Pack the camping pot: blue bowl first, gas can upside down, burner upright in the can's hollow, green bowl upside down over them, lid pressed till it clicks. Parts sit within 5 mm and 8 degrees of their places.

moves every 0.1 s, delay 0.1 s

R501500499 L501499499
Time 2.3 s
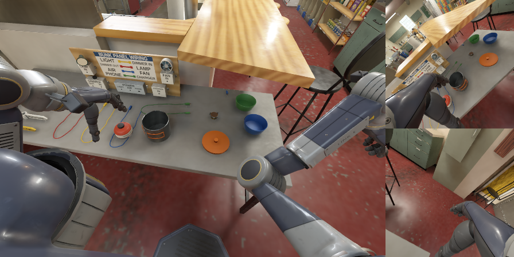C551 R623603319498599512598504483096t515488623i521606624m504606625r487607622l472604602e544599288 L442584323500600500467500406096t515512623i521394624m504394625r487393622l472396602e390593276

B500500504
B502500514
R500499498 L500500498 B504499529
B505499542
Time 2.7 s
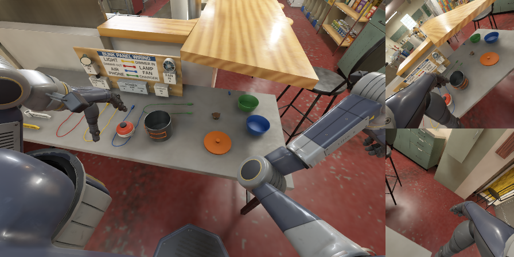C551 R621603323497599512599504485096t515488623i521606624m504606625r487607622l472604602e543599290 L440584322500600500469500405096t515512623i521394624m504394625r487393622l472396602e389593274

B507499554
B508500563
B509500569
B509499572
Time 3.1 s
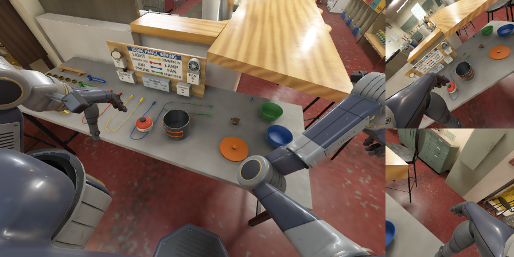C551 R615603329497599512599504489096t515488623i521606624m504606625r487607622l472604602e539599292 L434584321500600500473500404096t515512623i521394624m504394625r487393622l472396602e386593270

B509499573
B508499571
B508499565
B507499556
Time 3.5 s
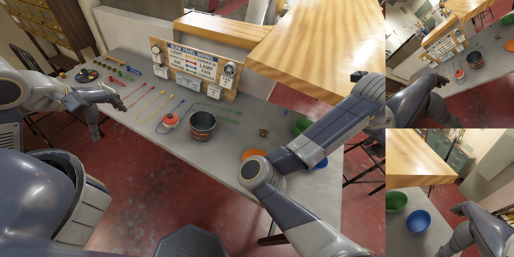C551 R618601326497599512599504486096t515488623i521606624m504606625r487607622l472604602e542597290 L437582323500600500470500405096t515512623i521394624m504394625r487393622l472396602e388591276

B506500546
B504500534
B503500519
hold
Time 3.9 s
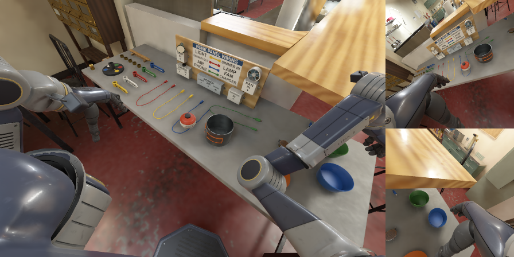C551 R620602321498599512598504483096t515488623i521606624m504606625r487607622l472604602e542598289 L439583325500600500467500406096t515512623i521394624m504394625r487393622l472396602e388592277

hold
B500500500
hold
Ri501500500m501500500r500484501l500495502
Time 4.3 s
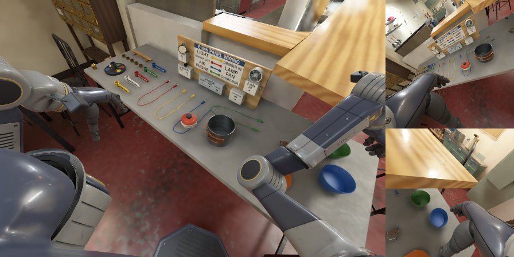C551 R621602320498599512598504482096t515488623i521606624m504606625r487607622l472604602e542598289 L440583325500600500466500406096t515512623i521394624m504394625r487393622l472396602e388592278

Ri502500500r500456492l502471507
Ri502500500m502500500r502438465l506442491
Rr503453448l507442463
Rr502480458l505469455
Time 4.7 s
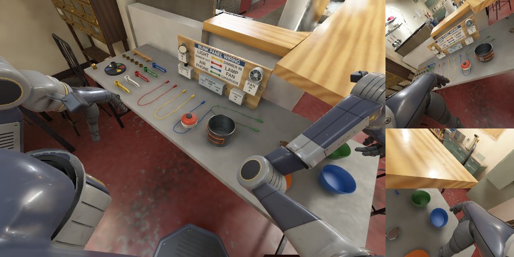C552 R622604317498599512598504482096t515488623i523605624m506606625r489549600l476556603e544600286 L441585322500600500466500406096t515512623i521394624m504394625r487393622l472396602e389594274

Rr501497481l501493468
Rl500500490
Rt500502501i500496501m500498500r500501496l500500495
R501502498500499499500t500511501i500486501m500489500 L503502501
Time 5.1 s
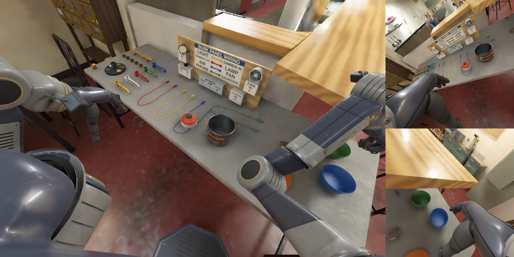C552 R622604317498599512598504482096t515488623i523605624m506606625r490539570l479538562e544600286 L441585322500600500466500406096t515512623i521394624m504394625r487393622l472396602e389594274

R503506496500497498500t500511501i501486501m500488500 L506505505501501499500e500503497
R505513493500493497500t500513500i501489500m500488500 L511511511502502497500e500504491
R507519490500490495500t500512500i500489500m500488500 L516517516503503496500e501505489
R508525488500487493500t500513500i500489500m500488500 L520521521503504495500e506513496
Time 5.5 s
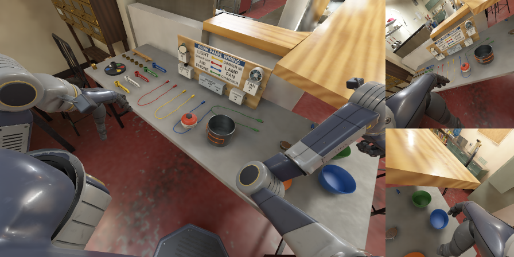C552 R624608315501599511599500490074t515502624i524589626m506592625r490540566l478539560e543604284 L445589326503600501464502407096t515512623i521394624m504394625r487393622l472396602e389595273

R509529487500485492500t500507500i500491500m500488500 L523525525504504495500e514522503
R510530486500484492500t500505500m500495500 L525527527504504495500e519527505
R511530485501484492500t500504500m500496500 L526527528504504494500
R511530485501484492500 L526527528505504494500
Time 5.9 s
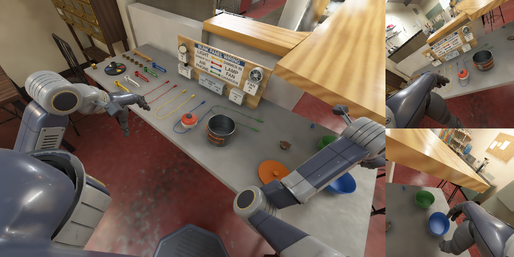C552 R628621310510599512599489512052t515512624i524579626m506580625r490540566l478539560e542617271 L455600338511599505459509409096t515512623i521394624m504394625r487393622l472396602e394603273

R510530485500484492500t500504500i500497500m500497500r500500499 L526528527505504494500
R510530485500484492500t500501500i500500499m500499500r500499500 L526528527505505494500
R510530486501484492500 L525528528505505494500
R510530486501484492500i500501500 L525527528504504494500e521518505
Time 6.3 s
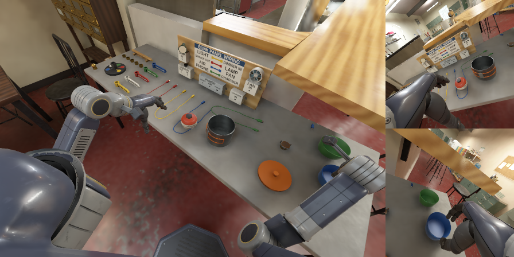C551 R632632307518597516591477536047t515515624i524577625m506578625r490540566l478539559e543627255 L465611353520597510454518413096t515512623i521394624m504394625r487393622l472396602e402611277

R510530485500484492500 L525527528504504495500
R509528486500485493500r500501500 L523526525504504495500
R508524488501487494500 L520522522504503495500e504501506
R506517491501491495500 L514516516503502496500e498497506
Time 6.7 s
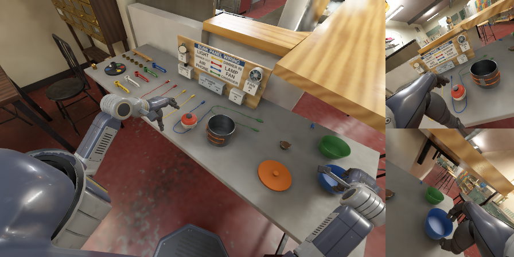C551 R636644302525595521577468555048t515515624i524578625m506578625r490540566l478539559e546633233 L475622365528595513450526417096t515512623i521394624m504394625r487393622l472396602e409616280

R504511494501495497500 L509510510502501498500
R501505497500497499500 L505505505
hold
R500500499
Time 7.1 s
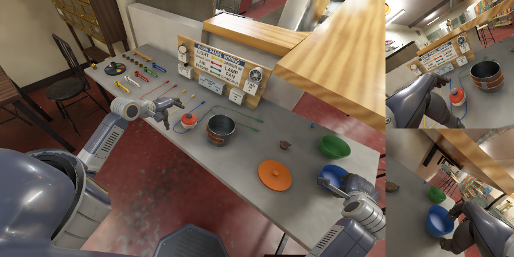C551 R637648300527594523571465561048t515515624i524578625m506578625r490540566l478539559e548633226 L479626370531594514450529418096t515512623i521394624m504394625r487393622l472396602e409615282

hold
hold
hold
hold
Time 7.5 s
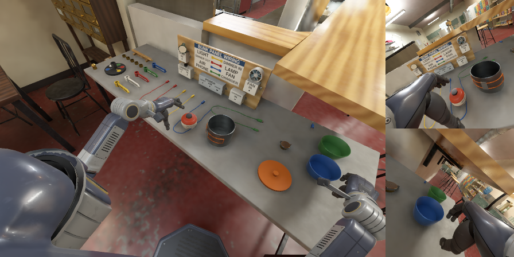C551 R637649300527594523571465561048t515515624i524578625m506578625r490540566l478539559e548633226 L479626370531594514450529418096t515512623i521394624m504394625r487393622l472396602e409615282

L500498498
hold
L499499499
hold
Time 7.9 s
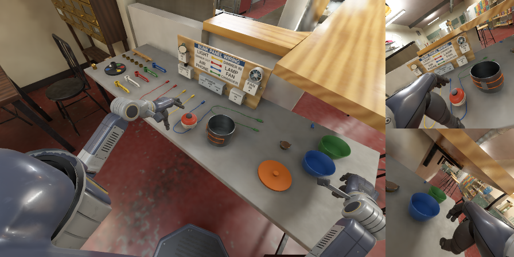C551 R637649300527594523571465561048t515515624i524578625m506578625r490540566l478539559e548633226 L479626369531594514450529418096t515512623i521394624m504394625r487393622l472396602e409615282

hold
R497499504t500507500i500493500m500493500
R493499510t500501500i500498500m500498500
R488500520t500508499i500497499m500496499r500500499l501500499
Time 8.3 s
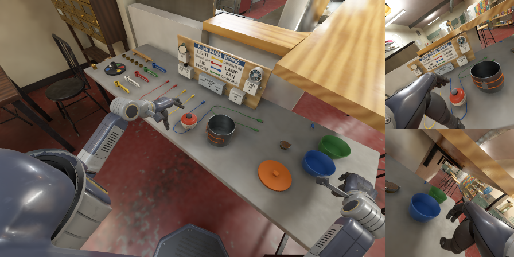C551 R637648301527594523571465561041t515518624i524574625m506574625r490540566l478539559e548633226 L479626369531594514450529418096t515512623i521394624m504394625r487393622l472396602e409615282

R483502528t500502500i500496500m500496500r500499500l501500500
R483506532t500504500r500499500
R486511531t500503500m500496500
R492517525t500504500i500496500m500497500
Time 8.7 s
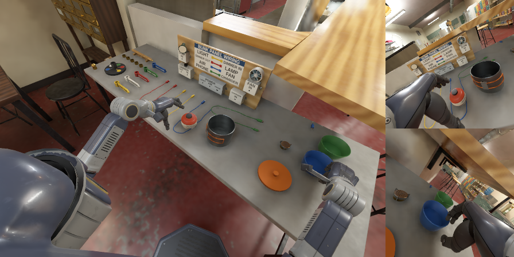C551 R630650314527594523571465561033t515522624i524570625m506570625r490540566l479539559e547633230 L479626369531594514450529418096t515512623i521394624m504394625r487393622l472396602e409615282

R498521517t500504500i500495500m500495500r500501500
R503520510i500495500m500495500
R505517504t499503500i500495500m500495500
R504512501t499504500i500495500m500495500
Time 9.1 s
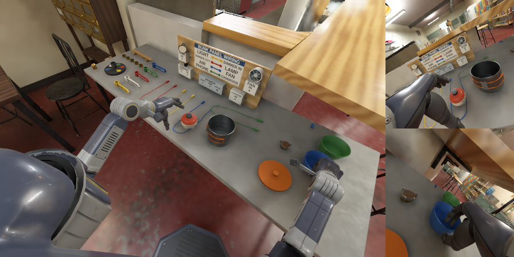C551 R630659321527594523571465561024t516526624i524565625m506565625r490540566l479539559e546633235 L479626369531594514450529418096t515512623i521394624m504394625r487393622l472396602e409615282

R502506500i500495500m500495500
Rt500504500i500494500m500495500
R500500499t500504500i500494500m500495500
Rt500504500i500494500m500495500
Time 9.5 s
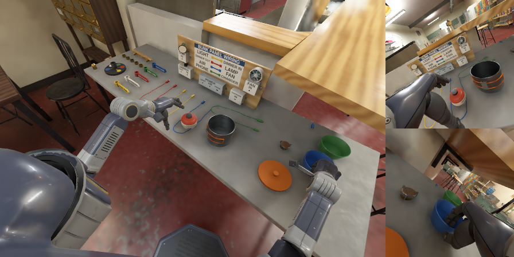C551 R630661321527594523571465561013t515530624i524558626m506559625r490540566l479539559e546632236 L479626369531594514450529418096t515512623i521394624m504394625r487393622l472396602e409615282

Rt500504500i500494500m500495500
Rt500504500i500494500m500495500
Rt500504500m500496499
Rt500501500i499497499m500499499
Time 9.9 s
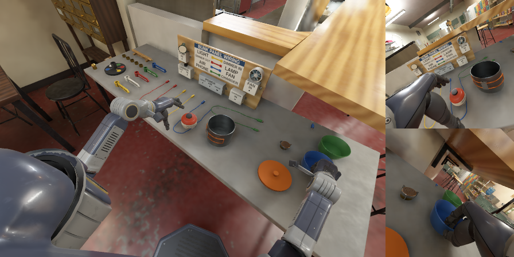C551 R630661321527594523571465561003t515535624i525552626m506553626r490540566l479539559e546632236 L479626369531594514450529418096t515512623i521394624m504394625r487393622l472396602e409615282

Rt501510497i498494497m500496497r500500499l500501499
Rt502519493i497490496m499492496r500500497l500500498
Rt503524490i497488495m499489495l501500497
Rr500500497l501500497
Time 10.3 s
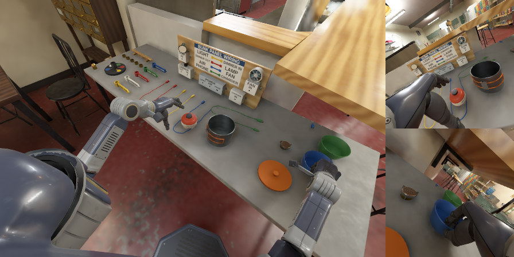C551 R630662321527594523571465561000t515536624i524551626m505552625r490540564l479539557e546632236 L479626369531594514450529418096t515512623i521394624m504394625r487393622l472396602e409615282

R500499498i496488495r500500497
R500496499m500489494r500500497l500500498
R500492499r500500497l500500498
R497486501500499500500
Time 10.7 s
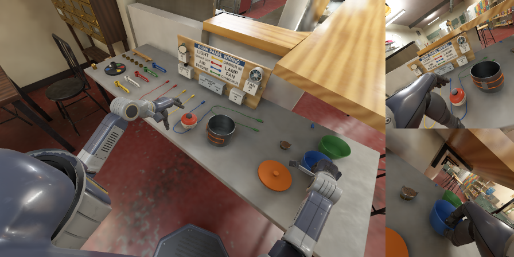C551 R630660321527594523571465561000t515537624i524551626m507552625r490540560l479539555e546632236 L479626369531594514450529418096t515512623i521394624m504394625r487393622l472396602e409615282

R491480503499498500500r500501497l500501498
R482476507497496501500
R473475512496494502500e494497513
R466475516495492503500r499501498l500501499
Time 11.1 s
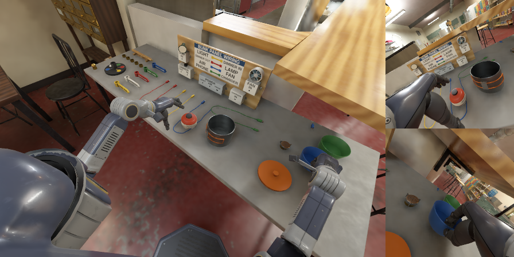C551 R625652324525595521569467565000t515537624i524551626m508552625r491541558l479540553e545632238 L479626369531594514450529418096t515512623i521394624m504394625r487393622l472396602e409615282

R461477518494491504500
R459479518493491504500
R458479518493491504500r500501499l500501499
R458479519493490504500
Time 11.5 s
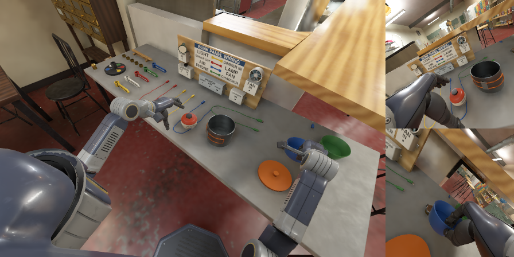C552 R606644330516598514559479578000t515537624i524551626m508552625r490542556l478541551e543632244 L480628366531594514450529418096t515512623i521394624m504394625r487393622l472396602e410618279

R457479519493490504500
R457480519493490503500e486486527
R458479519493490503500
R458479519493491504500
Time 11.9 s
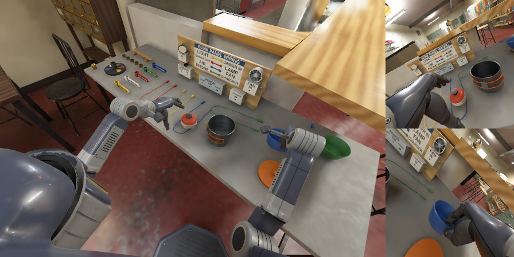C552 R587635338510599505548490587000t515537624i524551626m508552625r490542556l478542551e537626255 L480628366531594514450529418096t515512623i521394624m504394625r487393622l472396602e410618278

R458480519493491504500
R458479519493490504500
R458479518493490504500
R458480519494490504500
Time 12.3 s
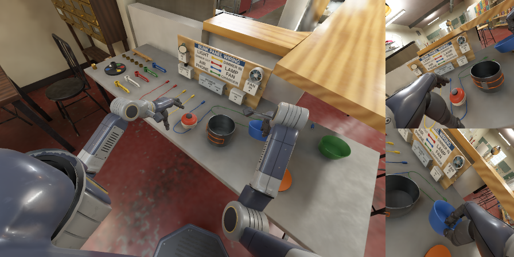C552 R570627346505600497536501593000t515537624i524551626m508552625r490542556l478542551e533620264 L480628366531594514450529418096t515512623i521394624m504394625r487393622l472396602e410618278

R458481519494491504500
R457483519493491504500t504523491m497488493r500501500e486473522
R456486519493490504500e486472520
R458489519494490504500
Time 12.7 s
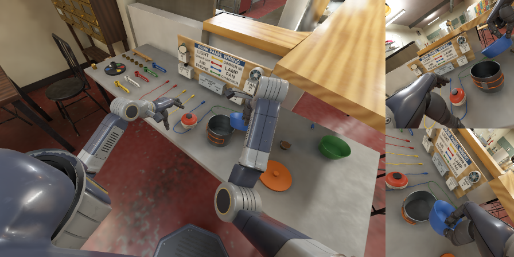C552 R551620354501599486522513597000t515537624i524551626m506552625r490543556l478542551e528610274 L480628366531594514450529418096t515512623i521394624m504394625r487393622l472396602e410618278

R463492516495491503500m500489494
R471495512496493503500
R481497508497496502500
R490498504499498501500
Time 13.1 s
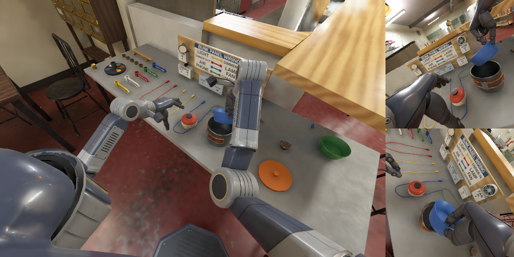C552 R536617360499598478510522597000t515537624i524551626m507552625r490543556l478542551e525600280 L480628366531594514450529418096t515512623i521394624m504394625r487393622l472396602e410618278

hold
hold
hold
hold
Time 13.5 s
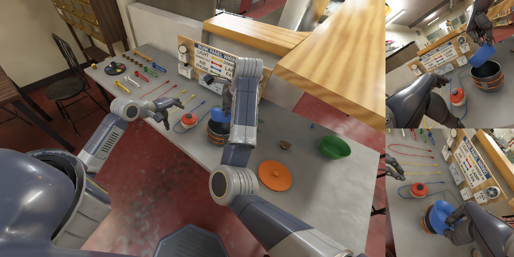C552 R534617361498597478509523597000t515537624i524551626m507552625r490543556l478542551e524598281 L480628366531594514450529418096t515512623i521394624m504394625r487393622l472396602e410618278

R501501499
R501503499
R501506499502500500500
R501509499
R501513499502500500500
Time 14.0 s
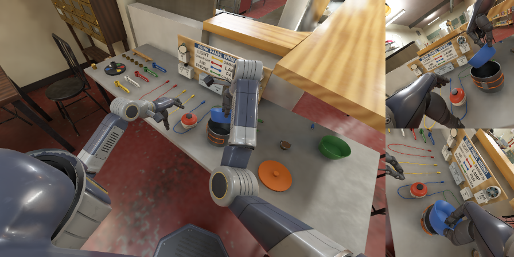C552 R534619362499598479509522597000t515537624i524551626m507552625r490543556l478542551e525599280 L480628366531594514450529418096t515512623i521394624m504394625r487393622l472396602e410618278

R501519499502500500500
R501525499502500500500
R501529499
R501532499
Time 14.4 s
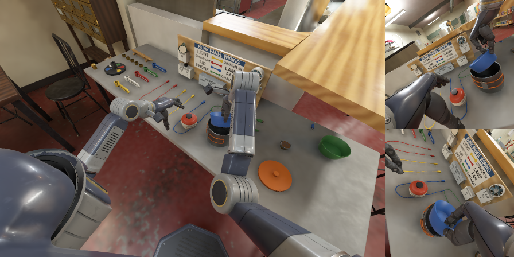C552 R535629362499598481509519598000t515537624i524551626m507552625r490543556l478542551e526606276 L480628366531594514450529418096t515512623i521394624m504394625r487393622l472396602e410618278

R500534499
R501532499e501510491
R501528498
R500521498
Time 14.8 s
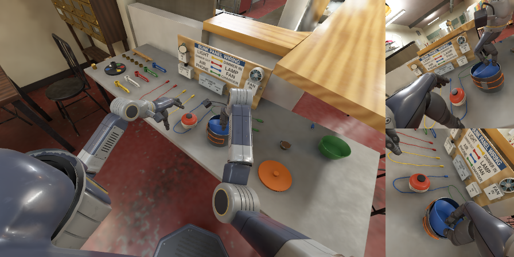C552 R535642362499598481509519598000t515537624i524551626m507552625r490543556l478542551e527610273 L480628366531594514450529418096t515512623i521394624m504394625r487393622l472396602e410618278

R500514499
R501508499
R501504499
hold
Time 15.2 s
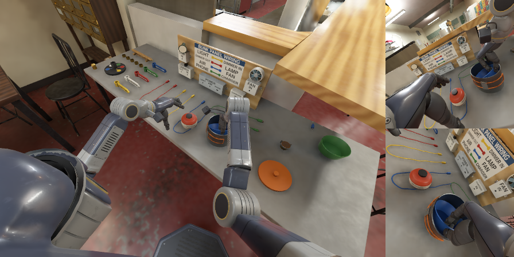C552 R535649362499598481509519598000t515537624i524551626m507552625r490543556l478542551e527612271 L480628366531594514450529418096t515512623i521394624m504394625r487393622l472396602e410618278

hold
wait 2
Rt502518493i497492496m498491495
R501500499t501506498i499497499m499497498
Rt500499500i500501500m501501500
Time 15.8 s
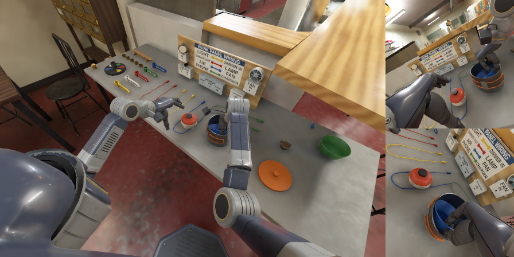C552 R535649362499598481509519598000t515537624i524551626m506552625r490543556l478542551e527612271 L480628366531594514450529418096t515512623i521394624m504394625r487393622l472396602e410618278

R501499500t500498500i500502500m501502500
Rt500497500i500503500m501503500
R500497501t500496500i500504500m500504500
R500497502t500495500i500508500m500507500r500498503l501498502
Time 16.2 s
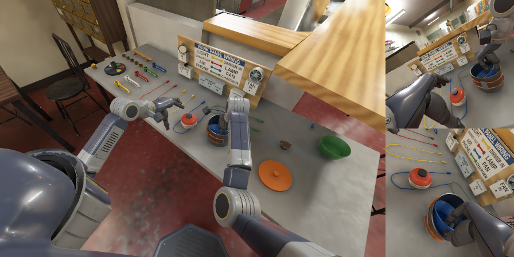C552 R535649362499598481509519598005t515534624i524553626m507554625r490543556l478542551e528612271 L480628366531594514450529418096t515512623i521394624m504394625r487393622l472396602e410618278

R501497502t500497500r500497504l500499503
R501497501m499503500r500498507l501498506
R501497501i500501500l500499504
Rr500499503
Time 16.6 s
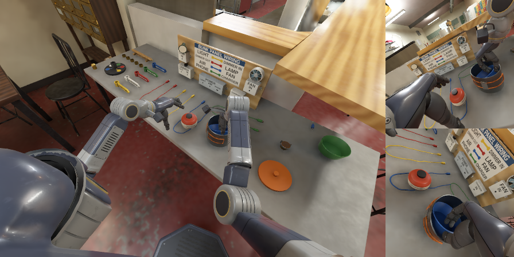C552 R535648364499598481509519598016t515530624i524561626m507561625r490540562l479540556e528610273 L480628366531594514450529418096t515512623i521394624m504394625r487393622l472396602e410618278

Rr500500502l500500502
R501499499r500500502
Rr500500502
Rl500500501
Rr500500501
R500498499l501500501
R500497498
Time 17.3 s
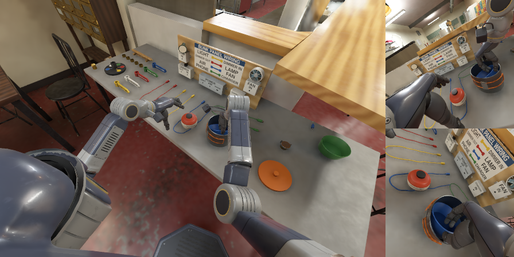C552 R535648364499598481509519598016t515529624i524561626m506561625r490540566l478539559e528610273 L480628366531594514450529418096t515512623i521394624m504394625r487393622l472396602e410618278

R500494497
R501491496
R500488495t500491500i500510500m500510500
R500488493i500511500m500512500
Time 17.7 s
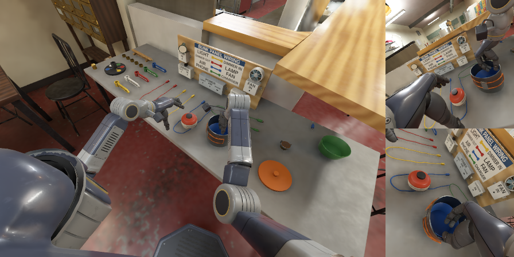C552 R535646363499598481509519598016t515529624i524561626m506561625r490540566l479539559e527610273 L480628366531594514450529418096t515512623i521394624m504394625r487393622l472396602e410618278

R499489490498500500500t500493500
R499492487497500500500t500498500m500504500
R499494487497500501500
R499497487496500501500
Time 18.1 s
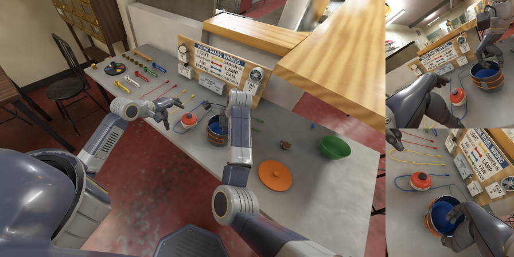C552 R534641359499598479509521597036t515521624i524572626m506572625r490540566l479539559e526611272 L480628366531594514450529418096t515512623i521394624m504394625r487393622l472396602e410618278

R499498490496500500500
R500498493
R500498495499500500500
hold
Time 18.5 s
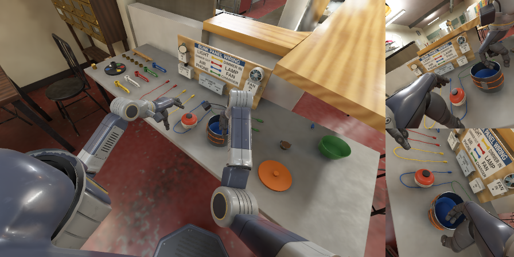C552 R534640356498597475509525596036t515521624i524572626m506572625r490540566l479539559e526611271 L480628366531594514450529418096t515512623i521394624m504394625r487393622l472396602e410618278

hold
hold
R502497499501500501500 L499503494501500500500
R504493498502500501500 L497508489502498499500
R508490496505500501500 L493514483502496499500
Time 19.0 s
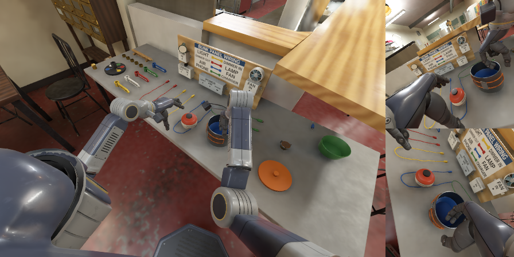C552 R534640355498597475509525596036t515521624i524572626m506572625r490540566l479539559e526611271 L480628365531594515450529418096t515512623i521394624m504394625r487393622l472396602e410618277

R512488495509501502500 L491519477502495499500
R516489493512501503500 L490521474502493498500e523518451
R520489492514501503500 L489520474502492498500e514508451
R523490492515501504500 L490519475502491498500e505499453
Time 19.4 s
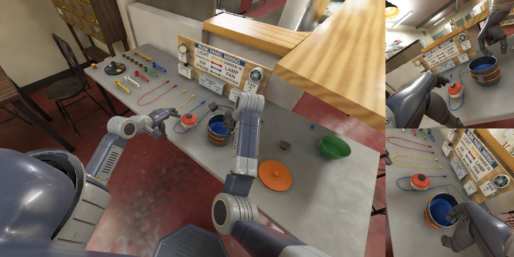C552 R539636354495599487509514599036t515521624i524572626m506572625r490540566l479539559e527615267 L476636357532593520458533416096t515512623i521394624m504394625r487393622l472396602e418626259

R523491492515501504500 L492520476502490497500
R523492491516501504500e507515480 L496520478502489495500
R523491491516501504500 L501519480501488495500
R521492492515501503500 L508517488500487494500
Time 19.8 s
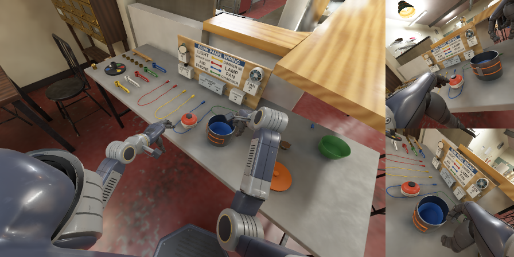C552 R548632352489599510510491599036t515521624i524572626m506572625r490540566l479539559e530622259 L472645348533590529473539412096t515512623i521394624m504394625r487393622l472396602e420624239

R519493493513501503500 L514515499500486494500
R514495495509501502500 L520512515498487494500
R509497497505501501500 L523508529496488495500
R504499499503500501500 L523503540495490497500
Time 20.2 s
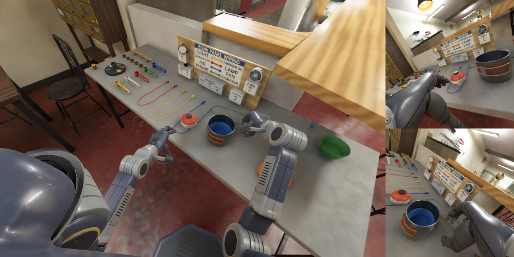C551 R555626353486594530513472595036t515521624i524572626m506572625r490540566l479539559e533626254 L478650353535587536497539408096t515512623i521394624m504394625r487393622l472396602e436628240

L522499546493491498500
L520495548492493498500
L517494549492494499500
R500499498 L514495550492495500500
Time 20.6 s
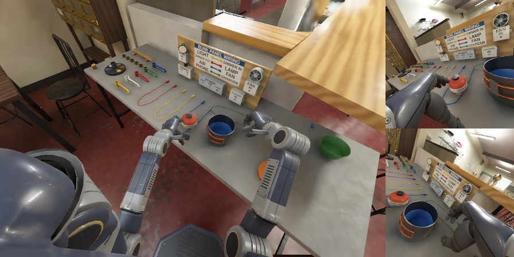C551 R556626353485594531513471595036t515521624i524572626m506572625r490540566l479539559e533626253 L486650371534589531509530405096t515512623i521394624m504394625r487393622l472396602e452633256

L513496550492497500500
L511499546492498500500
L510502539492499500500
L507503527494500500500
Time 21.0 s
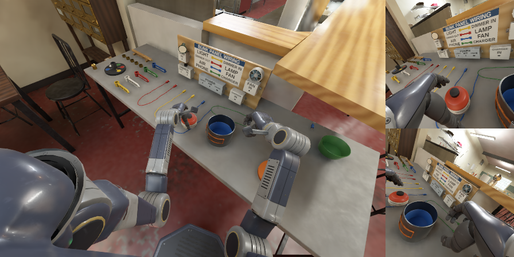C551 R556626353485594531513471595036t515521624i524572626m506572625r490540566l479539559e533626252 L493650394533592520515516402096t515512623i521394624m504394625r487393622l472396602e472627286

L505503516496500500500
L503502506
hold
L500500499
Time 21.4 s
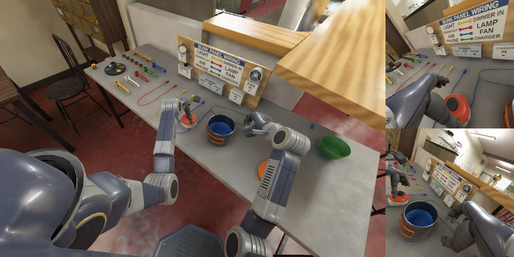C552 R556628350485594531513471595036t515521624i524572626m506572625r490540566l479539559e534628249 L495653397533593514515510402096t515512623i521394624m504394625r487393622l472396602e475626288

hold
hold
Rt500497501i499505501m500497498
Rt500488502i497515502m499484488
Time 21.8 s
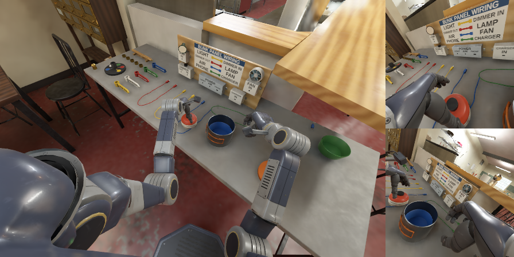C552 R556628350485594531513471595036t515521624i524572626m506572625r490540566l479539559e534628250 L495653397533593515515510402096t515512623i521394624m504394625r487393622l472396602e475626288

Rt500476501i494525500m499475472
Rt500472498i493525497m500476457
Rt500479497i494518496m501488464
hold
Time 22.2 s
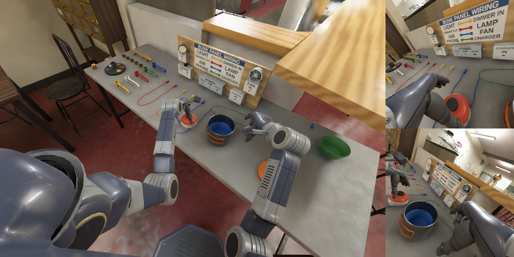C552 R556628350485594531513471595062t515494625i517600626m505544587r490540566l479539559e534628250 L495653397533593515515510402096t515512623i521394624m504394625r487393622l472396602e475626288

Rm500500493
hold
Rm500500499
L499504499
L499509498
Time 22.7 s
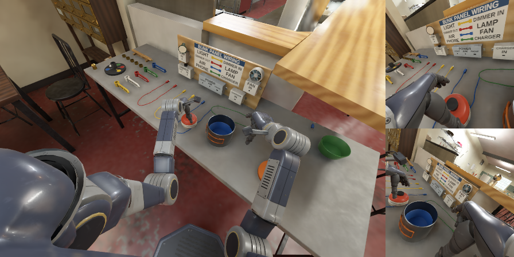C552 R556628350485594531513471595072t515488623i515606624m506543575r490540566l479539559e534628250 L495653397533593515515510402096t515512623i521394624m504394625r487393622l472396602e475626288

L499517498
L500522499
L500523499
L500520498t500497501i500503501m500503500r500503500l500502501
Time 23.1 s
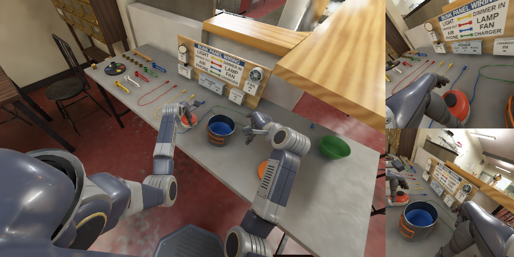C551 R556626353485594531513471595072t515488623i515606624m506543575r490540566l479539559e533626252 L494659400533593515514510402096t515512623i521394624m504394625r487393622l472396602e472625289

L499514498t500489501i500511501m500512500r500512500l500509504
L500507499t500488501i500511501m500512500r500512500
L500502499t500488500i500511500m500512500r500512500
Lt500494502i500502501m500499500r500502500
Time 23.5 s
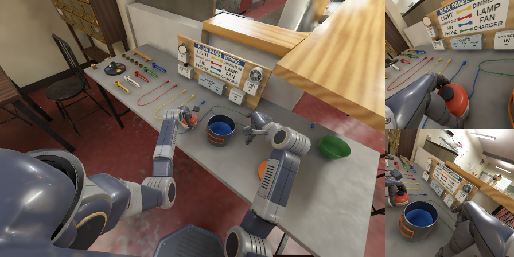C552 R556628350485594531513471595072t515488623i515606624m506543575r490540566l479539559e534628250 L495667397533593515515510402086t515504624i521403625m504403625r488403622l472403606e473628286

Lt500478503i499509503m500502501
Lt501462500i499517502m500507500
Lt501460499i499521502m500510500
R499501501501500501500 L500496500t501463498i499523502m500512500l500500501
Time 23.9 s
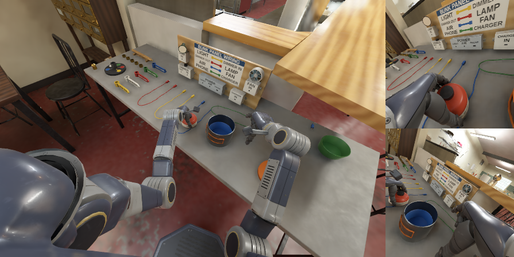C551 R556626353485594531513471595072t515488623i515606624m506543575r490540566l479539559e533626253 L494665400533593515515510402083t515500626i521402626m504402626r487406622l472404606e472626289

R497502502503500502500 L500491500r500501500
R494504503506499504500 L502483498500500498500i499524501
R491505505508499506500 L504477496499500495500
R490506506510499508500 L505474493497500491500
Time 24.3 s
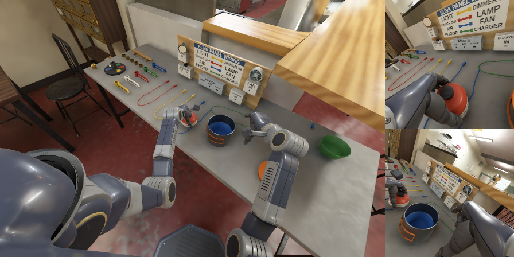C552 R555629351481592535513467593072t515488623i515606624m506543575r490540566l479539559e535629247 L495664396534593514515510402082t515499626i521402626m503402626r487406622l472404607e473628286

R489506506512498510500 L506475491496500488500
R490506506511497511500 L507478490496500486500
R490504505510497512500 L508480489495501484500m501513500
R491502503510497513500 L508482488494501483500
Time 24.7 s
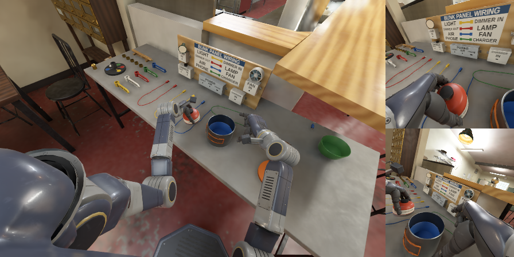C552 R550632355468582548516455588072t515488623i515606624m506543575r490540566l479539559e538632241 L498654393549587510516502401082t515499626i521402626m503402626r487406622l472405607e473628286

R491501502509497514500 L508482488494501483500
R491500501508496514500 L508483488495501483500
R491499500507496514500 L508483488495500483500
R492498500506496514500 L508485488494500483500
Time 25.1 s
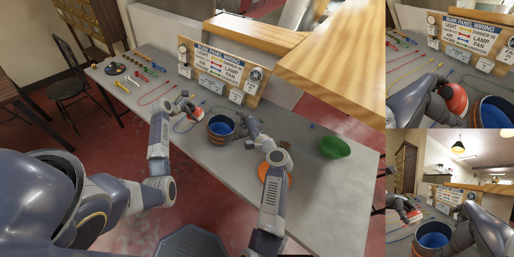C552 R544632357448565556522447582072t515488623i515606624m506543575r490540566l479539559e541633237 L503645388572570502514488402082t515499626i521402626m504402626r487406622l472405607e473628285

R493497499505495514500 L509485488494501483500
R493497499505495515500e496498506 L509486487494501483500
R493497500505495515500 L509486487495501483500
R493497501504495515500 L509486488495500483500
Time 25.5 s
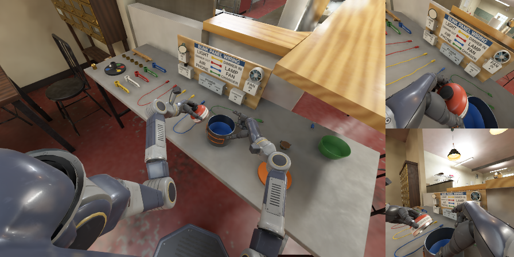C552 R541630357432547556528446580072t515488623i515606624m506543575r490540566l479539559e540633238 L508638382587549496508476403082t514499626i521402626m504402626r487406622l472405607e473629283

R496496502503494515500 L509485488494501483500
R496497503503494515500 L510486487494501483500t503464498r500506500
R497497503503494514500 L510487487495500483500
R498497503503493514500 L510488487495500483500e504502491
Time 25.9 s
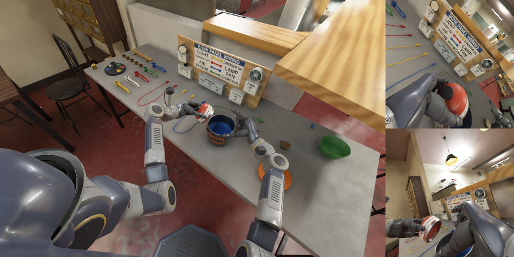C552 R538629358420530552533449580072t515488623i515606624m506543575r490540566l479539559e539632242 L512632378596528492501468405082t514500626i521402626m504402626r487406622l472405607e473629281

R498496504503493514500 L510489487494501483500r500500501
R499496505502493514500 L511490487494501483500
R500496505502492514500 L511492488495501484500r500502500
R500496504501492512500 L509493489495501485500r501504500
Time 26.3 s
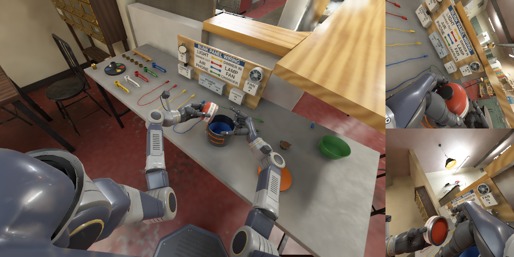C551 R536624363410508543535454581072t515488623i515606624m506543575r490540566l479539559e538626255 L516624375599499490490460409082t515500626i521402626m504402626r487406622l472405607e472629278

R501496503501493510500 L507494490496500487500
R501497502500495507500 L506496491497500491500
R501498501500497504500 L504497494498500494500
R500499500500499502500 L502498497
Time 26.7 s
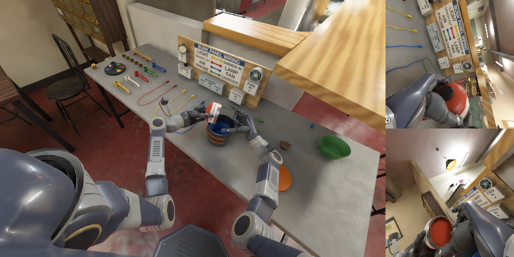C552 R537625362406495535534457584072t515488623i515606624m506543575r490540566l479539559e540626257 L520623369598482491484458411082t515500626i521402626m504402626r487407622l472405607e473632272

L501499498500500499500
hold
L500499499
hold
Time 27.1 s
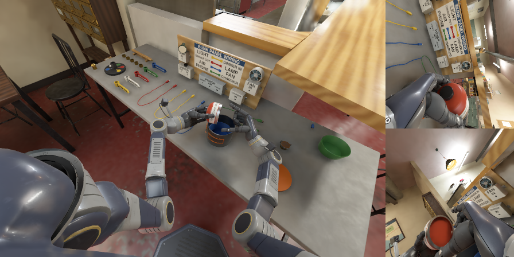C552 R537625362406493534534458584072t515488623i515606624m506543575r490540566l479539559e540625258 L520623368597479491483457411082t515500626i521402626m504402626r487407622l472405607e472632271

R499499500
R497499500500499500500
R494499502
R491499503500499499500
R488499504
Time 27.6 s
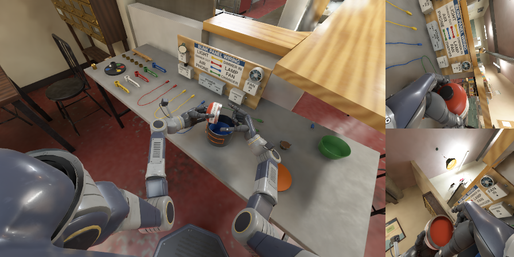C551 R534623366406494533533458585072t515488623i515606624m506543575r490540566l479539559e539623262 L520621371597479491482457411082t515500626i521402626m504402626r487407622l472405607e471630274

R486498504500499499500
R486498504
R487498503t500508501i500497501
R490499502t500516502i500489502
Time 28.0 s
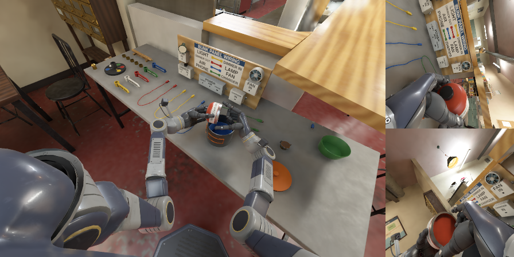C552 R530624365405495532531458585071t515488623i515606624m506543575r490540566l479539559e539624260 L520623368597479491483457411082t515500626i521402626m504402626r487407622l472405607e472632271

R494499501t500515501i500489501
Rt500505500i500488500
R499499499t500512502i500488503m500500499r500500499l500500499 Lt501464498i499524502
Rt501528501i501473503m500500497r500500497l500500497
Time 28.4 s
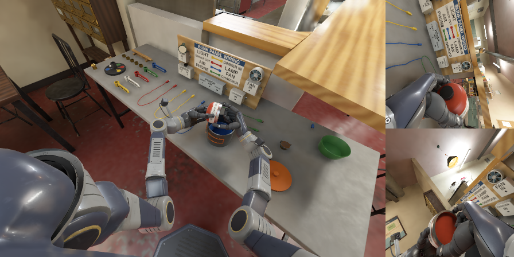C552 R528624366405495532531458585058t515498624i515597624m506543574r490540566l479539559e538624260 L520623368597479491483457411082t515500626i521402626m504402626r487407622l472405607e472632271

Rt502543497i502460500
Ri503459499m500500497r500500497l500500497 Lt501471500i499520502m501510500r500503500
Ri503459498m500500497r500500497 L501499498t500489501i499507501m500504500r500501500
Rm500500497r500500497l501501498 Lt500501500i500499500m500499500r500499500
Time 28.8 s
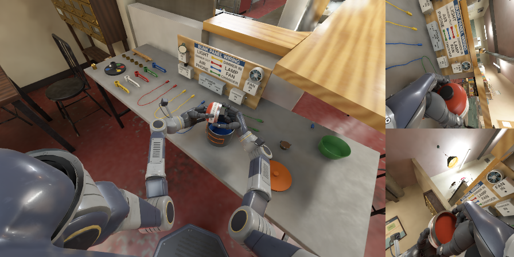C552 R528624366405495532531458585056t515499625i515597626m506544571r490540563l479540556e538624260 L520623368597479491483457411083t515500626i521402626m504402626r487407622l472405607e472632271

Rm500500497r500500497l501501498 Lt500502500i500498500m500498500r500498500l500498499
L500499499t500502500i500497500m500497500r500497500l500497499
R499499499m500500497r500501497l500500498 L500499499t500503500i500498500m500496500r500496500l500496498
L499499499t500507498i500496499m500494500r500491500l500493496
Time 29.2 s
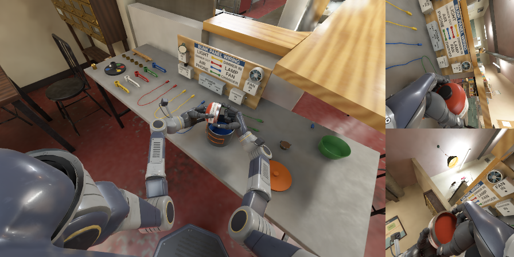C552 R527625366405495532531458585056t514499625i515596626m506544567r490540559l479541553e538624260 L520623368597479491483457411090t515503625i521398625m504399626r487404622l472402606e472632271

R500498499m501500497l500500498 L494499501t500507498
R500498499 L487499503t500506498r500493500
R500498499500500498500t504541496m500501498r499501499l500501499 L480499505501500501500
R500498500499500496500 L475498507502501502500t500502500
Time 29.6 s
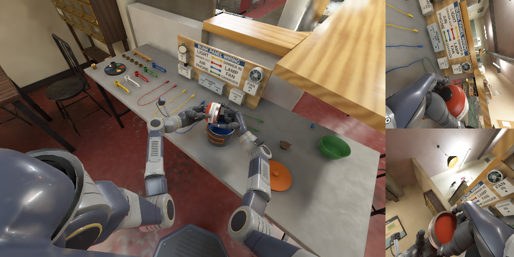C551 R526622369405496532531458585056t513499625i515596626m507544564r490541557l479541551e537622263 L514621373597480490482458411096t515511623i521395624m504394626r487394622l472399604e471630277

R502498500497500493500 L475498507504502505500
R503497500496500490500m500501499r500501499l500501500 L478498506506502508500
R503497500496500486500 L483498504509503510500
R503497501495500484500 L488499502511504512500
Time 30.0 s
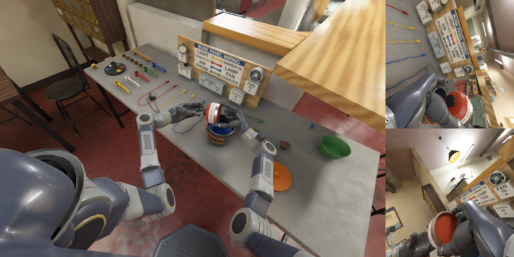C552 R528625367406513532524458588057t513499625i515596626m506545563r490542556l478542551e539625259 L505623373599491486484464408096t515512623i521395624m504394626r487394622l472399604e472630281

R503497501495500483500 L491499501512504514500
R503496501495500483500 L491499501512503514500
R502496501495500484500 L492498500512504514500
R502496501495500484500t505542496r500501499 L492499500512504514500
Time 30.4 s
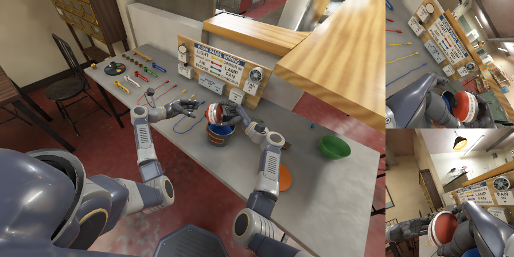C552 R529625368412538529513461591057t513499625i515596626m506545563r490542556l478542551e541625259 L501624373597515481484477404096t515512623i521395624m504394626r487394622l472399604e471628285

R502497501494500483500 L492499501512504513500
R502497501494500483500 L493499500512504513500
R502498501495500483500 L492499500512504514500
R502497502495500483500 L492499500512504514500
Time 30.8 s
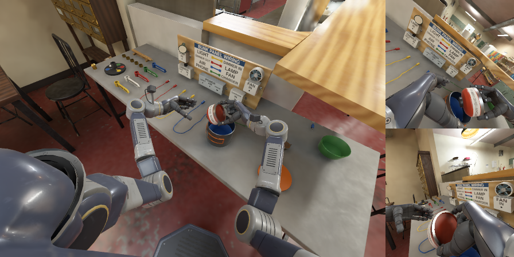C552 R530625368423559525505466594057t515499625i515596626m506545563r490543556l478542551e542624261 L498625374591535480482490402096t515512623i521395624m504394626r487394622l472399604e470628288

R502497502495500483500 L493498499511503513500
R502497501495500484500 L493499499511503513500
R501498501494500484500 L493499499512504514500
R501497502494500483500 L493499500512504514500
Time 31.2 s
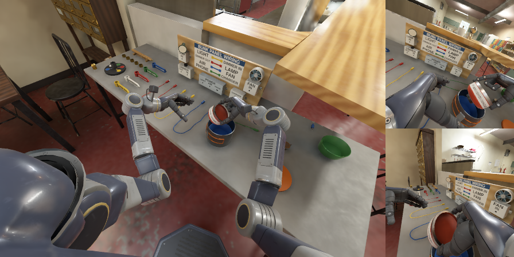C552 R532625369443580519496475597057t515499625i515596626m506545563r490543556l478542551e543621266 L494625374579559483477504403096t515512623i521395624m504394626r487394622l472399604e468627290

R501498501495499483500e497489513 L493499500512504514500
R501498501495500483500 L493500499512504514500
R500498502495500483500 L493500499512504513500
R501498502495500483500 L494500498511504513500
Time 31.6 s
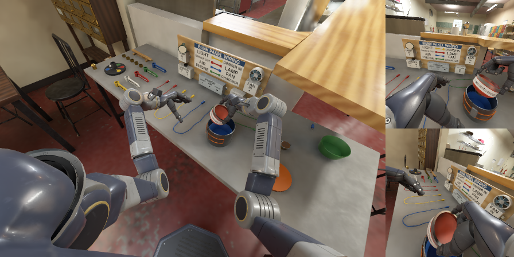C552 R533626370466593511491485598057t516499625i515596626m506545563r490543556l478542551e542617271 L490627375565576491469516406096t515512623i521395624m504394626r487394622l472399604e467627290

R501499501494500483500 L494500499511504514500
R501499501494500483500 L494500499512504514500
R501499501495500485500 L493500499512504513500
R501498501496500487500 L493500498512504513500
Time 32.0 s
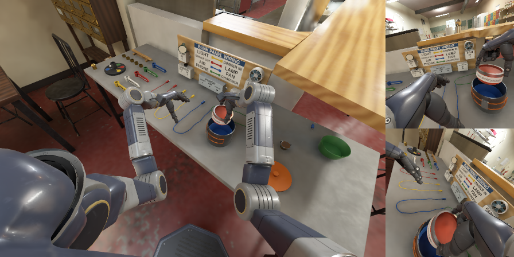C552 R534626371488599504488495599057t516499625i515596626m506545563r490543556l478542551e541613275 L487627375549587501460524411096t515512623i521395624m504394626r487394622l472399604e466628289

R500498500498500490500 L495501498510503512500
R500499500499499494500t501542496 L496500498509503511500
L497500498507502508500
R501499499500500499500 L498500499504501505500
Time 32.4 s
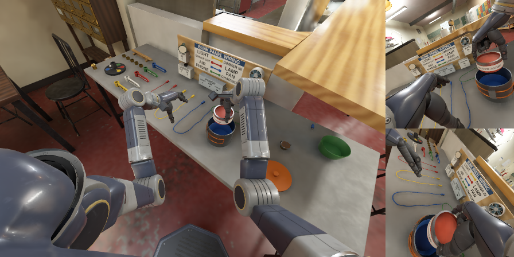C552 R535626372500600500487500599057t516499625i515596626m506545563r490543556l478542551e541610277 L484628376534593512451529418096t515512623i521395624m504394626r487394622l472399604e464629286

L500499499502501502500
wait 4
R501498498
L501499498
R501498498
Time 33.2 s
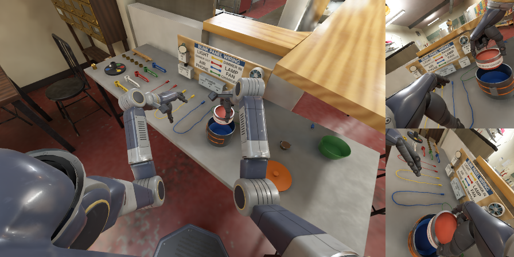C552 R535626372501600500488500599057t515499625i515596626m506545563r490543556l478542551e541610277 L483628376531594514450529419096t515512623i521395624m504394626r487394622l472399604e464630286

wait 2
R500500499
R500502499
R501505499500500501500
R502509499
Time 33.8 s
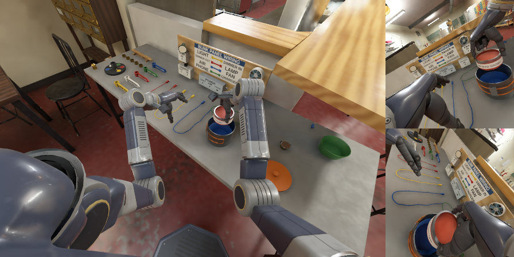C552 R535627372501600500488500599057t515499625i515596626m506545563r490543556l478542551e541610277 L483628376531594514450529419096t515512623i521395624m504394626r487394622l472399604e464630286

R502515499
R501520499
R501525499
R501529499
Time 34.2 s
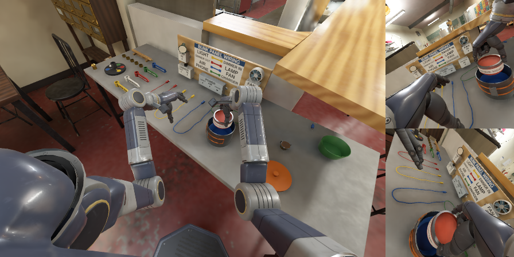C552 R535637372500600500488500599057t515499625i515596626m506545563r490543556l478542551e542614274 L483628376531594514450529419096t515512623i521395624m504394626r487394622l472399604e464630286

R500530499
R500529499
R501527499
R501524498
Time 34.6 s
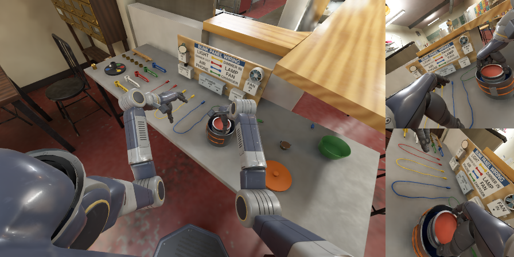C552 R535649372500600500488500599057t515499625i515596626m506545563r490543556l478542551e542616272 L483628376531594514450529419096t515512623i521395624m504394626r487394622l472399604e464630286

R500518498
R500512499
R500506499
R500502498
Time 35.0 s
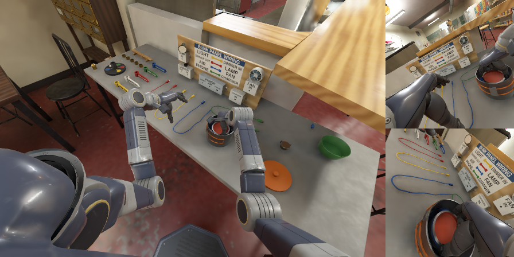C552 R535656372500600500488500599057t515499625i515596626m506545563r490543556l478542551e543618270 L483628376531594514450529419096t515512623i521395624m504394626r487394622l472399604e464630286

R500500499
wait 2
Rt501532499i502470501
Rt500511501i500490502
Rt500499500i500501500
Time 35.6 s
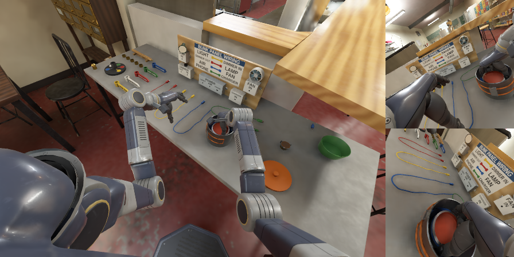C552 R535657372500600500488500599057t515499625i515597626m506545563r490543556l478542551e543618270 L483628376531594514450529419096t515512623i521395624m504394626r487394622l472399604e464630286

R501500498t500498500i500501500
Rt500497500i500502500
Rt500497500i500503499
R500500499t500494499i500505499m500499505r500498504l501498503
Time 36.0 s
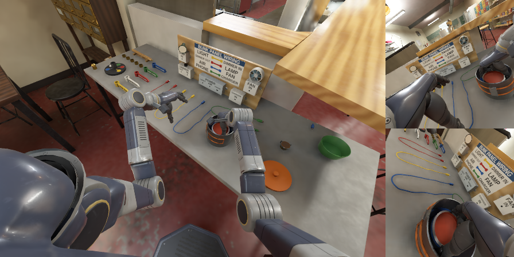C552 R535657372500600500488500599063t515495624i515600625m506545563r490543556l478542551e543618270 L483628376531594514450529419096t515512623i521395624m504394626r487394622l472399604e464630286

Rm500498507l500499503
Ri500502499m500498507r500498507l500499504
Rm500500506l500499502
Rt500498499m500500505r500500504l500499502
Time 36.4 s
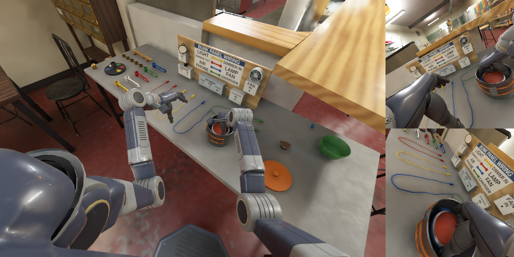C552 R535657372500600500488500599067t515491624i515604624m506543570r490541562l478541555e543618270 L483628376531594514450529419096t515512623i521395624m504394626r487394622l472399604e464630286

Rt500497499r500500502l501498503
Rr500500502
Rr500500502l501499502
Rt501497499l500500502
hold
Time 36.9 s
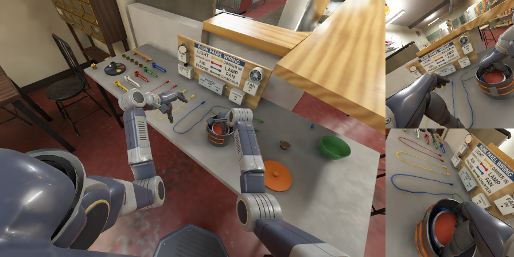C552 R535657372500600500488500599068t515491623i515604624m506543574r490541566l479538559e543618270 L483628376531594514450529419096t515512623i521395624m504394626r487394622l472399604e464630286

Rt501497499
hold
Rt500497499
Rt500498499
Rt501500499
Rt501502500
Rt502504501
Rt502503501
Rt500500501
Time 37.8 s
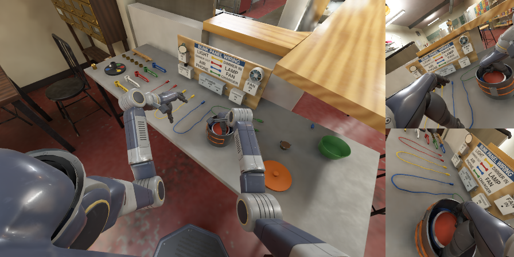C552 R535657372500600500488500599065t517493623i515604624m506543574r490541566l479539560e543618270 L483628376531594514450529419096t515512623i521395624m504394626r487394622l472399604e464630286

Rt498497500
Rt498496500
hold
hold
Rt500499500
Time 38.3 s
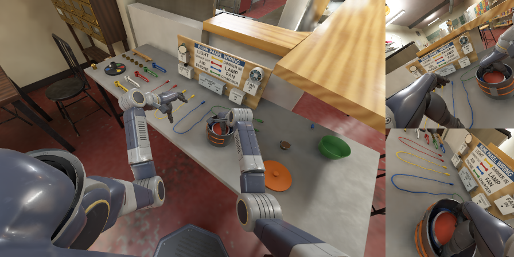C552 R535657372500600500488500599068t515491624i515604624m506543574r490541566l479539560e543618270 L483628376531594514450529419096t515512623i521395624m504394626r487394622l472399604e464630286

Rt500498499
hold
hold
Rt499497499
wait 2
R501499498
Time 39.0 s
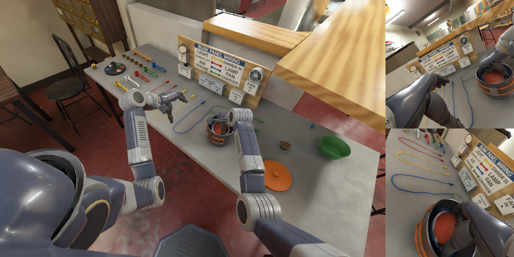C552 R535657372500600500488500599068t515491624i515604624m506543574r490541566l479539560e543618270 L483628376531594514450529419096t515512623i521395624m504394626r487394622l472399604e464630286

Rt499497499
Rt500496499
hold
hold
hold
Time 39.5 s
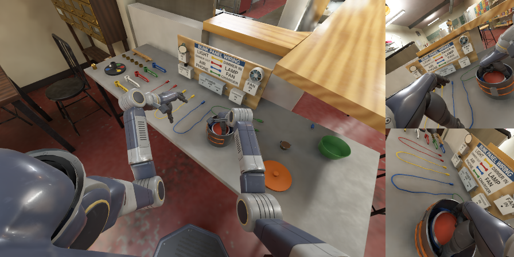C552 R535657372500600500488500599068t515490624i515604624m506543574r490541566l479539560e543618270 L483628376531594514450529419096t515512623i521395624m504394626r487394622l472399604e464630286

hold
Rt499496498
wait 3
R500498499i500499500
R500494499i500498500
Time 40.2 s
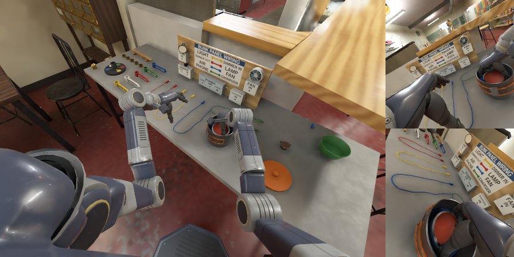C552 R535657372500600500488500599068t515490623i515603624m506543574r490541566l479539560e543618270 L483628376531594514450529419096t515512623i521395624m504394626r487394622l472399604e464630286

R500487498t500496498i500497501
R500477498t500495498i500501500
R501469498t500495498i500503500
R506466498500502501500
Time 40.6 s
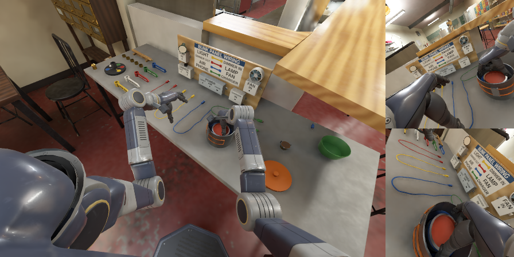C552 R535650372500600500488500599069t515488622i515601625m506543574r490541566l479539560e543617271 L483628376531594514450529419096t515512623i521395624m504394626r487394622l472399604e464630286

R512468497500504501500t500505500i500494501
R522476495501508502500t501517502i500486501e500499502
R531488493502511504500i500487500
R540500490503514505500t500511502i500490499
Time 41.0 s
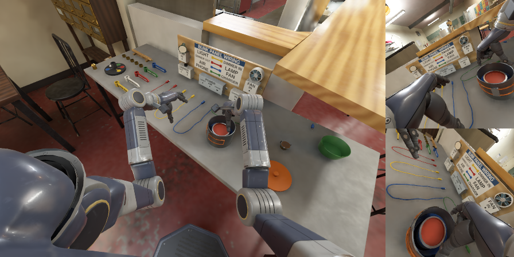C552 R540639371498600501494499600062t515492622i515595626m506543574r490541566l479539560e543616272 L483628376532594514450529419096t515512623i521395624m504394626r487394622l472399604e464630286

R546506489504517505500t500509501i500496500
R548510489503518505500t499514499i500485500
R549512489503518505500t500509498i500493500
R548513489504517505500t500500499i500502500
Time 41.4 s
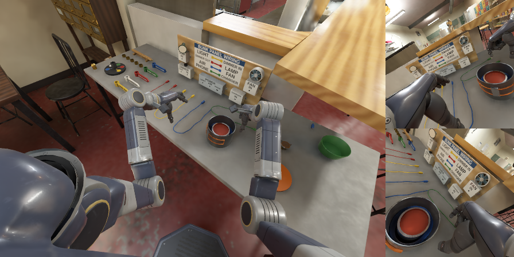C552 R561641367491599508522494597034t515512625i515579626m506543574r490541566l479539560e547622266 L483628376531594514450529419096t515512623i521395624m504394626r487394622l472399604e464630286

R548513489504517505500
R548513489503518505500i500505500
R547513489503518505500
R547514488504518504500
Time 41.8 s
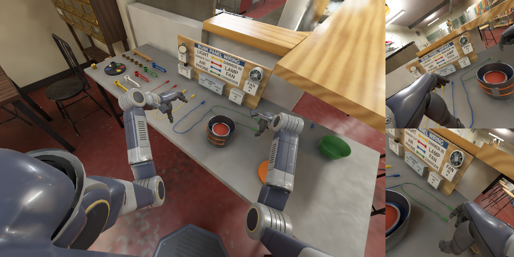C552 R580646363486598515544492589039t515510624i515584626m506543574r490541566l479539560e550624263 L483628376531594514450529419096t515512623i521395624m504394626r487394622l472399604e464630286

R548513488504518504500
R547513489503518505500
R546512489503517505500
R542511490503516504500e505496505
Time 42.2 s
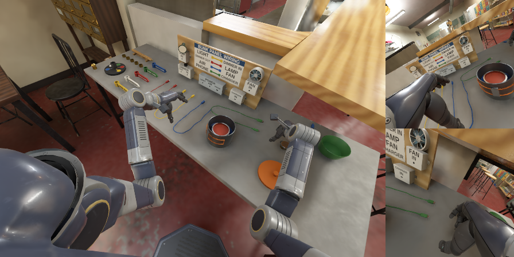C551 R600650362485596524568492573039t515510624i515584625m506543574r490541566l479539560e552623264 L483626379531594514449529419096t515512623i521395624m504394626r487394622l472399604e463627289

R535510491503514503500
R524506494502509502500
R516503495501506501500
R507501498501503501500
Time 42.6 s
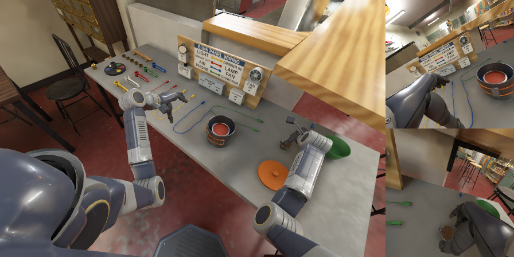C551 R615655359485594531581494558039t515510624i515584625m506543574r490541566l479539560e554622265 L483626379531594514449529419096t515512623i521395624m504394626r487394622l472399604e463628289

hold
R500499499
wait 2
R499502499
R499507499
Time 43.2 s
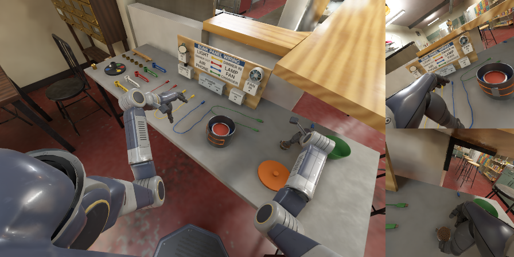C551 R617656358485593532583494556039t515510624i515584625m506543574r490541566l479539560e555622266 L483626379531594514449529419096t515512623i521395624m504394626r487394622l472399604e463628289

R500513499
R500517499
R500518500
R499517500t500506500i500496500
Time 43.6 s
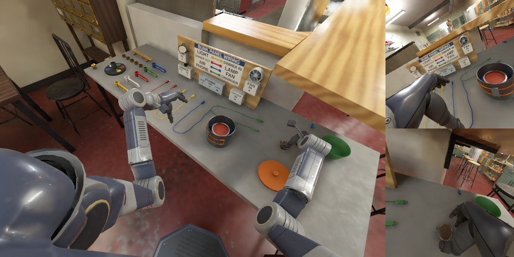C551 R617662358485593532583494556039t515510624i515584625m506543574r490541566l479539560e555622265 L483626379531594514449529419096t515512623i521395624m504394626r487394622l472399604e463628289

R499512499t500513500i500488500
R500506498t500513500i500488500
R500502499t500502500i500496500
Rt500503499i500496499m500500499r500500499l500501499
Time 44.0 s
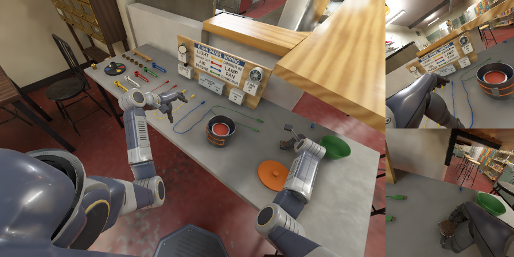C551 R617666358485593532583494556025t515519624i515575626m506543574r490541566l479539560e555623264 L483626379531594514449529419096t515512623i521395624m504394626r487394622l472399604e463628289

Rt500510498i501489498m500500497r500500497l501501498
Rt501516497i502484497l501500497
Rm500500497r500500497l501500497
Rt501518497i502483497m500500497r500500497
Rm500500497r500500497l500500498
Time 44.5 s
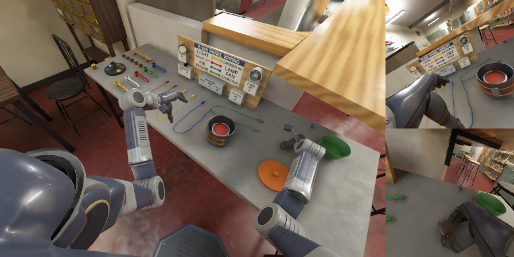C551 R617667358485593532583494556023t515520624i516573625m506543570r490540562l479539556e556623264 L483626379531594514449529419096t515512623i521395624m504394626r487394622l472399604e463628289

Rm500500497r500500497l500500498
Rm500500497r500500497l500501498
R499500500
Rm500500497r500501498l500501498
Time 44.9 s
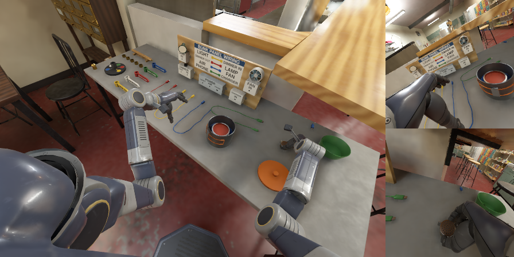C551 R617667358485593532583494556023t515520624i516573626m506544567r490540559l479540554e556623264 L483626379531594514449529419096t515512623i521395624m504394626r487394622l472399604e463628289

hold
R500497499
R500493499t502517496i502483496m500501498r499501499l500501499
R496486500
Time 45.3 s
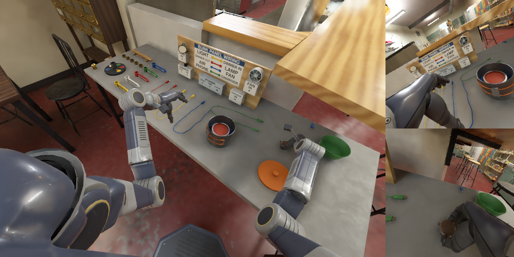C551 R617666359485593532583494556023t515521624i515574626m506544564r491541557l479541552e556623264 L483626379531594514449529419096t515512623i521395624m504394626r487394622l472399604e463628289

R490480501500499500500
R482476502500497500500i501483496m500501500r500501499
R472475504500495500500
R463477506500494500500
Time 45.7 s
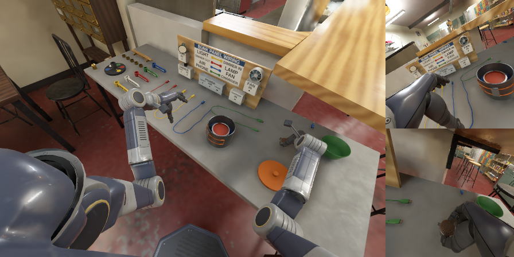C551 R612659359484593532581494558023t515520624i516573626m506545563r490542557l478542551e554623264 L483626379531594514449529419096t515512623i521395624m504394626r487394622l472399604e463628289

R458479507500493500500
R456480507500493500500
R455480507500493500500
R455481507500493500500
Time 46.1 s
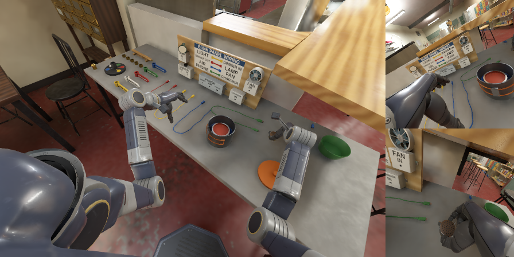C551 R595650362481594530576494565024t515520624i515573625m506545563r490543556l478542551e549624262 L483626379531594514449529419096t515512623i521395624m504394626r487394622l472399604e463628289

R455481508500493500500
R456480508500492500500
R455480507500492501500e487495506
R455482507500493501500
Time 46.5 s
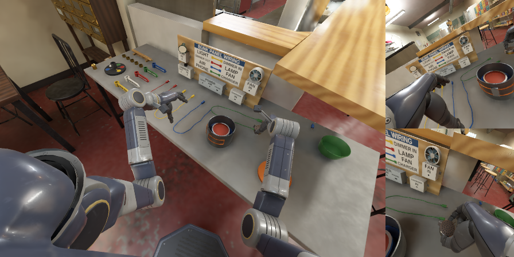C552 R573643364478594527567494574024t515520624i515573625m506545563r490543556l478542551e544625260 L483628376531594514450529419096t515512623i521395624m504394626r487394622l472399604e464630286

R455484507500493500500
R454487508500492500500
R453491508500492500500
R456495507500493501500
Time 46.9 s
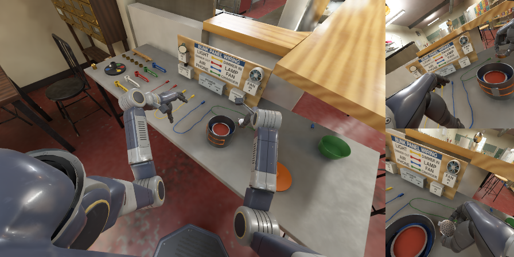C552 R553637367475594525558494581024t515520624i515573625m506545563r490543556l478542551e539623262 L483628376531594514450529419096t515512623i521395624m504394626r487394622l472399604e464630286

R460497506500494501500
R469499505500495500500
R480499503501496500500t500517496
R489499501
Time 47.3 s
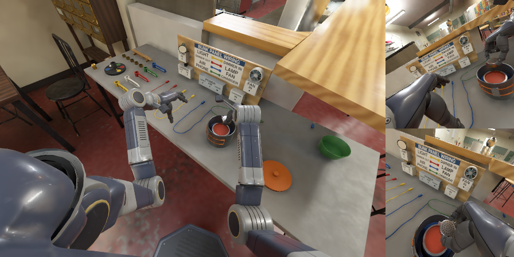C552 R538636370473594522551494586024t516520624i515573625m506545563r490543556l478542551e537621264 L483628376531594514450529419096t515512623i521395624m504394626r487394622l472399604e464630286

R496499499
hold
hold
hold
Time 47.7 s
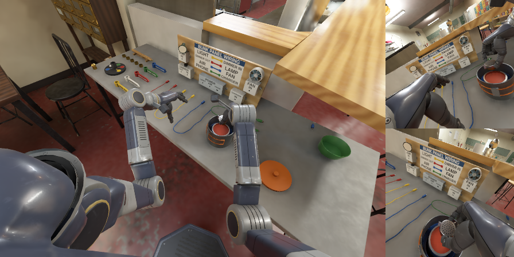C552 R535636371472593523550494586024t514520624i515573625m506545563r490543556l478542551e536621264 L483628376531594514450529419096t515512623i521395624m504394626r487394622l472399604e464630286

hold
hold
R502499499
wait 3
R500501498
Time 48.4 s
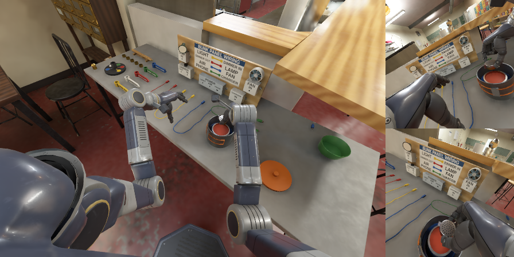C552 R536636371472593523550494586024t514520624i515573625m506545563r490543556l478542551e536621264 L483628376531594514450529419096t515512623i521395624m504394626r487394622l472399604e464630286

R500503498
R500507498500500501500
R500512499
R501517499
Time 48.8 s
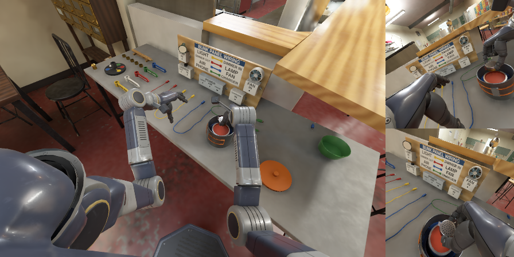C552 R535639371472593522550494587024t514520624i515573625m506545563r490543556l478542551e536622262 L483628376531594514450529419096t515512623i521395624m504394626r487394622l472399604e464630286

R501520499
R500522498
R500520498
R500515499501500501500
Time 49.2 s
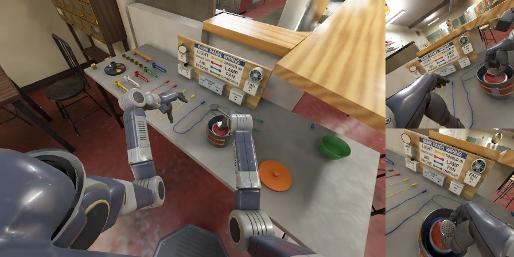C552 R535648370472593522550495586024t514520624i515573625m506545563r490543556l478542551e537623260 L483628376531594514450529419096t515512623i521395624m504394626r487394622l472399604e464630286

R501511499
R501506499
R500502499
R500500499
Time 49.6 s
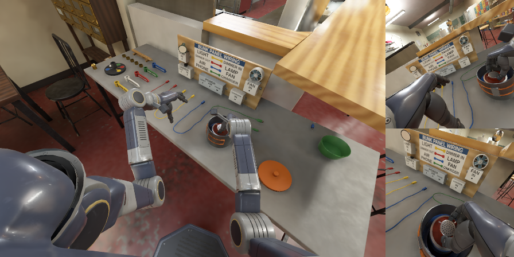C552 R535652371471593523550494586024t514520624i515573625m506545563r490543556l478542551e538624259 L483628376531594514450529419096t515512623i521395624m504394626r487394622l472399604e464630286

hold
hold
Rt501513498i502487498
R501500499t500504499i500496499
Rt500499500i500501500
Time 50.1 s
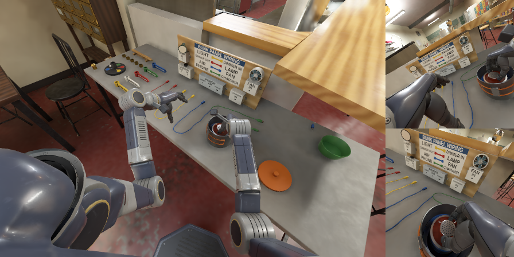C552 R535652371471593523550494586024t514520624i515573626m506545563r490543556l478542551e538625259 L483628376531594514450529419096t515512623i521395624m504394626r487394622l472399604e464630286

Rt500498500i500502500
Rt500497500i500503500
Rt500496500i500504500
Rt500496500i500504500m500499505r500499502l500499501
Rm500498507r500498506l500498505
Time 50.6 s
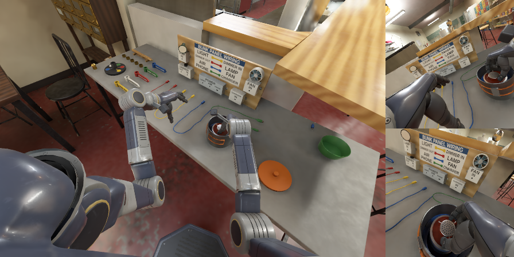C552 R536653371471593523550494586030t514516624i514577625m506545563r490543556l478542551e538625259 L483628376531594514450529419096t515512623i521395624m504394626r487394622l472399604e464630286

R500499498m500498507r500500505l500499504
R500496498m500500506r500499503
R500491499t501500500m500500504r500500502l501500502
R500484499m500500503r500500502
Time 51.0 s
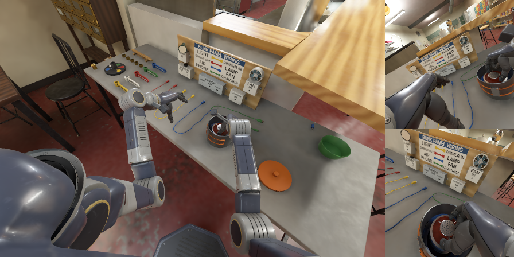C552 R536652370471593523550494586032t514514624i515580626m506543571r490541561l478540555e538625259 L483628376531594514450529419096t515512623i521395624m504394626r487394622l472399604e464630286

R500479499r500500502l500500502
R500477499r500500502l500500502
R500478499r500500502
R501482499r500500502
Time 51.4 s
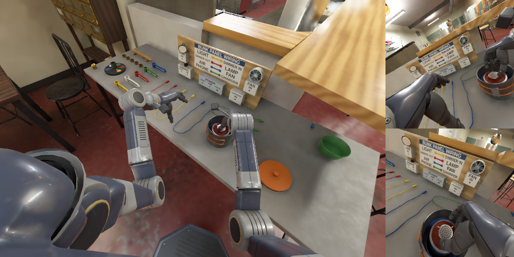C552 R535644371471593523550494586032t515514624i515580626m506543574r490541564l478540558e537623261 L483628376531594514450529419096t515512623i521395624m504394626r487394622l472399604e464630286

R501489499l500499501
R501495499r500499501
hold
Rl501500500
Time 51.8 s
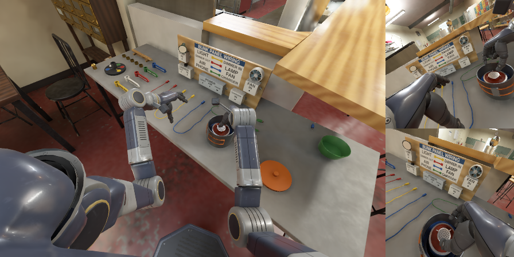C552 R536639371471593523550494586032t515514624i515580626m506543574r490541566l478539559e537622262 L483628376531594514450529419096t515512623i521395624m504394626r487394622l472399604e464630286

R500499498
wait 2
Rt500497501i501504501m500500505
Rt500489501i503513501m499502521
Rt500481500i506519500m498523542
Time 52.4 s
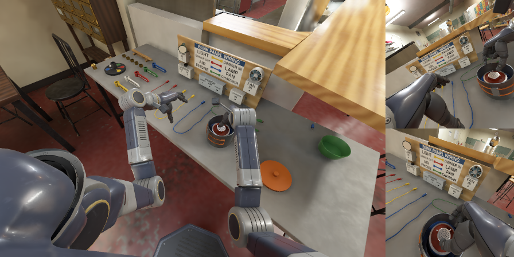C552 R535639371471593523550494586034t515513625i515581626m506543575r490540566l479539559e537622262 L483628376531594514450529419096t515512623i521395624m504394626r487394622l472399604e464630286

Rt500479498i507517499m500555544
Rt500484498i506513498m501553528
Rm502537508
Rm501517499
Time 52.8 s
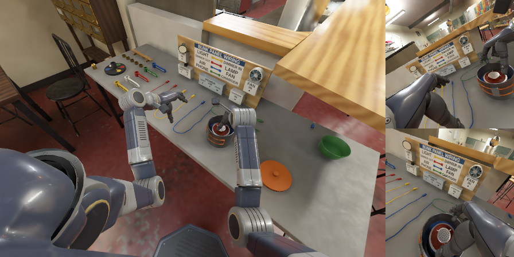C552 R535639370471593523550494586095t515489623i523604625m506595626r490540566l479539559e537622262 L483628376531594514450529419096t515512623i521395624m504394626r487394622l472399604e464630286

hold
hold
hold
hold
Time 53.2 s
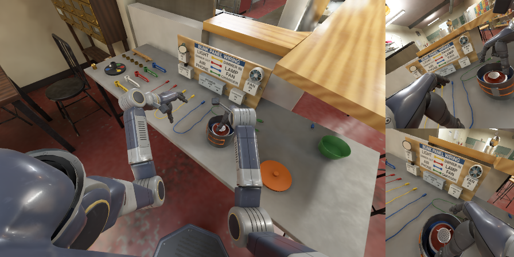C552 R535639371471593523550494586096t515488623i523604625m506606625r490540566l479539559e537622262 L483628376531594514450529419096t515512623i521395624m504394626r487394622l472399604e464630286

R506498498500500499500t500512501i500494500m500492500
R513497495500501498500t500517501i500488500m500487500e499500500
R524497492500502497500t500515501i500488500m500487500
R534497489500502496500t500513500i500489500m500487500
R544499487501503496500t500514500i500487500m500488500
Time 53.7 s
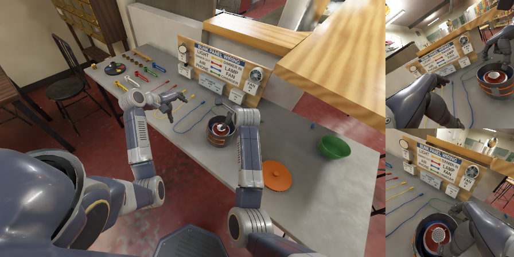C552 R543638368475594523551493585073t515504624i523592625m506593625r490540566l479539559e538623261 L483628376532594514450529419096t515512623i521395624m504394626r487394622l472399604e464630286

R549501485501504495500t500513500i500488500m500488500
R551503484500504494500t500511500i500488500m500488500
R551504484500504494500t500509500i500488500m500488500
R551505485501504494500t500508500i500489500m500488500
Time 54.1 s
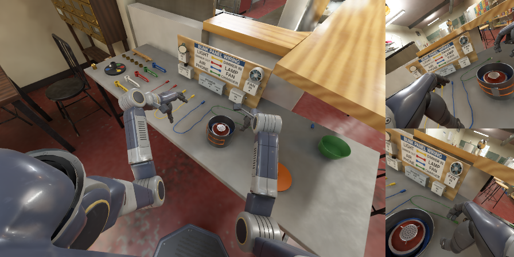C552 R564639362483595525555488583042t515519624i523576625m506577625r490540566l479539559e544626257 L483628376531594514450529419096t515512623i521395624m504394626r487394622l472399604e464630286

R551506485501503494500t500502500i500498500m500499500
R551506485501503494500i500498500m500498500
R551506484501504494500t500501500i500498500m500498500
R550506484500504494500t501508498i500494499m500494499r500500498l500500499
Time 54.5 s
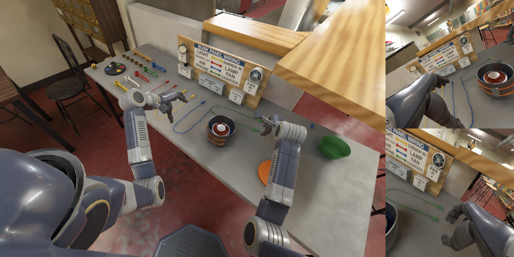C552 R584642357492596527557483580032t515523624i523570625m506571625r490540566l479539559e548628255 L483628376531594514450529419096t515512623i521395624m504394626r487394622l472399604e464630286

R550506485500504494500t500502500i500499500m500499500r499500500l500500501
R550506485501504494500t500507499i500497499m500497499r500500499l500500499
R550506485501504494500t499498501i500502501m500501501r500500501l500500501
R551506484501504494500
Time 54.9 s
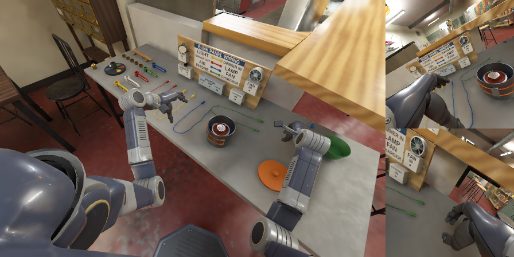C551 R606642354502596527561477576023t515528624i523566625m506567625r490540566l479539559e552627257 L483626379531594514449529419096t515512623i521395624m504394626r487394622l472399604e463627289

R550505485501504494500e510497506
R550505485501504494500
R550506485501504494500
R551506484500504494500
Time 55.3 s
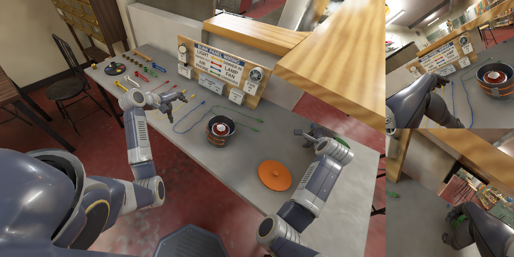C551 R628645347512595528563471572026t515526624i523568626m506568626r490540566l479539560e557626258 L483626379531594514449529419096t515512623i521395624m504394626r487394622l472399604e463627289

R549505485500504494500
R544505486501504494500
R537504489501503495500
R527503491500502496500
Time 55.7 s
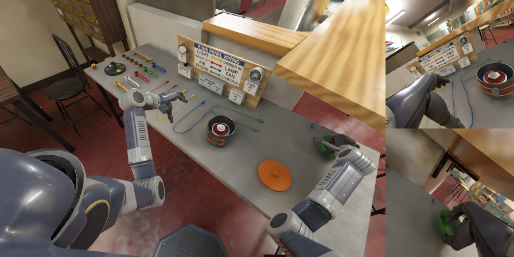C551 R650648341522594527564465569026t515526624i523568626m506568626r490540566l479539560e564624261 L483626379531594514449529419096t515512623i521395624m504394626r487394622l472399604e463627289

R516501494
R507500497
hold
hold
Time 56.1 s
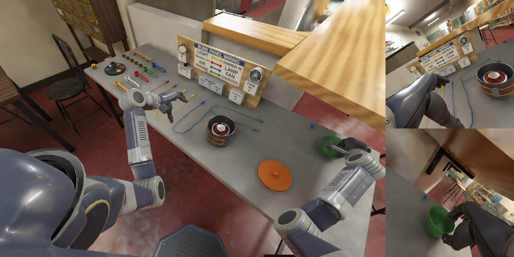C551 R659649339525593527564463568026t515526624i523568626m506568626r490540566l479539560e568622261 L483626379531594514449529419096t515512623i521395624m504394626r487394622l472399604e463627289

hold
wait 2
R498499499
hold
hold
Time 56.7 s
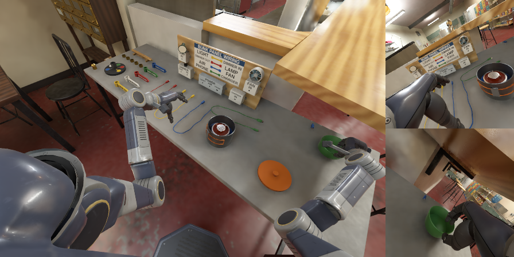C551 R658649339525593527564463568026t515526624i523568626m506568626r490540566l479539560e568622261 L483626379531594514449529419096t515512623i521395624m504394626r487394622l472399604e463627289

R499499500
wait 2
Lt500503499i500495498m500498499r500499500
Lt499511495i500487493m500492495r500495497l499495497
Lt499518490i500482489m500484489r500489493l499492495
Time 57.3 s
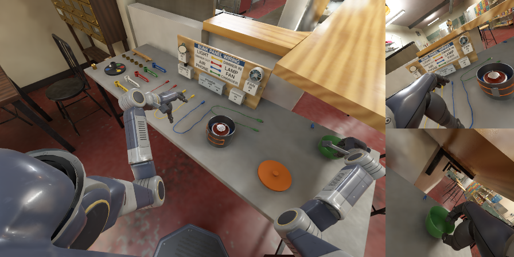C551 R658649339525593527564463568026t515526624i523568626m506568626r490540566l479539560e568622261 L483626379531594514449529419096t515514622i521392623m504392625r487393622l472399604e463627289

Lt501519486i500481485m500482487r500481486l498484488
Lt499513489i500485487m500489491r501485489l498482485
Lt498507493i500496494m500491493l499487488
Lt499503497i500497496r500493495
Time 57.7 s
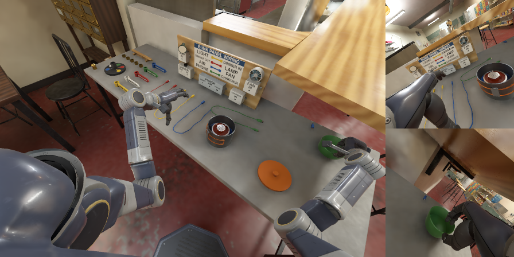C551 R658649339525593527564463568026t515526624i523568626m506568626r490540566l479539560e568622261 L483626379531594514449529419096t514535608i521372609m503373611r488374608l470380589e463627289

Ll499495495
R500500499 Lt502501499
R501504500 Ll499497496
R502509501
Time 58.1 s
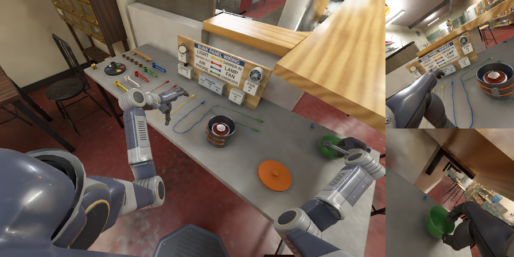C551 R658649339525593527564463568026t515526624i523568626m506568626r490540566l479539560e568622261 L483626379531594514449529419096t514536607i521371607m503370609r487369605l470377586e463627289

R504516503
R506520505t500505500i500494500m500495500
R506521505i500493500m500494500
R505519504t500505500i500493499m500494499
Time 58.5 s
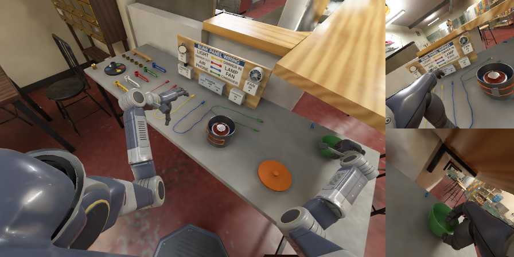C551 R661657341525593527564463568021t515529624i524565626m506565626r490540566l479539560e570622262 L483626379531594514449529419096t515537606i521371607m503370609r487369605l470376585e463627289

R503512503t500504500i500493499m500494499
R501505501t500504500i500494500m500495500
Rt500504500i500495500m500496500
R500500499t500505500i500495500m500495500
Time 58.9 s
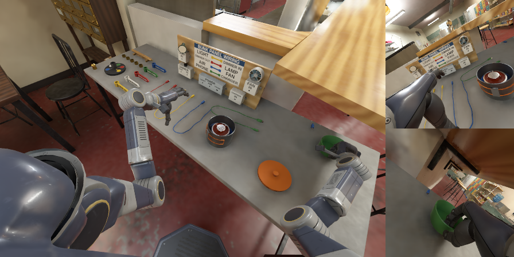C551 R662662342525593527564463568008t515534624i524556626m506558625r490540566l479539560e572620263 L483626379531594514449529419096t515537606i521371607m503370609r487369605l470376585e463627289

Rt500505500i500494500m500495500
Rt500505500m500495500
Rt500504498i499496498m500499499
Rt501514495i498493497m499495497r500500498l500500498
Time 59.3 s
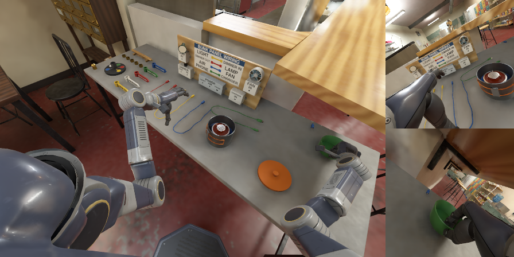C551 R662661342525593527564463567002t515537625i524553626m506554626r490540566l479539560e572620263 L483626379531594514449529419096t515537606i521371607m503370609r487369605l470376585e463627289

R499500499t503522491i497490495m499491495r500500497l501500497
Rt503524490i497489495m499489494r500500497
Rt503524490i497488495r500500497l501501497
Rm499489494r500500497
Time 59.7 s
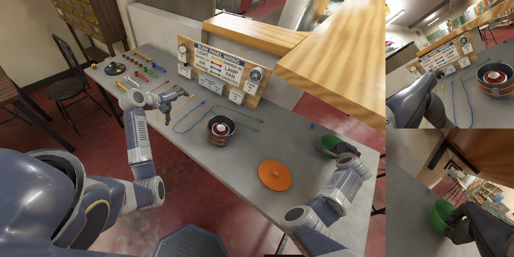C551 R662662342525593527564463568000t514539624i523552625m506554625r490540563l479539557e572620263 L483626379531594514449529419096t515537606i521371607m503370609r487369605l470376584e463628289

Rr500500497l500500498
R499498499t504523490r500500497l500500498 L500500499t500496504i500504504m501505504r500506504l501504505
R499494499 L503499498500500499500t500489509i500511509m501511509r500506505l502505506
R498489499501500500500r500501497l500501498 L507499497499501497500t500492507i500503502m500502501r500506505l501503504
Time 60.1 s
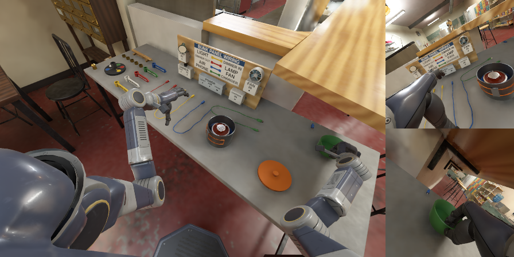C551 R662661342525593527564463568000t514539624i524552626m505554625r490540560l479540554e572620263 L483626379532594514450529419096t515535609i521373609m504373611r487372607l470378587e463628289

R495482499502500502500 L514498495497501494500t500500499i500502502m500502502l501503503
R490478498503499505500 L520498493496502491500t501500500i500503503m500503503r500505504l501503503
R483477496506498509500r500501499l500501498 L525498491495502489500i500504504m500505504
R477480495508497512500 L528499490495503487500t500498502i500504503l500501501
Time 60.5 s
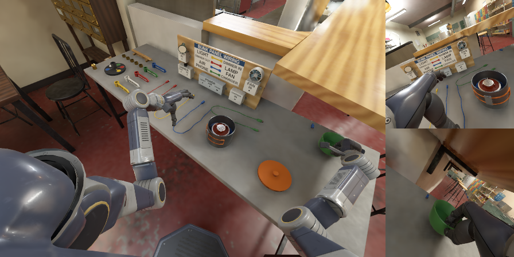C551 R659654342520593530565464567000t515539624i524552626m505554625r490541557l478541552e570621262 L490625377541591509451531419096t515530612i521378614m504378616r487378612l472383593e464628288

R473483494509496514500 L530499490495503487500t499498502
R470485494509496515500i496487494r499501499 L530498490494503487500t499497501e508501494
R469487494510496516500 L530498490494503487500t500492504i500506503m500504502
R469487494510496516500 L531498491494503486500t500499500i500501500m500501500
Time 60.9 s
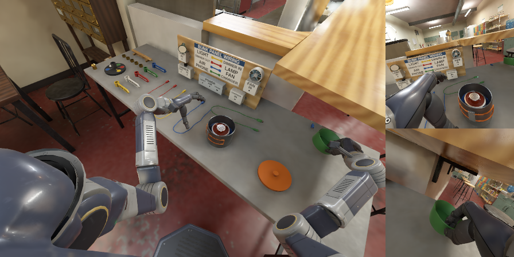C551 R644646340496589545569470566000t514539624i522552626m505554625r490542556l478542551e566625258 L506624372560580498454533418096t515525616i521382617m504381617r487380613l472384593e466629285

R470487494510496517500e491504495 L531499491494502486500t500501500i500499499
R469487494510496517500 L530499490495502487500m500498499
R469488494510496516500 L530499490495503487500
R469488494510496516500 L530498490495503487500
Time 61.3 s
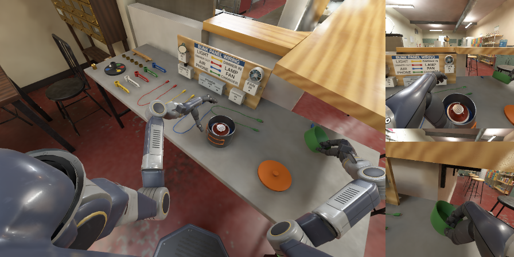C551 R632641338476580555572476565000t514539624i522553626m505553625r490542556l478542551e562627255 L519623368573568490457535417096t515525616i521381616m504381617r487380613l472384593e467629282

R469488494510496516500 L531498490494503487500
R469488494510495516500 L531499490494503487500
R469488495510495516500 L531499490494502486500
R469488495510496516500 L531499490494502486500
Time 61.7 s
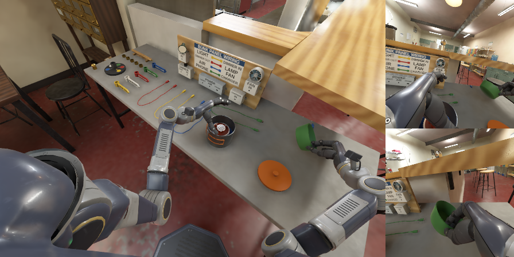C551 R618635337455562564572484567000t514539624i522553626m505553625r490542556l478542551e558629250 L533622364584551481460535415096t515525616i521381616m504381617r487380613l472384593e468630279

R468489494510496516500t503522491r500501500 L531499490495503487500
R469489494510496516500 L531499490495503487500
R469489495510496516500 L531499490494502487500
R468489495510496516500 L531499490494502487500
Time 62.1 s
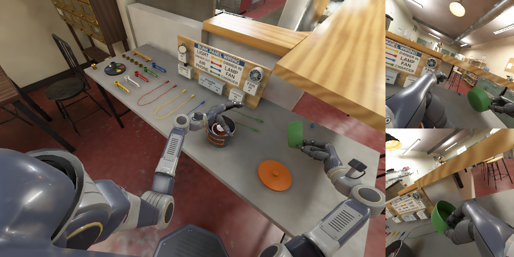C551 R602629335437537569571492569000t514539624i522553626m505553625r490543556l478542551e552632240 L549621359592529473464535414096t515525616i521381616m504381617r487380613l472384593e471629277

R468489495510496516500 L531499490495503487500
R468489495510496516500 L531499490495503487500
R471490496509496514500 L528499491495502488500
R475492497508496512500 L524499492495502490500
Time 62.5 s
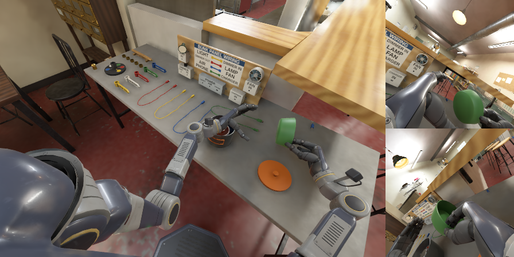C551 R588624333428511568569498573000t514539624i522553626m505553624r490543556l478542551e549633229 L563620354594508468467535412096t515525616i521381616m504381617r487380613l472384593e476628278

R482494497506498509500 L517499494497501493500
R489496498503499506500 L510499496498500496500
R494497499502499503500 L504500498499500498500
R497499499t502522491m500491496
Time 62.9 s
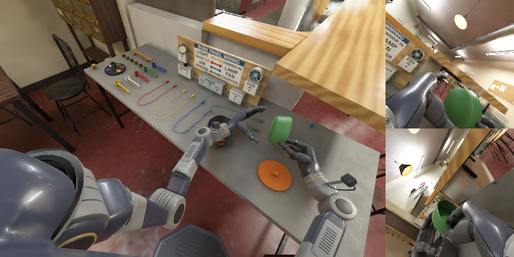C551 R583621332426500567567500574000t515539624i522553626m505552624r490543556l478542551e548633224 L568620353594500467468534411096t515525616i521381616m504381617r487380613l472384593e479627278

hold
hold
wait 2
L498499499
hold
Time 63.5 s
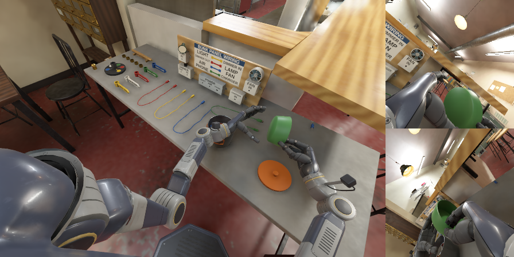C551 R583622332426500567567500574000t514539624i522553626m505552625r490543556l478542551e548633224 L568620353594500467469534411096t515525616i521381616m504381617r487380613l472384593e479627278

L498500499
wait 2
Rt501522490m500491495 L499499500
L500499499
L502499498500501500500
R499499499 L506500497
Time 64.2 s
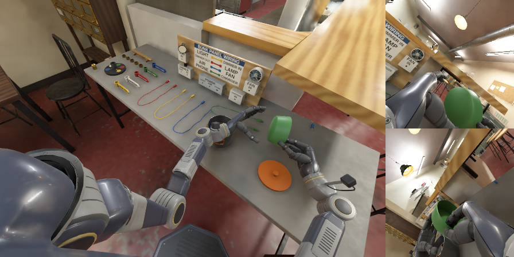C551 R583622332426500567567500574000t514539624i522553626m506552625r490543556l478542551e548633224 L568620353594500466468534411096t515525616i521381616m504381617r487380613l472384593e479627278

L510500496500502500500
L514500494
L516500493500502500500
L515501492
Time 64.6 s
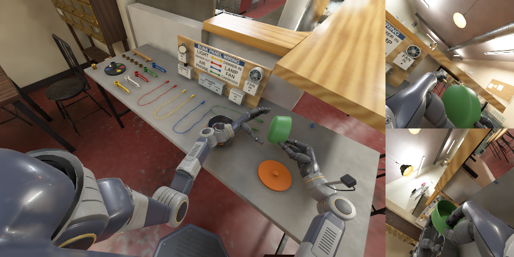C551 R583622332426500567567500574000t514539624i522553626m506552624r490543556l478542551e548633224 L574621351593500464466534412096t515525616i521381616m504381617r487380613l472384593e482625279

L514499493
L510499495t500493504i500508505m500508505r500509506l500508507
L506499497t500488507i500511507m500512507r500513508l500512509
L503499498i500512507m500512507r500513507l500511508
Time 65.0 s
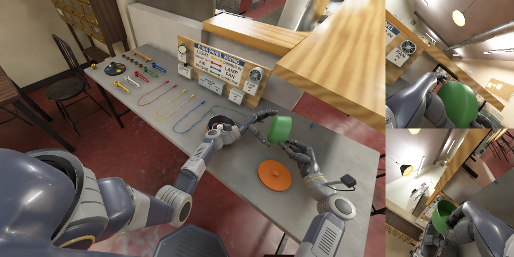C551 R583622332426500567567500574000t514539624i522553626m506552624r490543556l478542551e548633224 L579621349593500463465534412096t515522618i521385619m504385620r487384617l472388597e483625279

Li500511505m500511504r500508503l500507504
L499499499t500497501i500505502m500504501r500505501
Lt500495502i500499500m500499500r500503500l500502501
Lt500488504i500501500m500501500
Lt501482505i500506502m500503501
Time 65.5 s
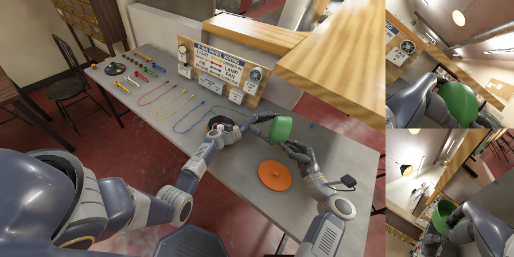C551 R583622332426500567567500574000t514539624i522552626m506552624r490543556l478542551e548633224 L580621348593500463465534412096t515515622i521392623m504392624r488396622l472398603e484624279

Lt500482504i499508502m500506501r500503501
Lt500482504i499509503m500507501r500504501
Lt500483504
hold
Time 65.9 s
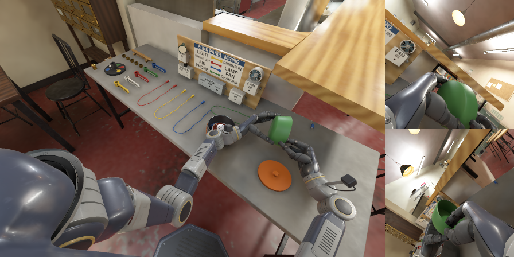C551 R583621332426500567567500574000t514539624i522552626m506552624r490543556l478542551e548633224 L580621348593500463465534413096t515512623i521393624m504392625r487396622l472398604e484624279

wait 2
Rt500517494i499489496m500494497
R499499499t500506498i500496499m500498499
Rt500499500i500501500m500501500 L500499499
Rt500498500i499502500m500502500
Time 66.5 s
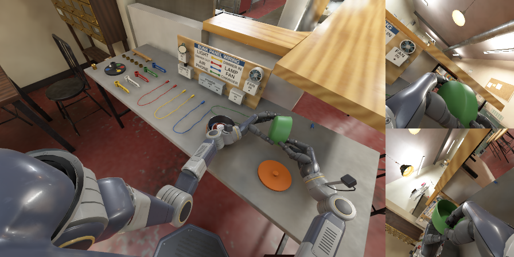C551 R583622332426500567567500574000t514538624i523553626m506553625r490543556l478542551e548633224 L580621348593500463465534413096t515513623i521394624m504392625r487396622l472398604e484624279

Rt500497500i499503500m500503500
R501499499t500496500i499504500m500504500 L500499499
R507499496t500492500i500511499m500510500r500499502l500499504
R514500493i501509499r500498506l500499503
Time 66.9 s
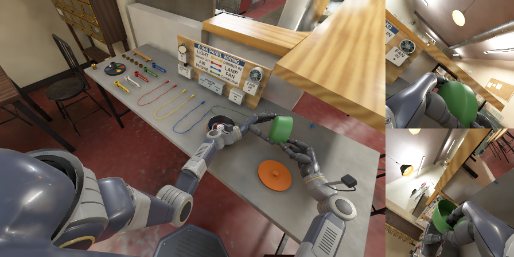C551 R583621332425500567567500575006t514535624i522557626m506556625r490543556l478542551e548633225 L580621348593500463465534413096t515513623i521394624m504392625r487396622l472398604e484624279

R519500492499500498500r500499504l501498505 L496499501501500502500
R521499492499499496500i501502500l500500503 L493498502502499505500t499484504i500508502m501506501r501503501
R516499495498498492500t501500500i501500500r500500502l500500503 L489498505504499509500
R509499499497498488500l500500503 L486497506505500513500
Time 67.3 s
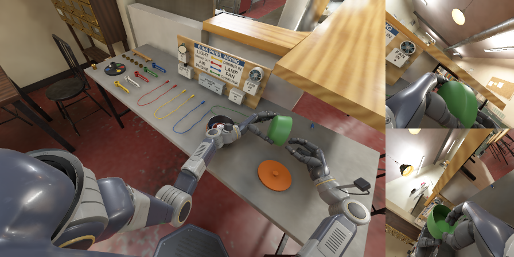C551 R591622329425502566566499575022t514528624i523565625m506565625r490541561l478540556e549633231 L579621349593504464464534413096t515513623i521394624m504392625r487396622l472398604e483625279

R500498503496497485500r500500502l501500502 L482497508505499516500
R493498506496496483500r500500502 L481496509506499517500
R490498508496496482500r500500502l501500501 L481496509506499517500
R490499508495496482500 L482496509506499517500
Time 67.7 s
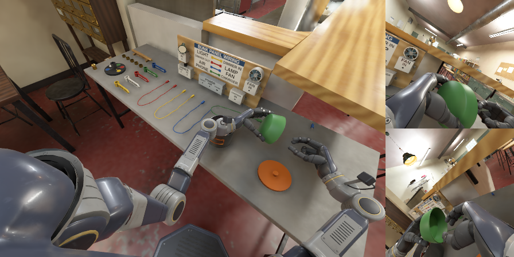C551 R592622330425522562562490578021t515529624i524565625m506565625r490541563l478540558e551633237 L572621353590528466458532415096t514513623i521394624m504392625r487396622l472398604e478626281

R490499508495496482500r500499501l500499501 L482497509506499518500
R490499508496497482500r500499501 L482497509506499518500
R489499508496496482500 L482496509506499517500
R489499508496496482500r500500501 L482496509506499517500
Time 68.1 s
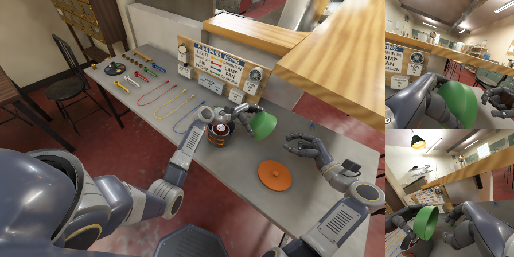C551 R588623334432548555552479583021t515529624i524565625m506565625r490540565l478539560e553632241 L563621358578556472451526417096t514513623i521394624m504392625r487396622l472398604e477625286

R489499508495496482500 L482498509506499518500
R489499509495496482500 L483498508506500518500
R489500509496497482500 L483499508506500518500e507492512
R489500508496497482500 L483500509506499517500
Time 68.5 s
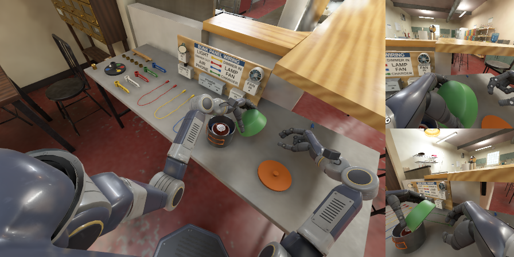C551 R584624337443567547541473587021t515529624i524565625m506565625r490540566l478539560e553631243 L556621362563575477446521418096t514513623i521394624m504392625r487396622l472398604e478623290

R489499507495496482500 L484502508506499517500
R489499508495496482500 L484503508506499518500
R489501508496496482500e497497509 L484504508506499518500
R488500508496496483500 L483506508506499518500
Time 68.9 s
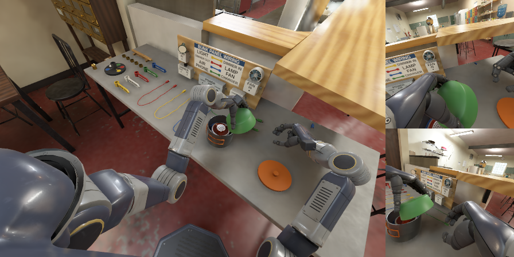C551 R581625341461583539528470591021t515529624i524565625m506565625r490540566l478539560e553631246 L548623366541590486443513419096t514513623i521394624m504392625r487396622l472398604e480620294

R489500507496497484500 L483507508506500517500
R491500506497497486500 L484507508506500517500
R493500504498498490500 L486506507506499516500
R496500502498499494500 L488505506505499513500
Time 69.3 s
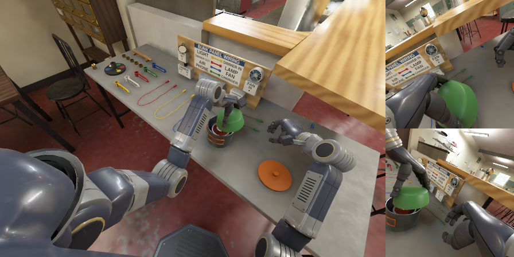C551 R577626344480592533516470594021t515529624i524565625m506565625r490540566l478539560e552630248 L540626370516599494441505419096t514513623i521394624m504392625r487396622l472398604e480618298

L491505504503500510500
L494503502502500506500
Lt500484504i498507502
L499499499501500501500
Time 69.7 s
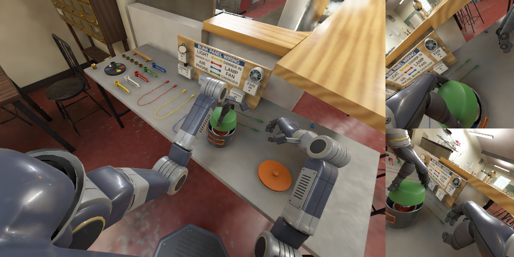C551 R577626345485594531513471595021t515529624i524565625m506565625r490540566l478539560e552630249 L536629373501600500441500419096t514513623i521394624m504392625r487396622l472398604e480617299

hold
L500499499
hold
hold
L499501499
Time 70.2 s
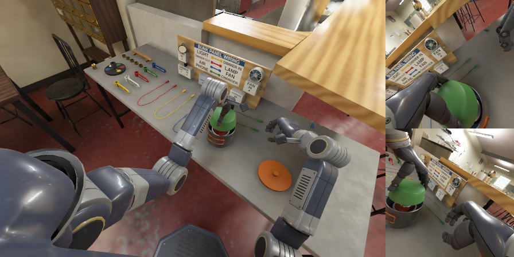C551 R577626345485594531513471595021t515529624i524565625m506565625r490540566l478539560e552630249 L535629373500600501441500419096t515513623i521394624m504392625r487396622l472398604e480617299

L499504499
L499508500
L499511500501500500500
L499514499
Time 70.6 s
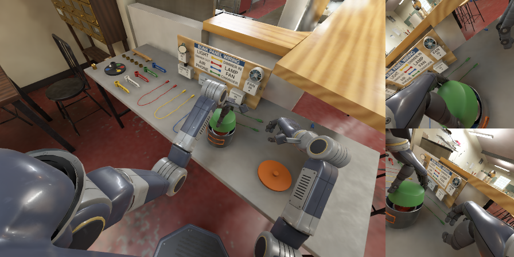C551 R577626345485594531513471595021t515529624i524565625m506565625r490540566l478539560e552630249 L535632373500600501441501419096t515513623i521394624m504392625r487396622l472398604e479619298

L500516499
L500517499
L500516499t498485503m501507501
L500513499
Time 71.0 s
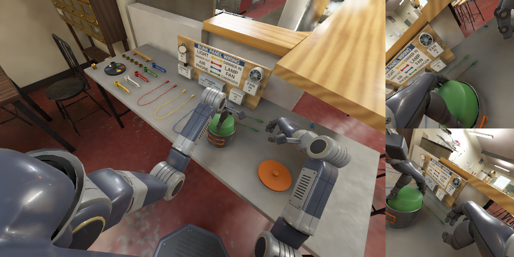C551 R577626345485594531513471595021t515529624i524565625m506565625r490540566l478539560e552630249 L535639373500600501441501419096t515513623i521394624m504392625r487396622l472398604e478620296

L500510499
L500506500
L499503499
L499501499
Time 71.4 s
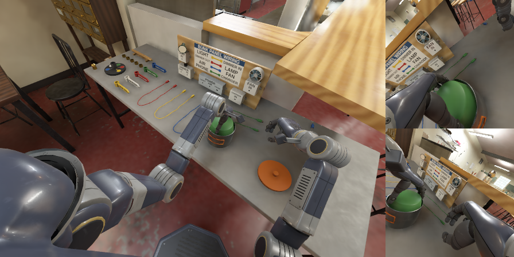C551 R577626345485594531513471595021t515529624i524565625m506565625r490540566l478539560e552630249 L536643373500600501441501419096t514512623i521394624m504392625r487396622l472398604e477621295

hold
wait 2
Lt500493502i500504501m500503500r500502500
Lt500501500i500501500m500500501r500500501
L500500499t500501500i500498499m500498499r500498500l500498499
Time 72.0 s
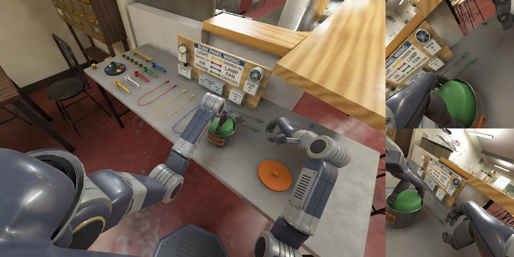C551 R577626345485594531513471595021t515529624i524565625m506565625r490540566l478539560e552630249 L536643373500600501441501419096t514513622i521394624m504392625r487396622l472398604e477621294

Lt500501499i500497498m500497498r500497499l500497498
Lt500502499i500496497m500496497r500496498l500496497
Lt500508496i500494497m500495497r500493497l500493495
Lt501505497i500497499m500498499r500494497l500495497
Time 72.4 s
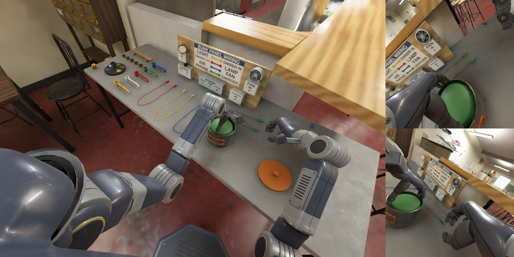C551 R577626345485594531513471595021t515529624i524565625m506565625r490540566l478539560e552630249 L536643373500600501441501419096t514516621i521390621m504388622r487392621l472395601e477621294

Rt500495502i500506502m500497498
Rt500483503i498519503m499485486 Lt501499500
Rt500470501i497532501m499478467
Rt500467498i494531497m500483461
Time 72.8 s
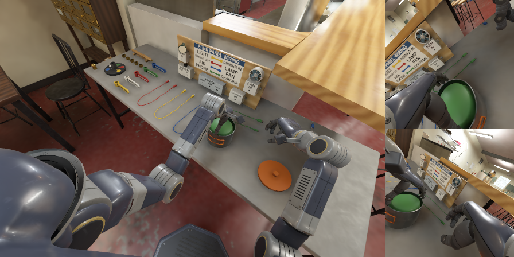C551 R577626345485594531513471595034t515518627i523579628m505554615r490540566l478539560e552630249 L536643373500600501441501419096t515519619i521388621m504387622r487387618l472391599e477621294

Rt500476496i494520495m501494470 Ll500499500
Ri495509497m501499485
hold
Rm500501496 Ll500499499
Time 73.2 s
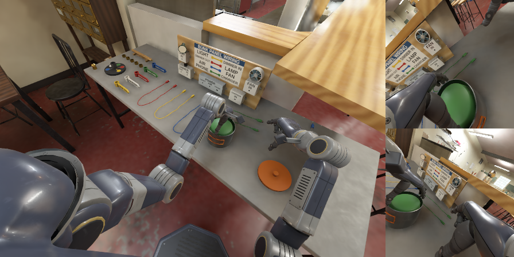C551 R577626345485594531513471595069t515489623i516603625m506542578r490540566l478539560e552630249 L536643373500600501441501419096t515519619i521388621m504387622r487387618l472391599e477621294

Rt500499500
Rm500501497
Rm500500499 Ll499497498
Rt500509501i500496501 L499498500
R500502497500501500500t500512502i500488502 L499495500
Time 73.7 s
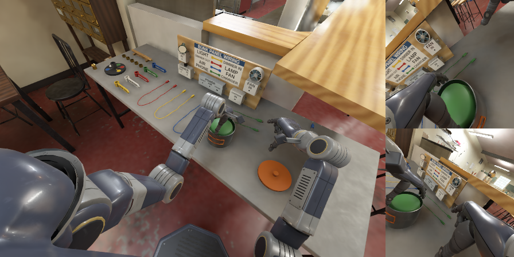C551 R577626345485594531513471595071t515488623i515605624m506543574r490540566l478539560e552630249 L536643373500600501441501419096t515519619i521388621m504387622r487387618l472391599e477621294

R502505494499503501500t500513501i500488501 L497491499l501500500
R505509491498507502500t500512500i500493499 L491486499501500499500l501501500
R507513487498510504500t500510500i500497498 L483483501502499497500
R509518484497512505500t500511500i500493499 L472483502502499495500
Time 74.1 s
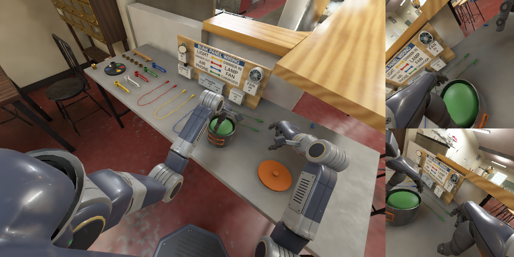C551 R578629342485594530521473594047t515505625i515590626m506543574r490540566l478539560e551631246 L533639373501600502442503419096t515519619i521388621m504387622r487387618l473391599e476621295

R510520482496514505500t500505500i500489500 L463485502502500494500
R510521481496515505500t500503500i500495500 L457488503502499493500l499498498
R511521481496515505500t500502500i500496500 L453490504503499492500
R511521481496514505500i500497500 L452491504503499492500
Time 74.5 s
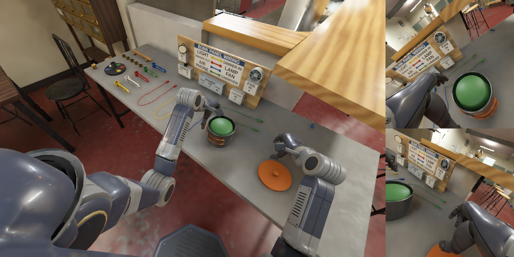C551 R583638334483594528542481589036t515512625i515582625m506543574r490540566l478539560e550633237 L517633375511599506443511418096t515519619i521388621m504387622r487387618l473393601e470625292

R511521481495514506500t500510499i500489499m500500497r500500498l501500498 L452491503503499492500l499498498
R512521481495514506500t500501500i500498500m500500499r500499500l501500500 L453491503503499492500
R511521482496514505500i500502500m500500501r500500501 L454491504503499492500
R510519483497513504500r500500501l500500501 L458491504503499493500l500498498
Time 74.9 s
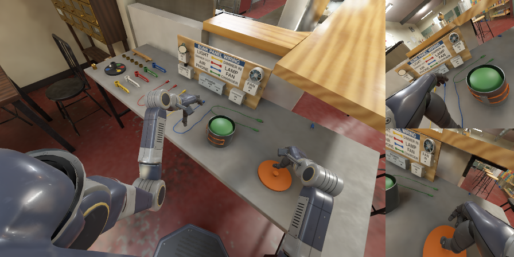C551 R588648326481595526562491578028t515517624i515576625m506543573r490540565l479539559e550633230 L497629378523597511447522418096t515519619i521388621m504387622r487387618l473394601e463628288

R508516485497511504500m500500501 L464493502502500494500
R506511489497508503500 L474495501501500496500
R504507494498505502500 L484497501501500497500
R502503497 L493498500l499497498
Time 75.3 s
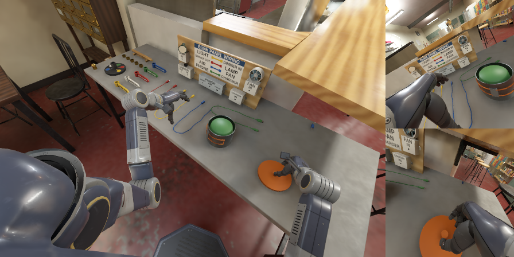C551 R591654321479595525573498568032t515514625i515579625m506543574r490540566l479539560e550633224 L483626379531594515449530419096t515519619i521388621m504387622r487387618l473395602e460628289

hold
L500499499
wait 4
L501499499
hold
hold
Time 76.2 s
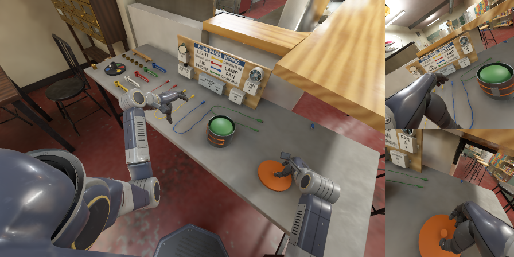C551 R591655321479595524573499568032t515514625i515579625m506543574r490540566l479539560e550633224 L483626379532594515449530419096t515519619i521388621m504387622r487387618l473394601e460628289

hold
R500503499t500506500i500495500 Ll499497498
R500507499
R500513499t500506500i500495500
R500518499t500501500i500499500 Ll499496497
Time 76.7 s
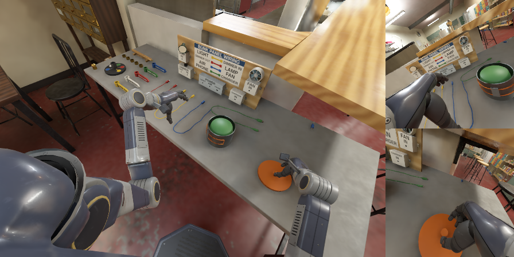C551 R592658321479595524573499568024t515519625i515575625m506543574r490540566l479539560e550633223 L483626379532594515449530419096t515519619i521388621m504387622r487387618l472393600e460628289

R500519499t500509499i500492499m500500499r500500499l500500499
R500517499t500503500i500497500m500501500r500501500l501500500
R500512499t500505500i500496500r500500501
R500506499t500503500i499497500m500500501r500500501l500500501
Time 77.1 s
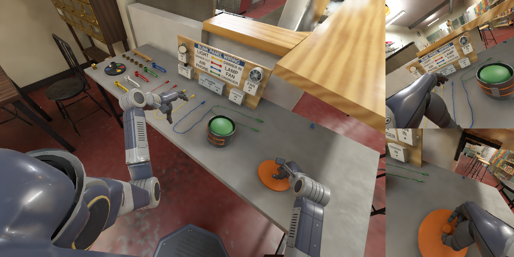C551 R592665321479595524573499568018t515524624i516570625m506544574r490541566l479539559e549633221 L483626379532594515449530419096t515519619i521388621m504387622r487387618l472392600e460628289

R500502499t500505500
Rt500505500i500496500
Rt500505500i500496500
Rt500505500i500496500
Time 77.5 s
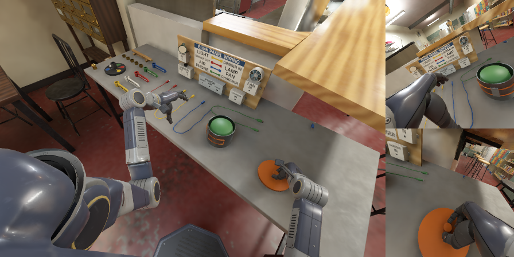C551 R592666321479595524573499568011t515529625i515567625m506543575r490540566l478539560e549633221 L483626379532594515449530419096t515519619i521388621m504387622r487387618l472392600e460628289

Rt500499500i500496500
Rt501513496i502488497m500500498r500500498l500500499
Rt502527489i504475490m500500497r500500497l501500497
Rt504537482i506467483m500500497r500500497
Rm500500497r500500497l501501497
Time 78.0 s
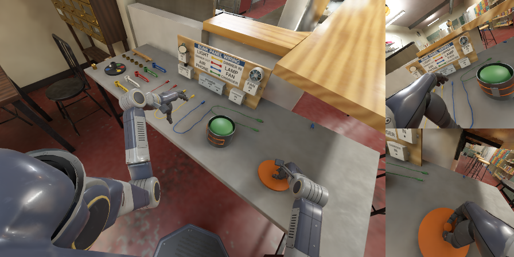C551 R592666321479595524573499568007t515532624i515564625m506543573r490540565l479539559e549633221 L483626379532594515449530419096t515519619i521388621m504387622r487387618l472392600e460628289

Rt505536483i507466483m500500497r500500497l501500497
Rm500500497r500500497l501500498
R500498499m500500497r500500497l500500498
R500494499
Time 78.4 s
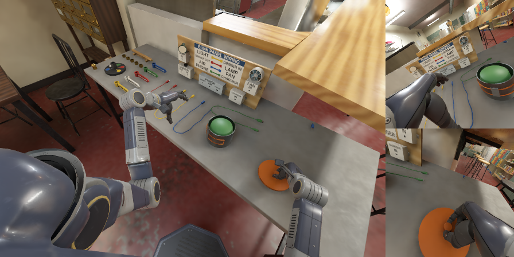C551 R592666321479595524573499568006t514533624i515563625m506544569r490540561l479539555e549633221 L483626379532594515449530419096t515519619i521388621m504387622r487387618l472392600e460628289

R499489500m500500497r500501497l500500498
R494481504
R489475509500499500500m500500497r500501498l500501498
R481471516500497500500
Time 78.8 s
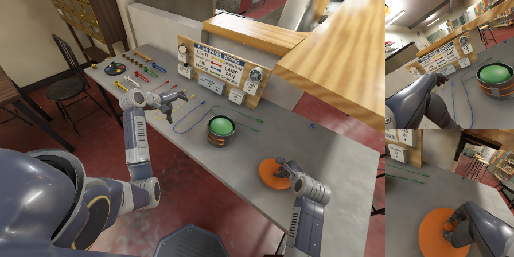C551 R590660322479595525573498568006t514533624i515563625m506544565r490541558l479539553e550633224 L483626379532594515449530419096t515519619i521388621m504387622r487387618l472392600e460628289

R475469523500496500500
R470470528500495500500t506535483m500501499r499501499l500501499
R467471530500495500500
R466472531500495500500
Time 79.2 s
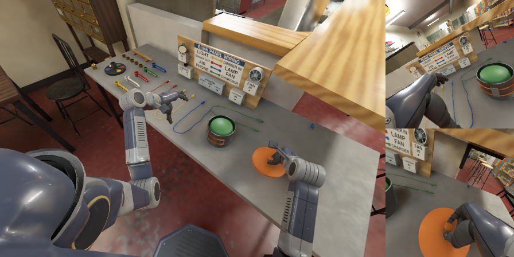C551 R581649331478595523570498572006t514533624i515563625m506544564r490541557l478541552e550633232 L483626379532594515449530419096t515519619i521388621m504387622r487387618l472392600e460628289

R466472531500495500500m500501499r500501499
R465475531500494500500
R465479532500494500500e489489534
R464485533500494500500
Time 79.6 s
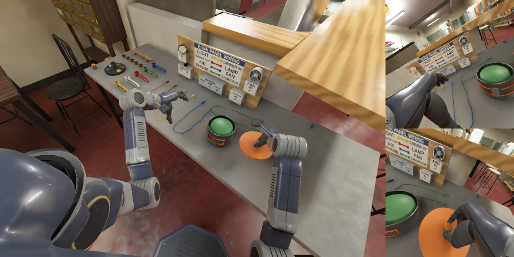C551 R566637345477595521564498577006t515533624i515563625m506545563r490542556l478541551e548630248 L483626379532594515449530419096t515519619i521388621m504387622r487387618l472392600e460628289

R462490534501494500500
R462494535501494500500
R462497534501494501500
R466499531501495500500
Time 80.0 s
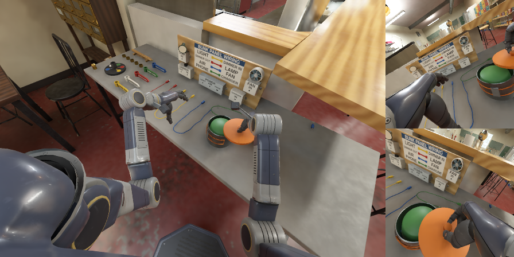C552 R550635358475595519556498583006t515533624i515563625m506545562r490543556l478541551e545626258 L484628376531594515450530419096t515519619i521388621m504387622r487387618l472392600e461630285

R470499526500496500500
R479499518500497500500
R488499511501498500500
R495499504
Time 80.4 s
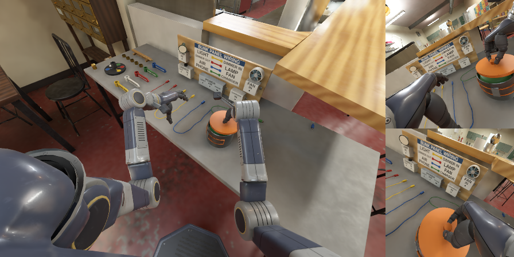C552 R537635369474595517551499586006t515533624i515563625m506545562r490543556l478541551e541620266 L484628376532594515450530419096t515519619i521388621m504387622r487387618l472392600e461630285

R499499500
hold
hold
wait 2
R502499498
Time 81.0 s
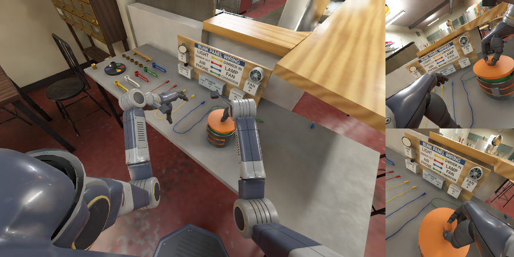C552 R536635371473595517550498587006t515533624i515563625m506545562r490543556l478541551e541620267 L484628376532594515450530419096t515519619i521388621m504387622r487387618l472392600e461630285

hold
hold
hold
R500502498
R500505498
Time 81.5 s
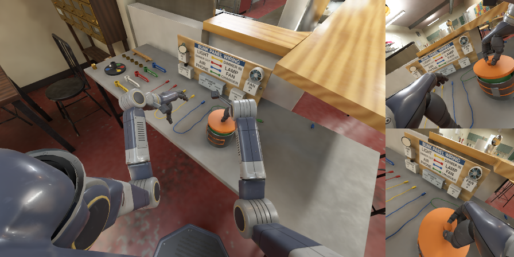C552 R536635371473595517550498587006t515533624i515563625m506545562r490543556l478541551e541620267 L484628376532594515450530419096t515519619i521388621m504387622r487387618l472392600e461630285

R500508498
R500511499501500501500
R500513499
R500514498
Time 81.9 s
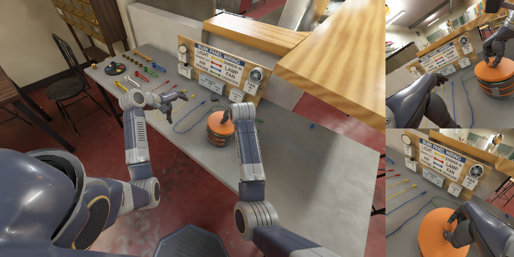C552 R536639370473595518550498587006t515533624i515563625m506545562r490543556l478541551e541621265 L484628376532594515450530419096t515519619i521388621m504387622r487387618l472392600e461630285

R500513498
R500511499
R501510499
R501512498
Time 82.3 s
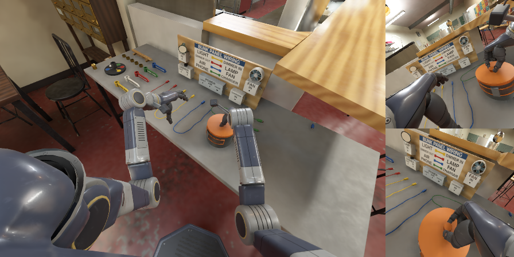C552 R535643371472594519550497587006t515533624i515563625m506545562r490543556l478541551e542622264 L484628376532594515450530419096t515519619i521388621m504387622r487387618l472392600e461630285

R501513498
R501514499
R501514499
hold
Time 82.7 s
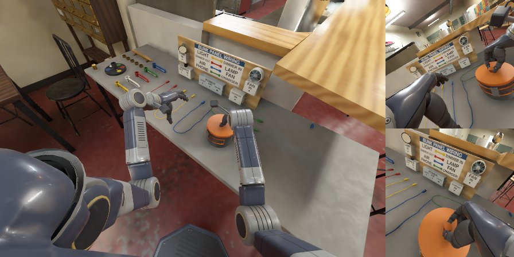C552 R534644373472594520549497587006t516533624i515563625m506545562r490543556l478541551e541623266 L482628377532594515450530419096t515519619i521388621m504387622r487387618l472392600e460630287

hold
R501511499
R501509499
R501505499
R501501498
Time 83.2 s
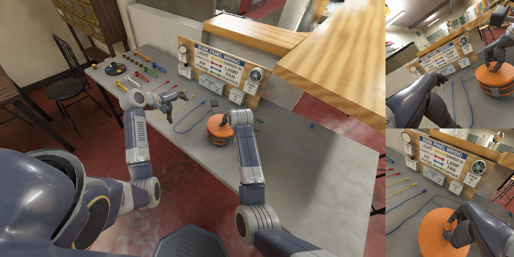C552 R534644373472594519549497587006t516533624i515563625m506545562r490543556l478541551e541623266 L482628378531594515450530419096t515519619i521388621m504387622r487387618l472392600e460630287

R501498498
R501497499
R501496499
hold
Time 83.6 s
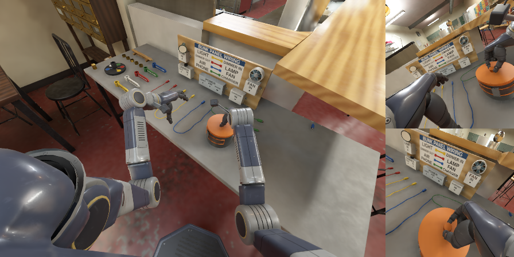C552 R536643370473594518550498587007t515533624i515563625m506545562r490543556l478541551e542622264 L484628376532594515450530419096t515519619i521388621m504387622r487387618l472392600e461630285

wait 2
R500498498
R500499498
hold
R500501499t503528489i505474489
Rt501510497i502491497
R501500498t500499500i500501500
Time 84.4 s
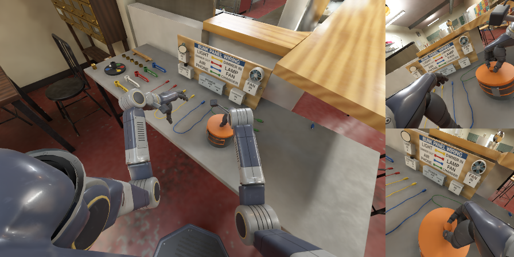C552 R536643370473594518550498587007t515533624i515563625m506545562r490543556l478541551e542622264 L484628376532594515450530419096t515519619i521388621m504387622r487387618l472392600e461630285

Rt500498500i500502500
R501499499t500497500i500502500
R500494498t500496500i500503500
R500487497t500493500i500505500m500499505r500500503l500500503
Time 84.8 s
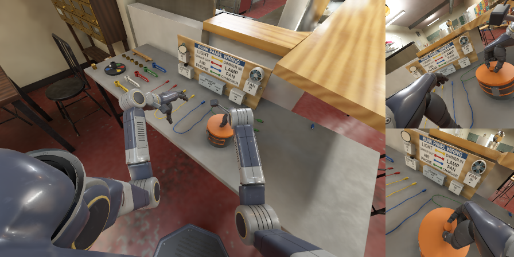C552 R536643370473594518550498587011t515530624i515566625m506545562r490543556l478541551e542622264 L484628376532594515450530419096t515519619i521388621m504387622r487387618l472392600e461630285

R501478492502500498500t500495500m500498507r500499504l500499503
R502471485503500496500i500501500m500498507r500498507l501498506
R503468475505500494500i500498500m500500506r500499504
R504468468506501492500i500498500m500500505r500500504l500500503
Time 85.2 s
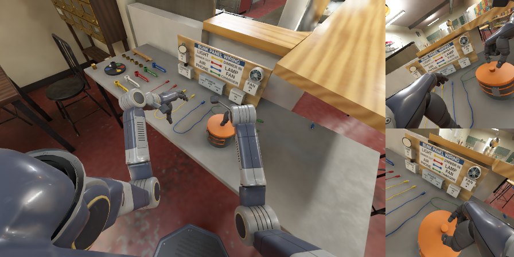C552 R536635367475595520550494586018t515524624i515571625m506543569r490541560l478540555e541623263 L484628376532594515450530419096t515519619i521388621m504387622r487387618l472392600e461630285

R504472466506501491500m500500502r500500502l500500502
R503477469506500492500m500500502r500500502
R503484477505500494500r500500502
R502490486503500496500l501500501
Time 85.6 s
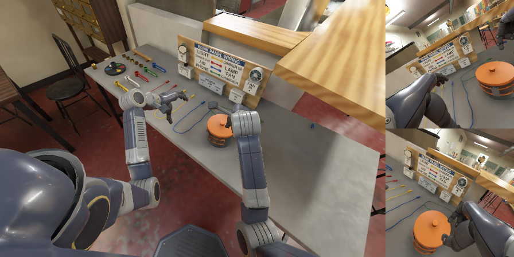C552 R538623354487595530549480585017t515524624i515569625m507543573r490541564l478539558e542627255 L484628376532594515450530419096t515519619i521388621m504387622r487387618l472392600e461630286

R501495493r500499501
hold
hold
hold
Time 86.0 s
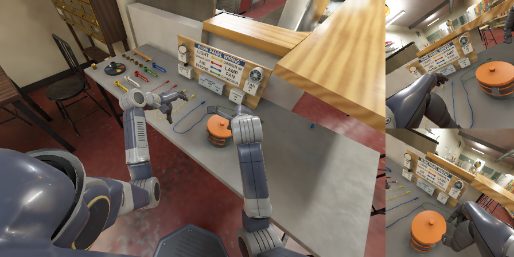C552 R539620351490594532548476584017t515524624i515569625m507543574r490540566l479539559e543629253 L484628376532594515450530419096t515519619i521388621m504387622r487387618l472392600e461630286

hold
hold
hold
hold
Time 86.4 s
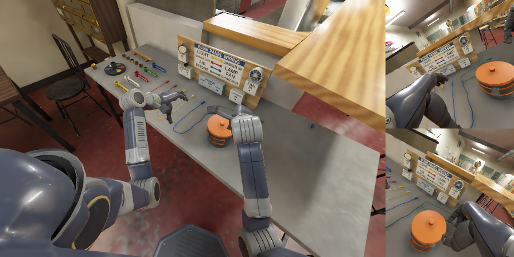C552 R539620351490594532548476584017t515524624i515569625m507543574r490540566l479539559e543629253 L484628376532594515450530419096t515519619i521388621m504387622r487387618l472392600e461630286

hold
hold
hold
hold
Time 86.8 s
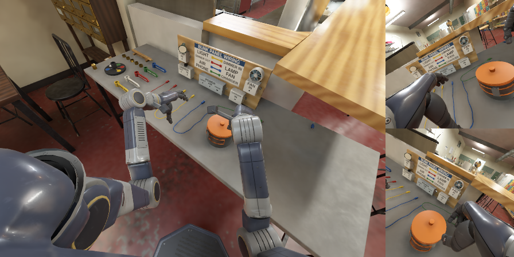C552 R539620351490594532548476584017t515524624i515569625m507543574r490540566l479539559e543629253 L484628376532594515450530419096t515519619i521388621m504387622r487387618l472392600e461630285

done
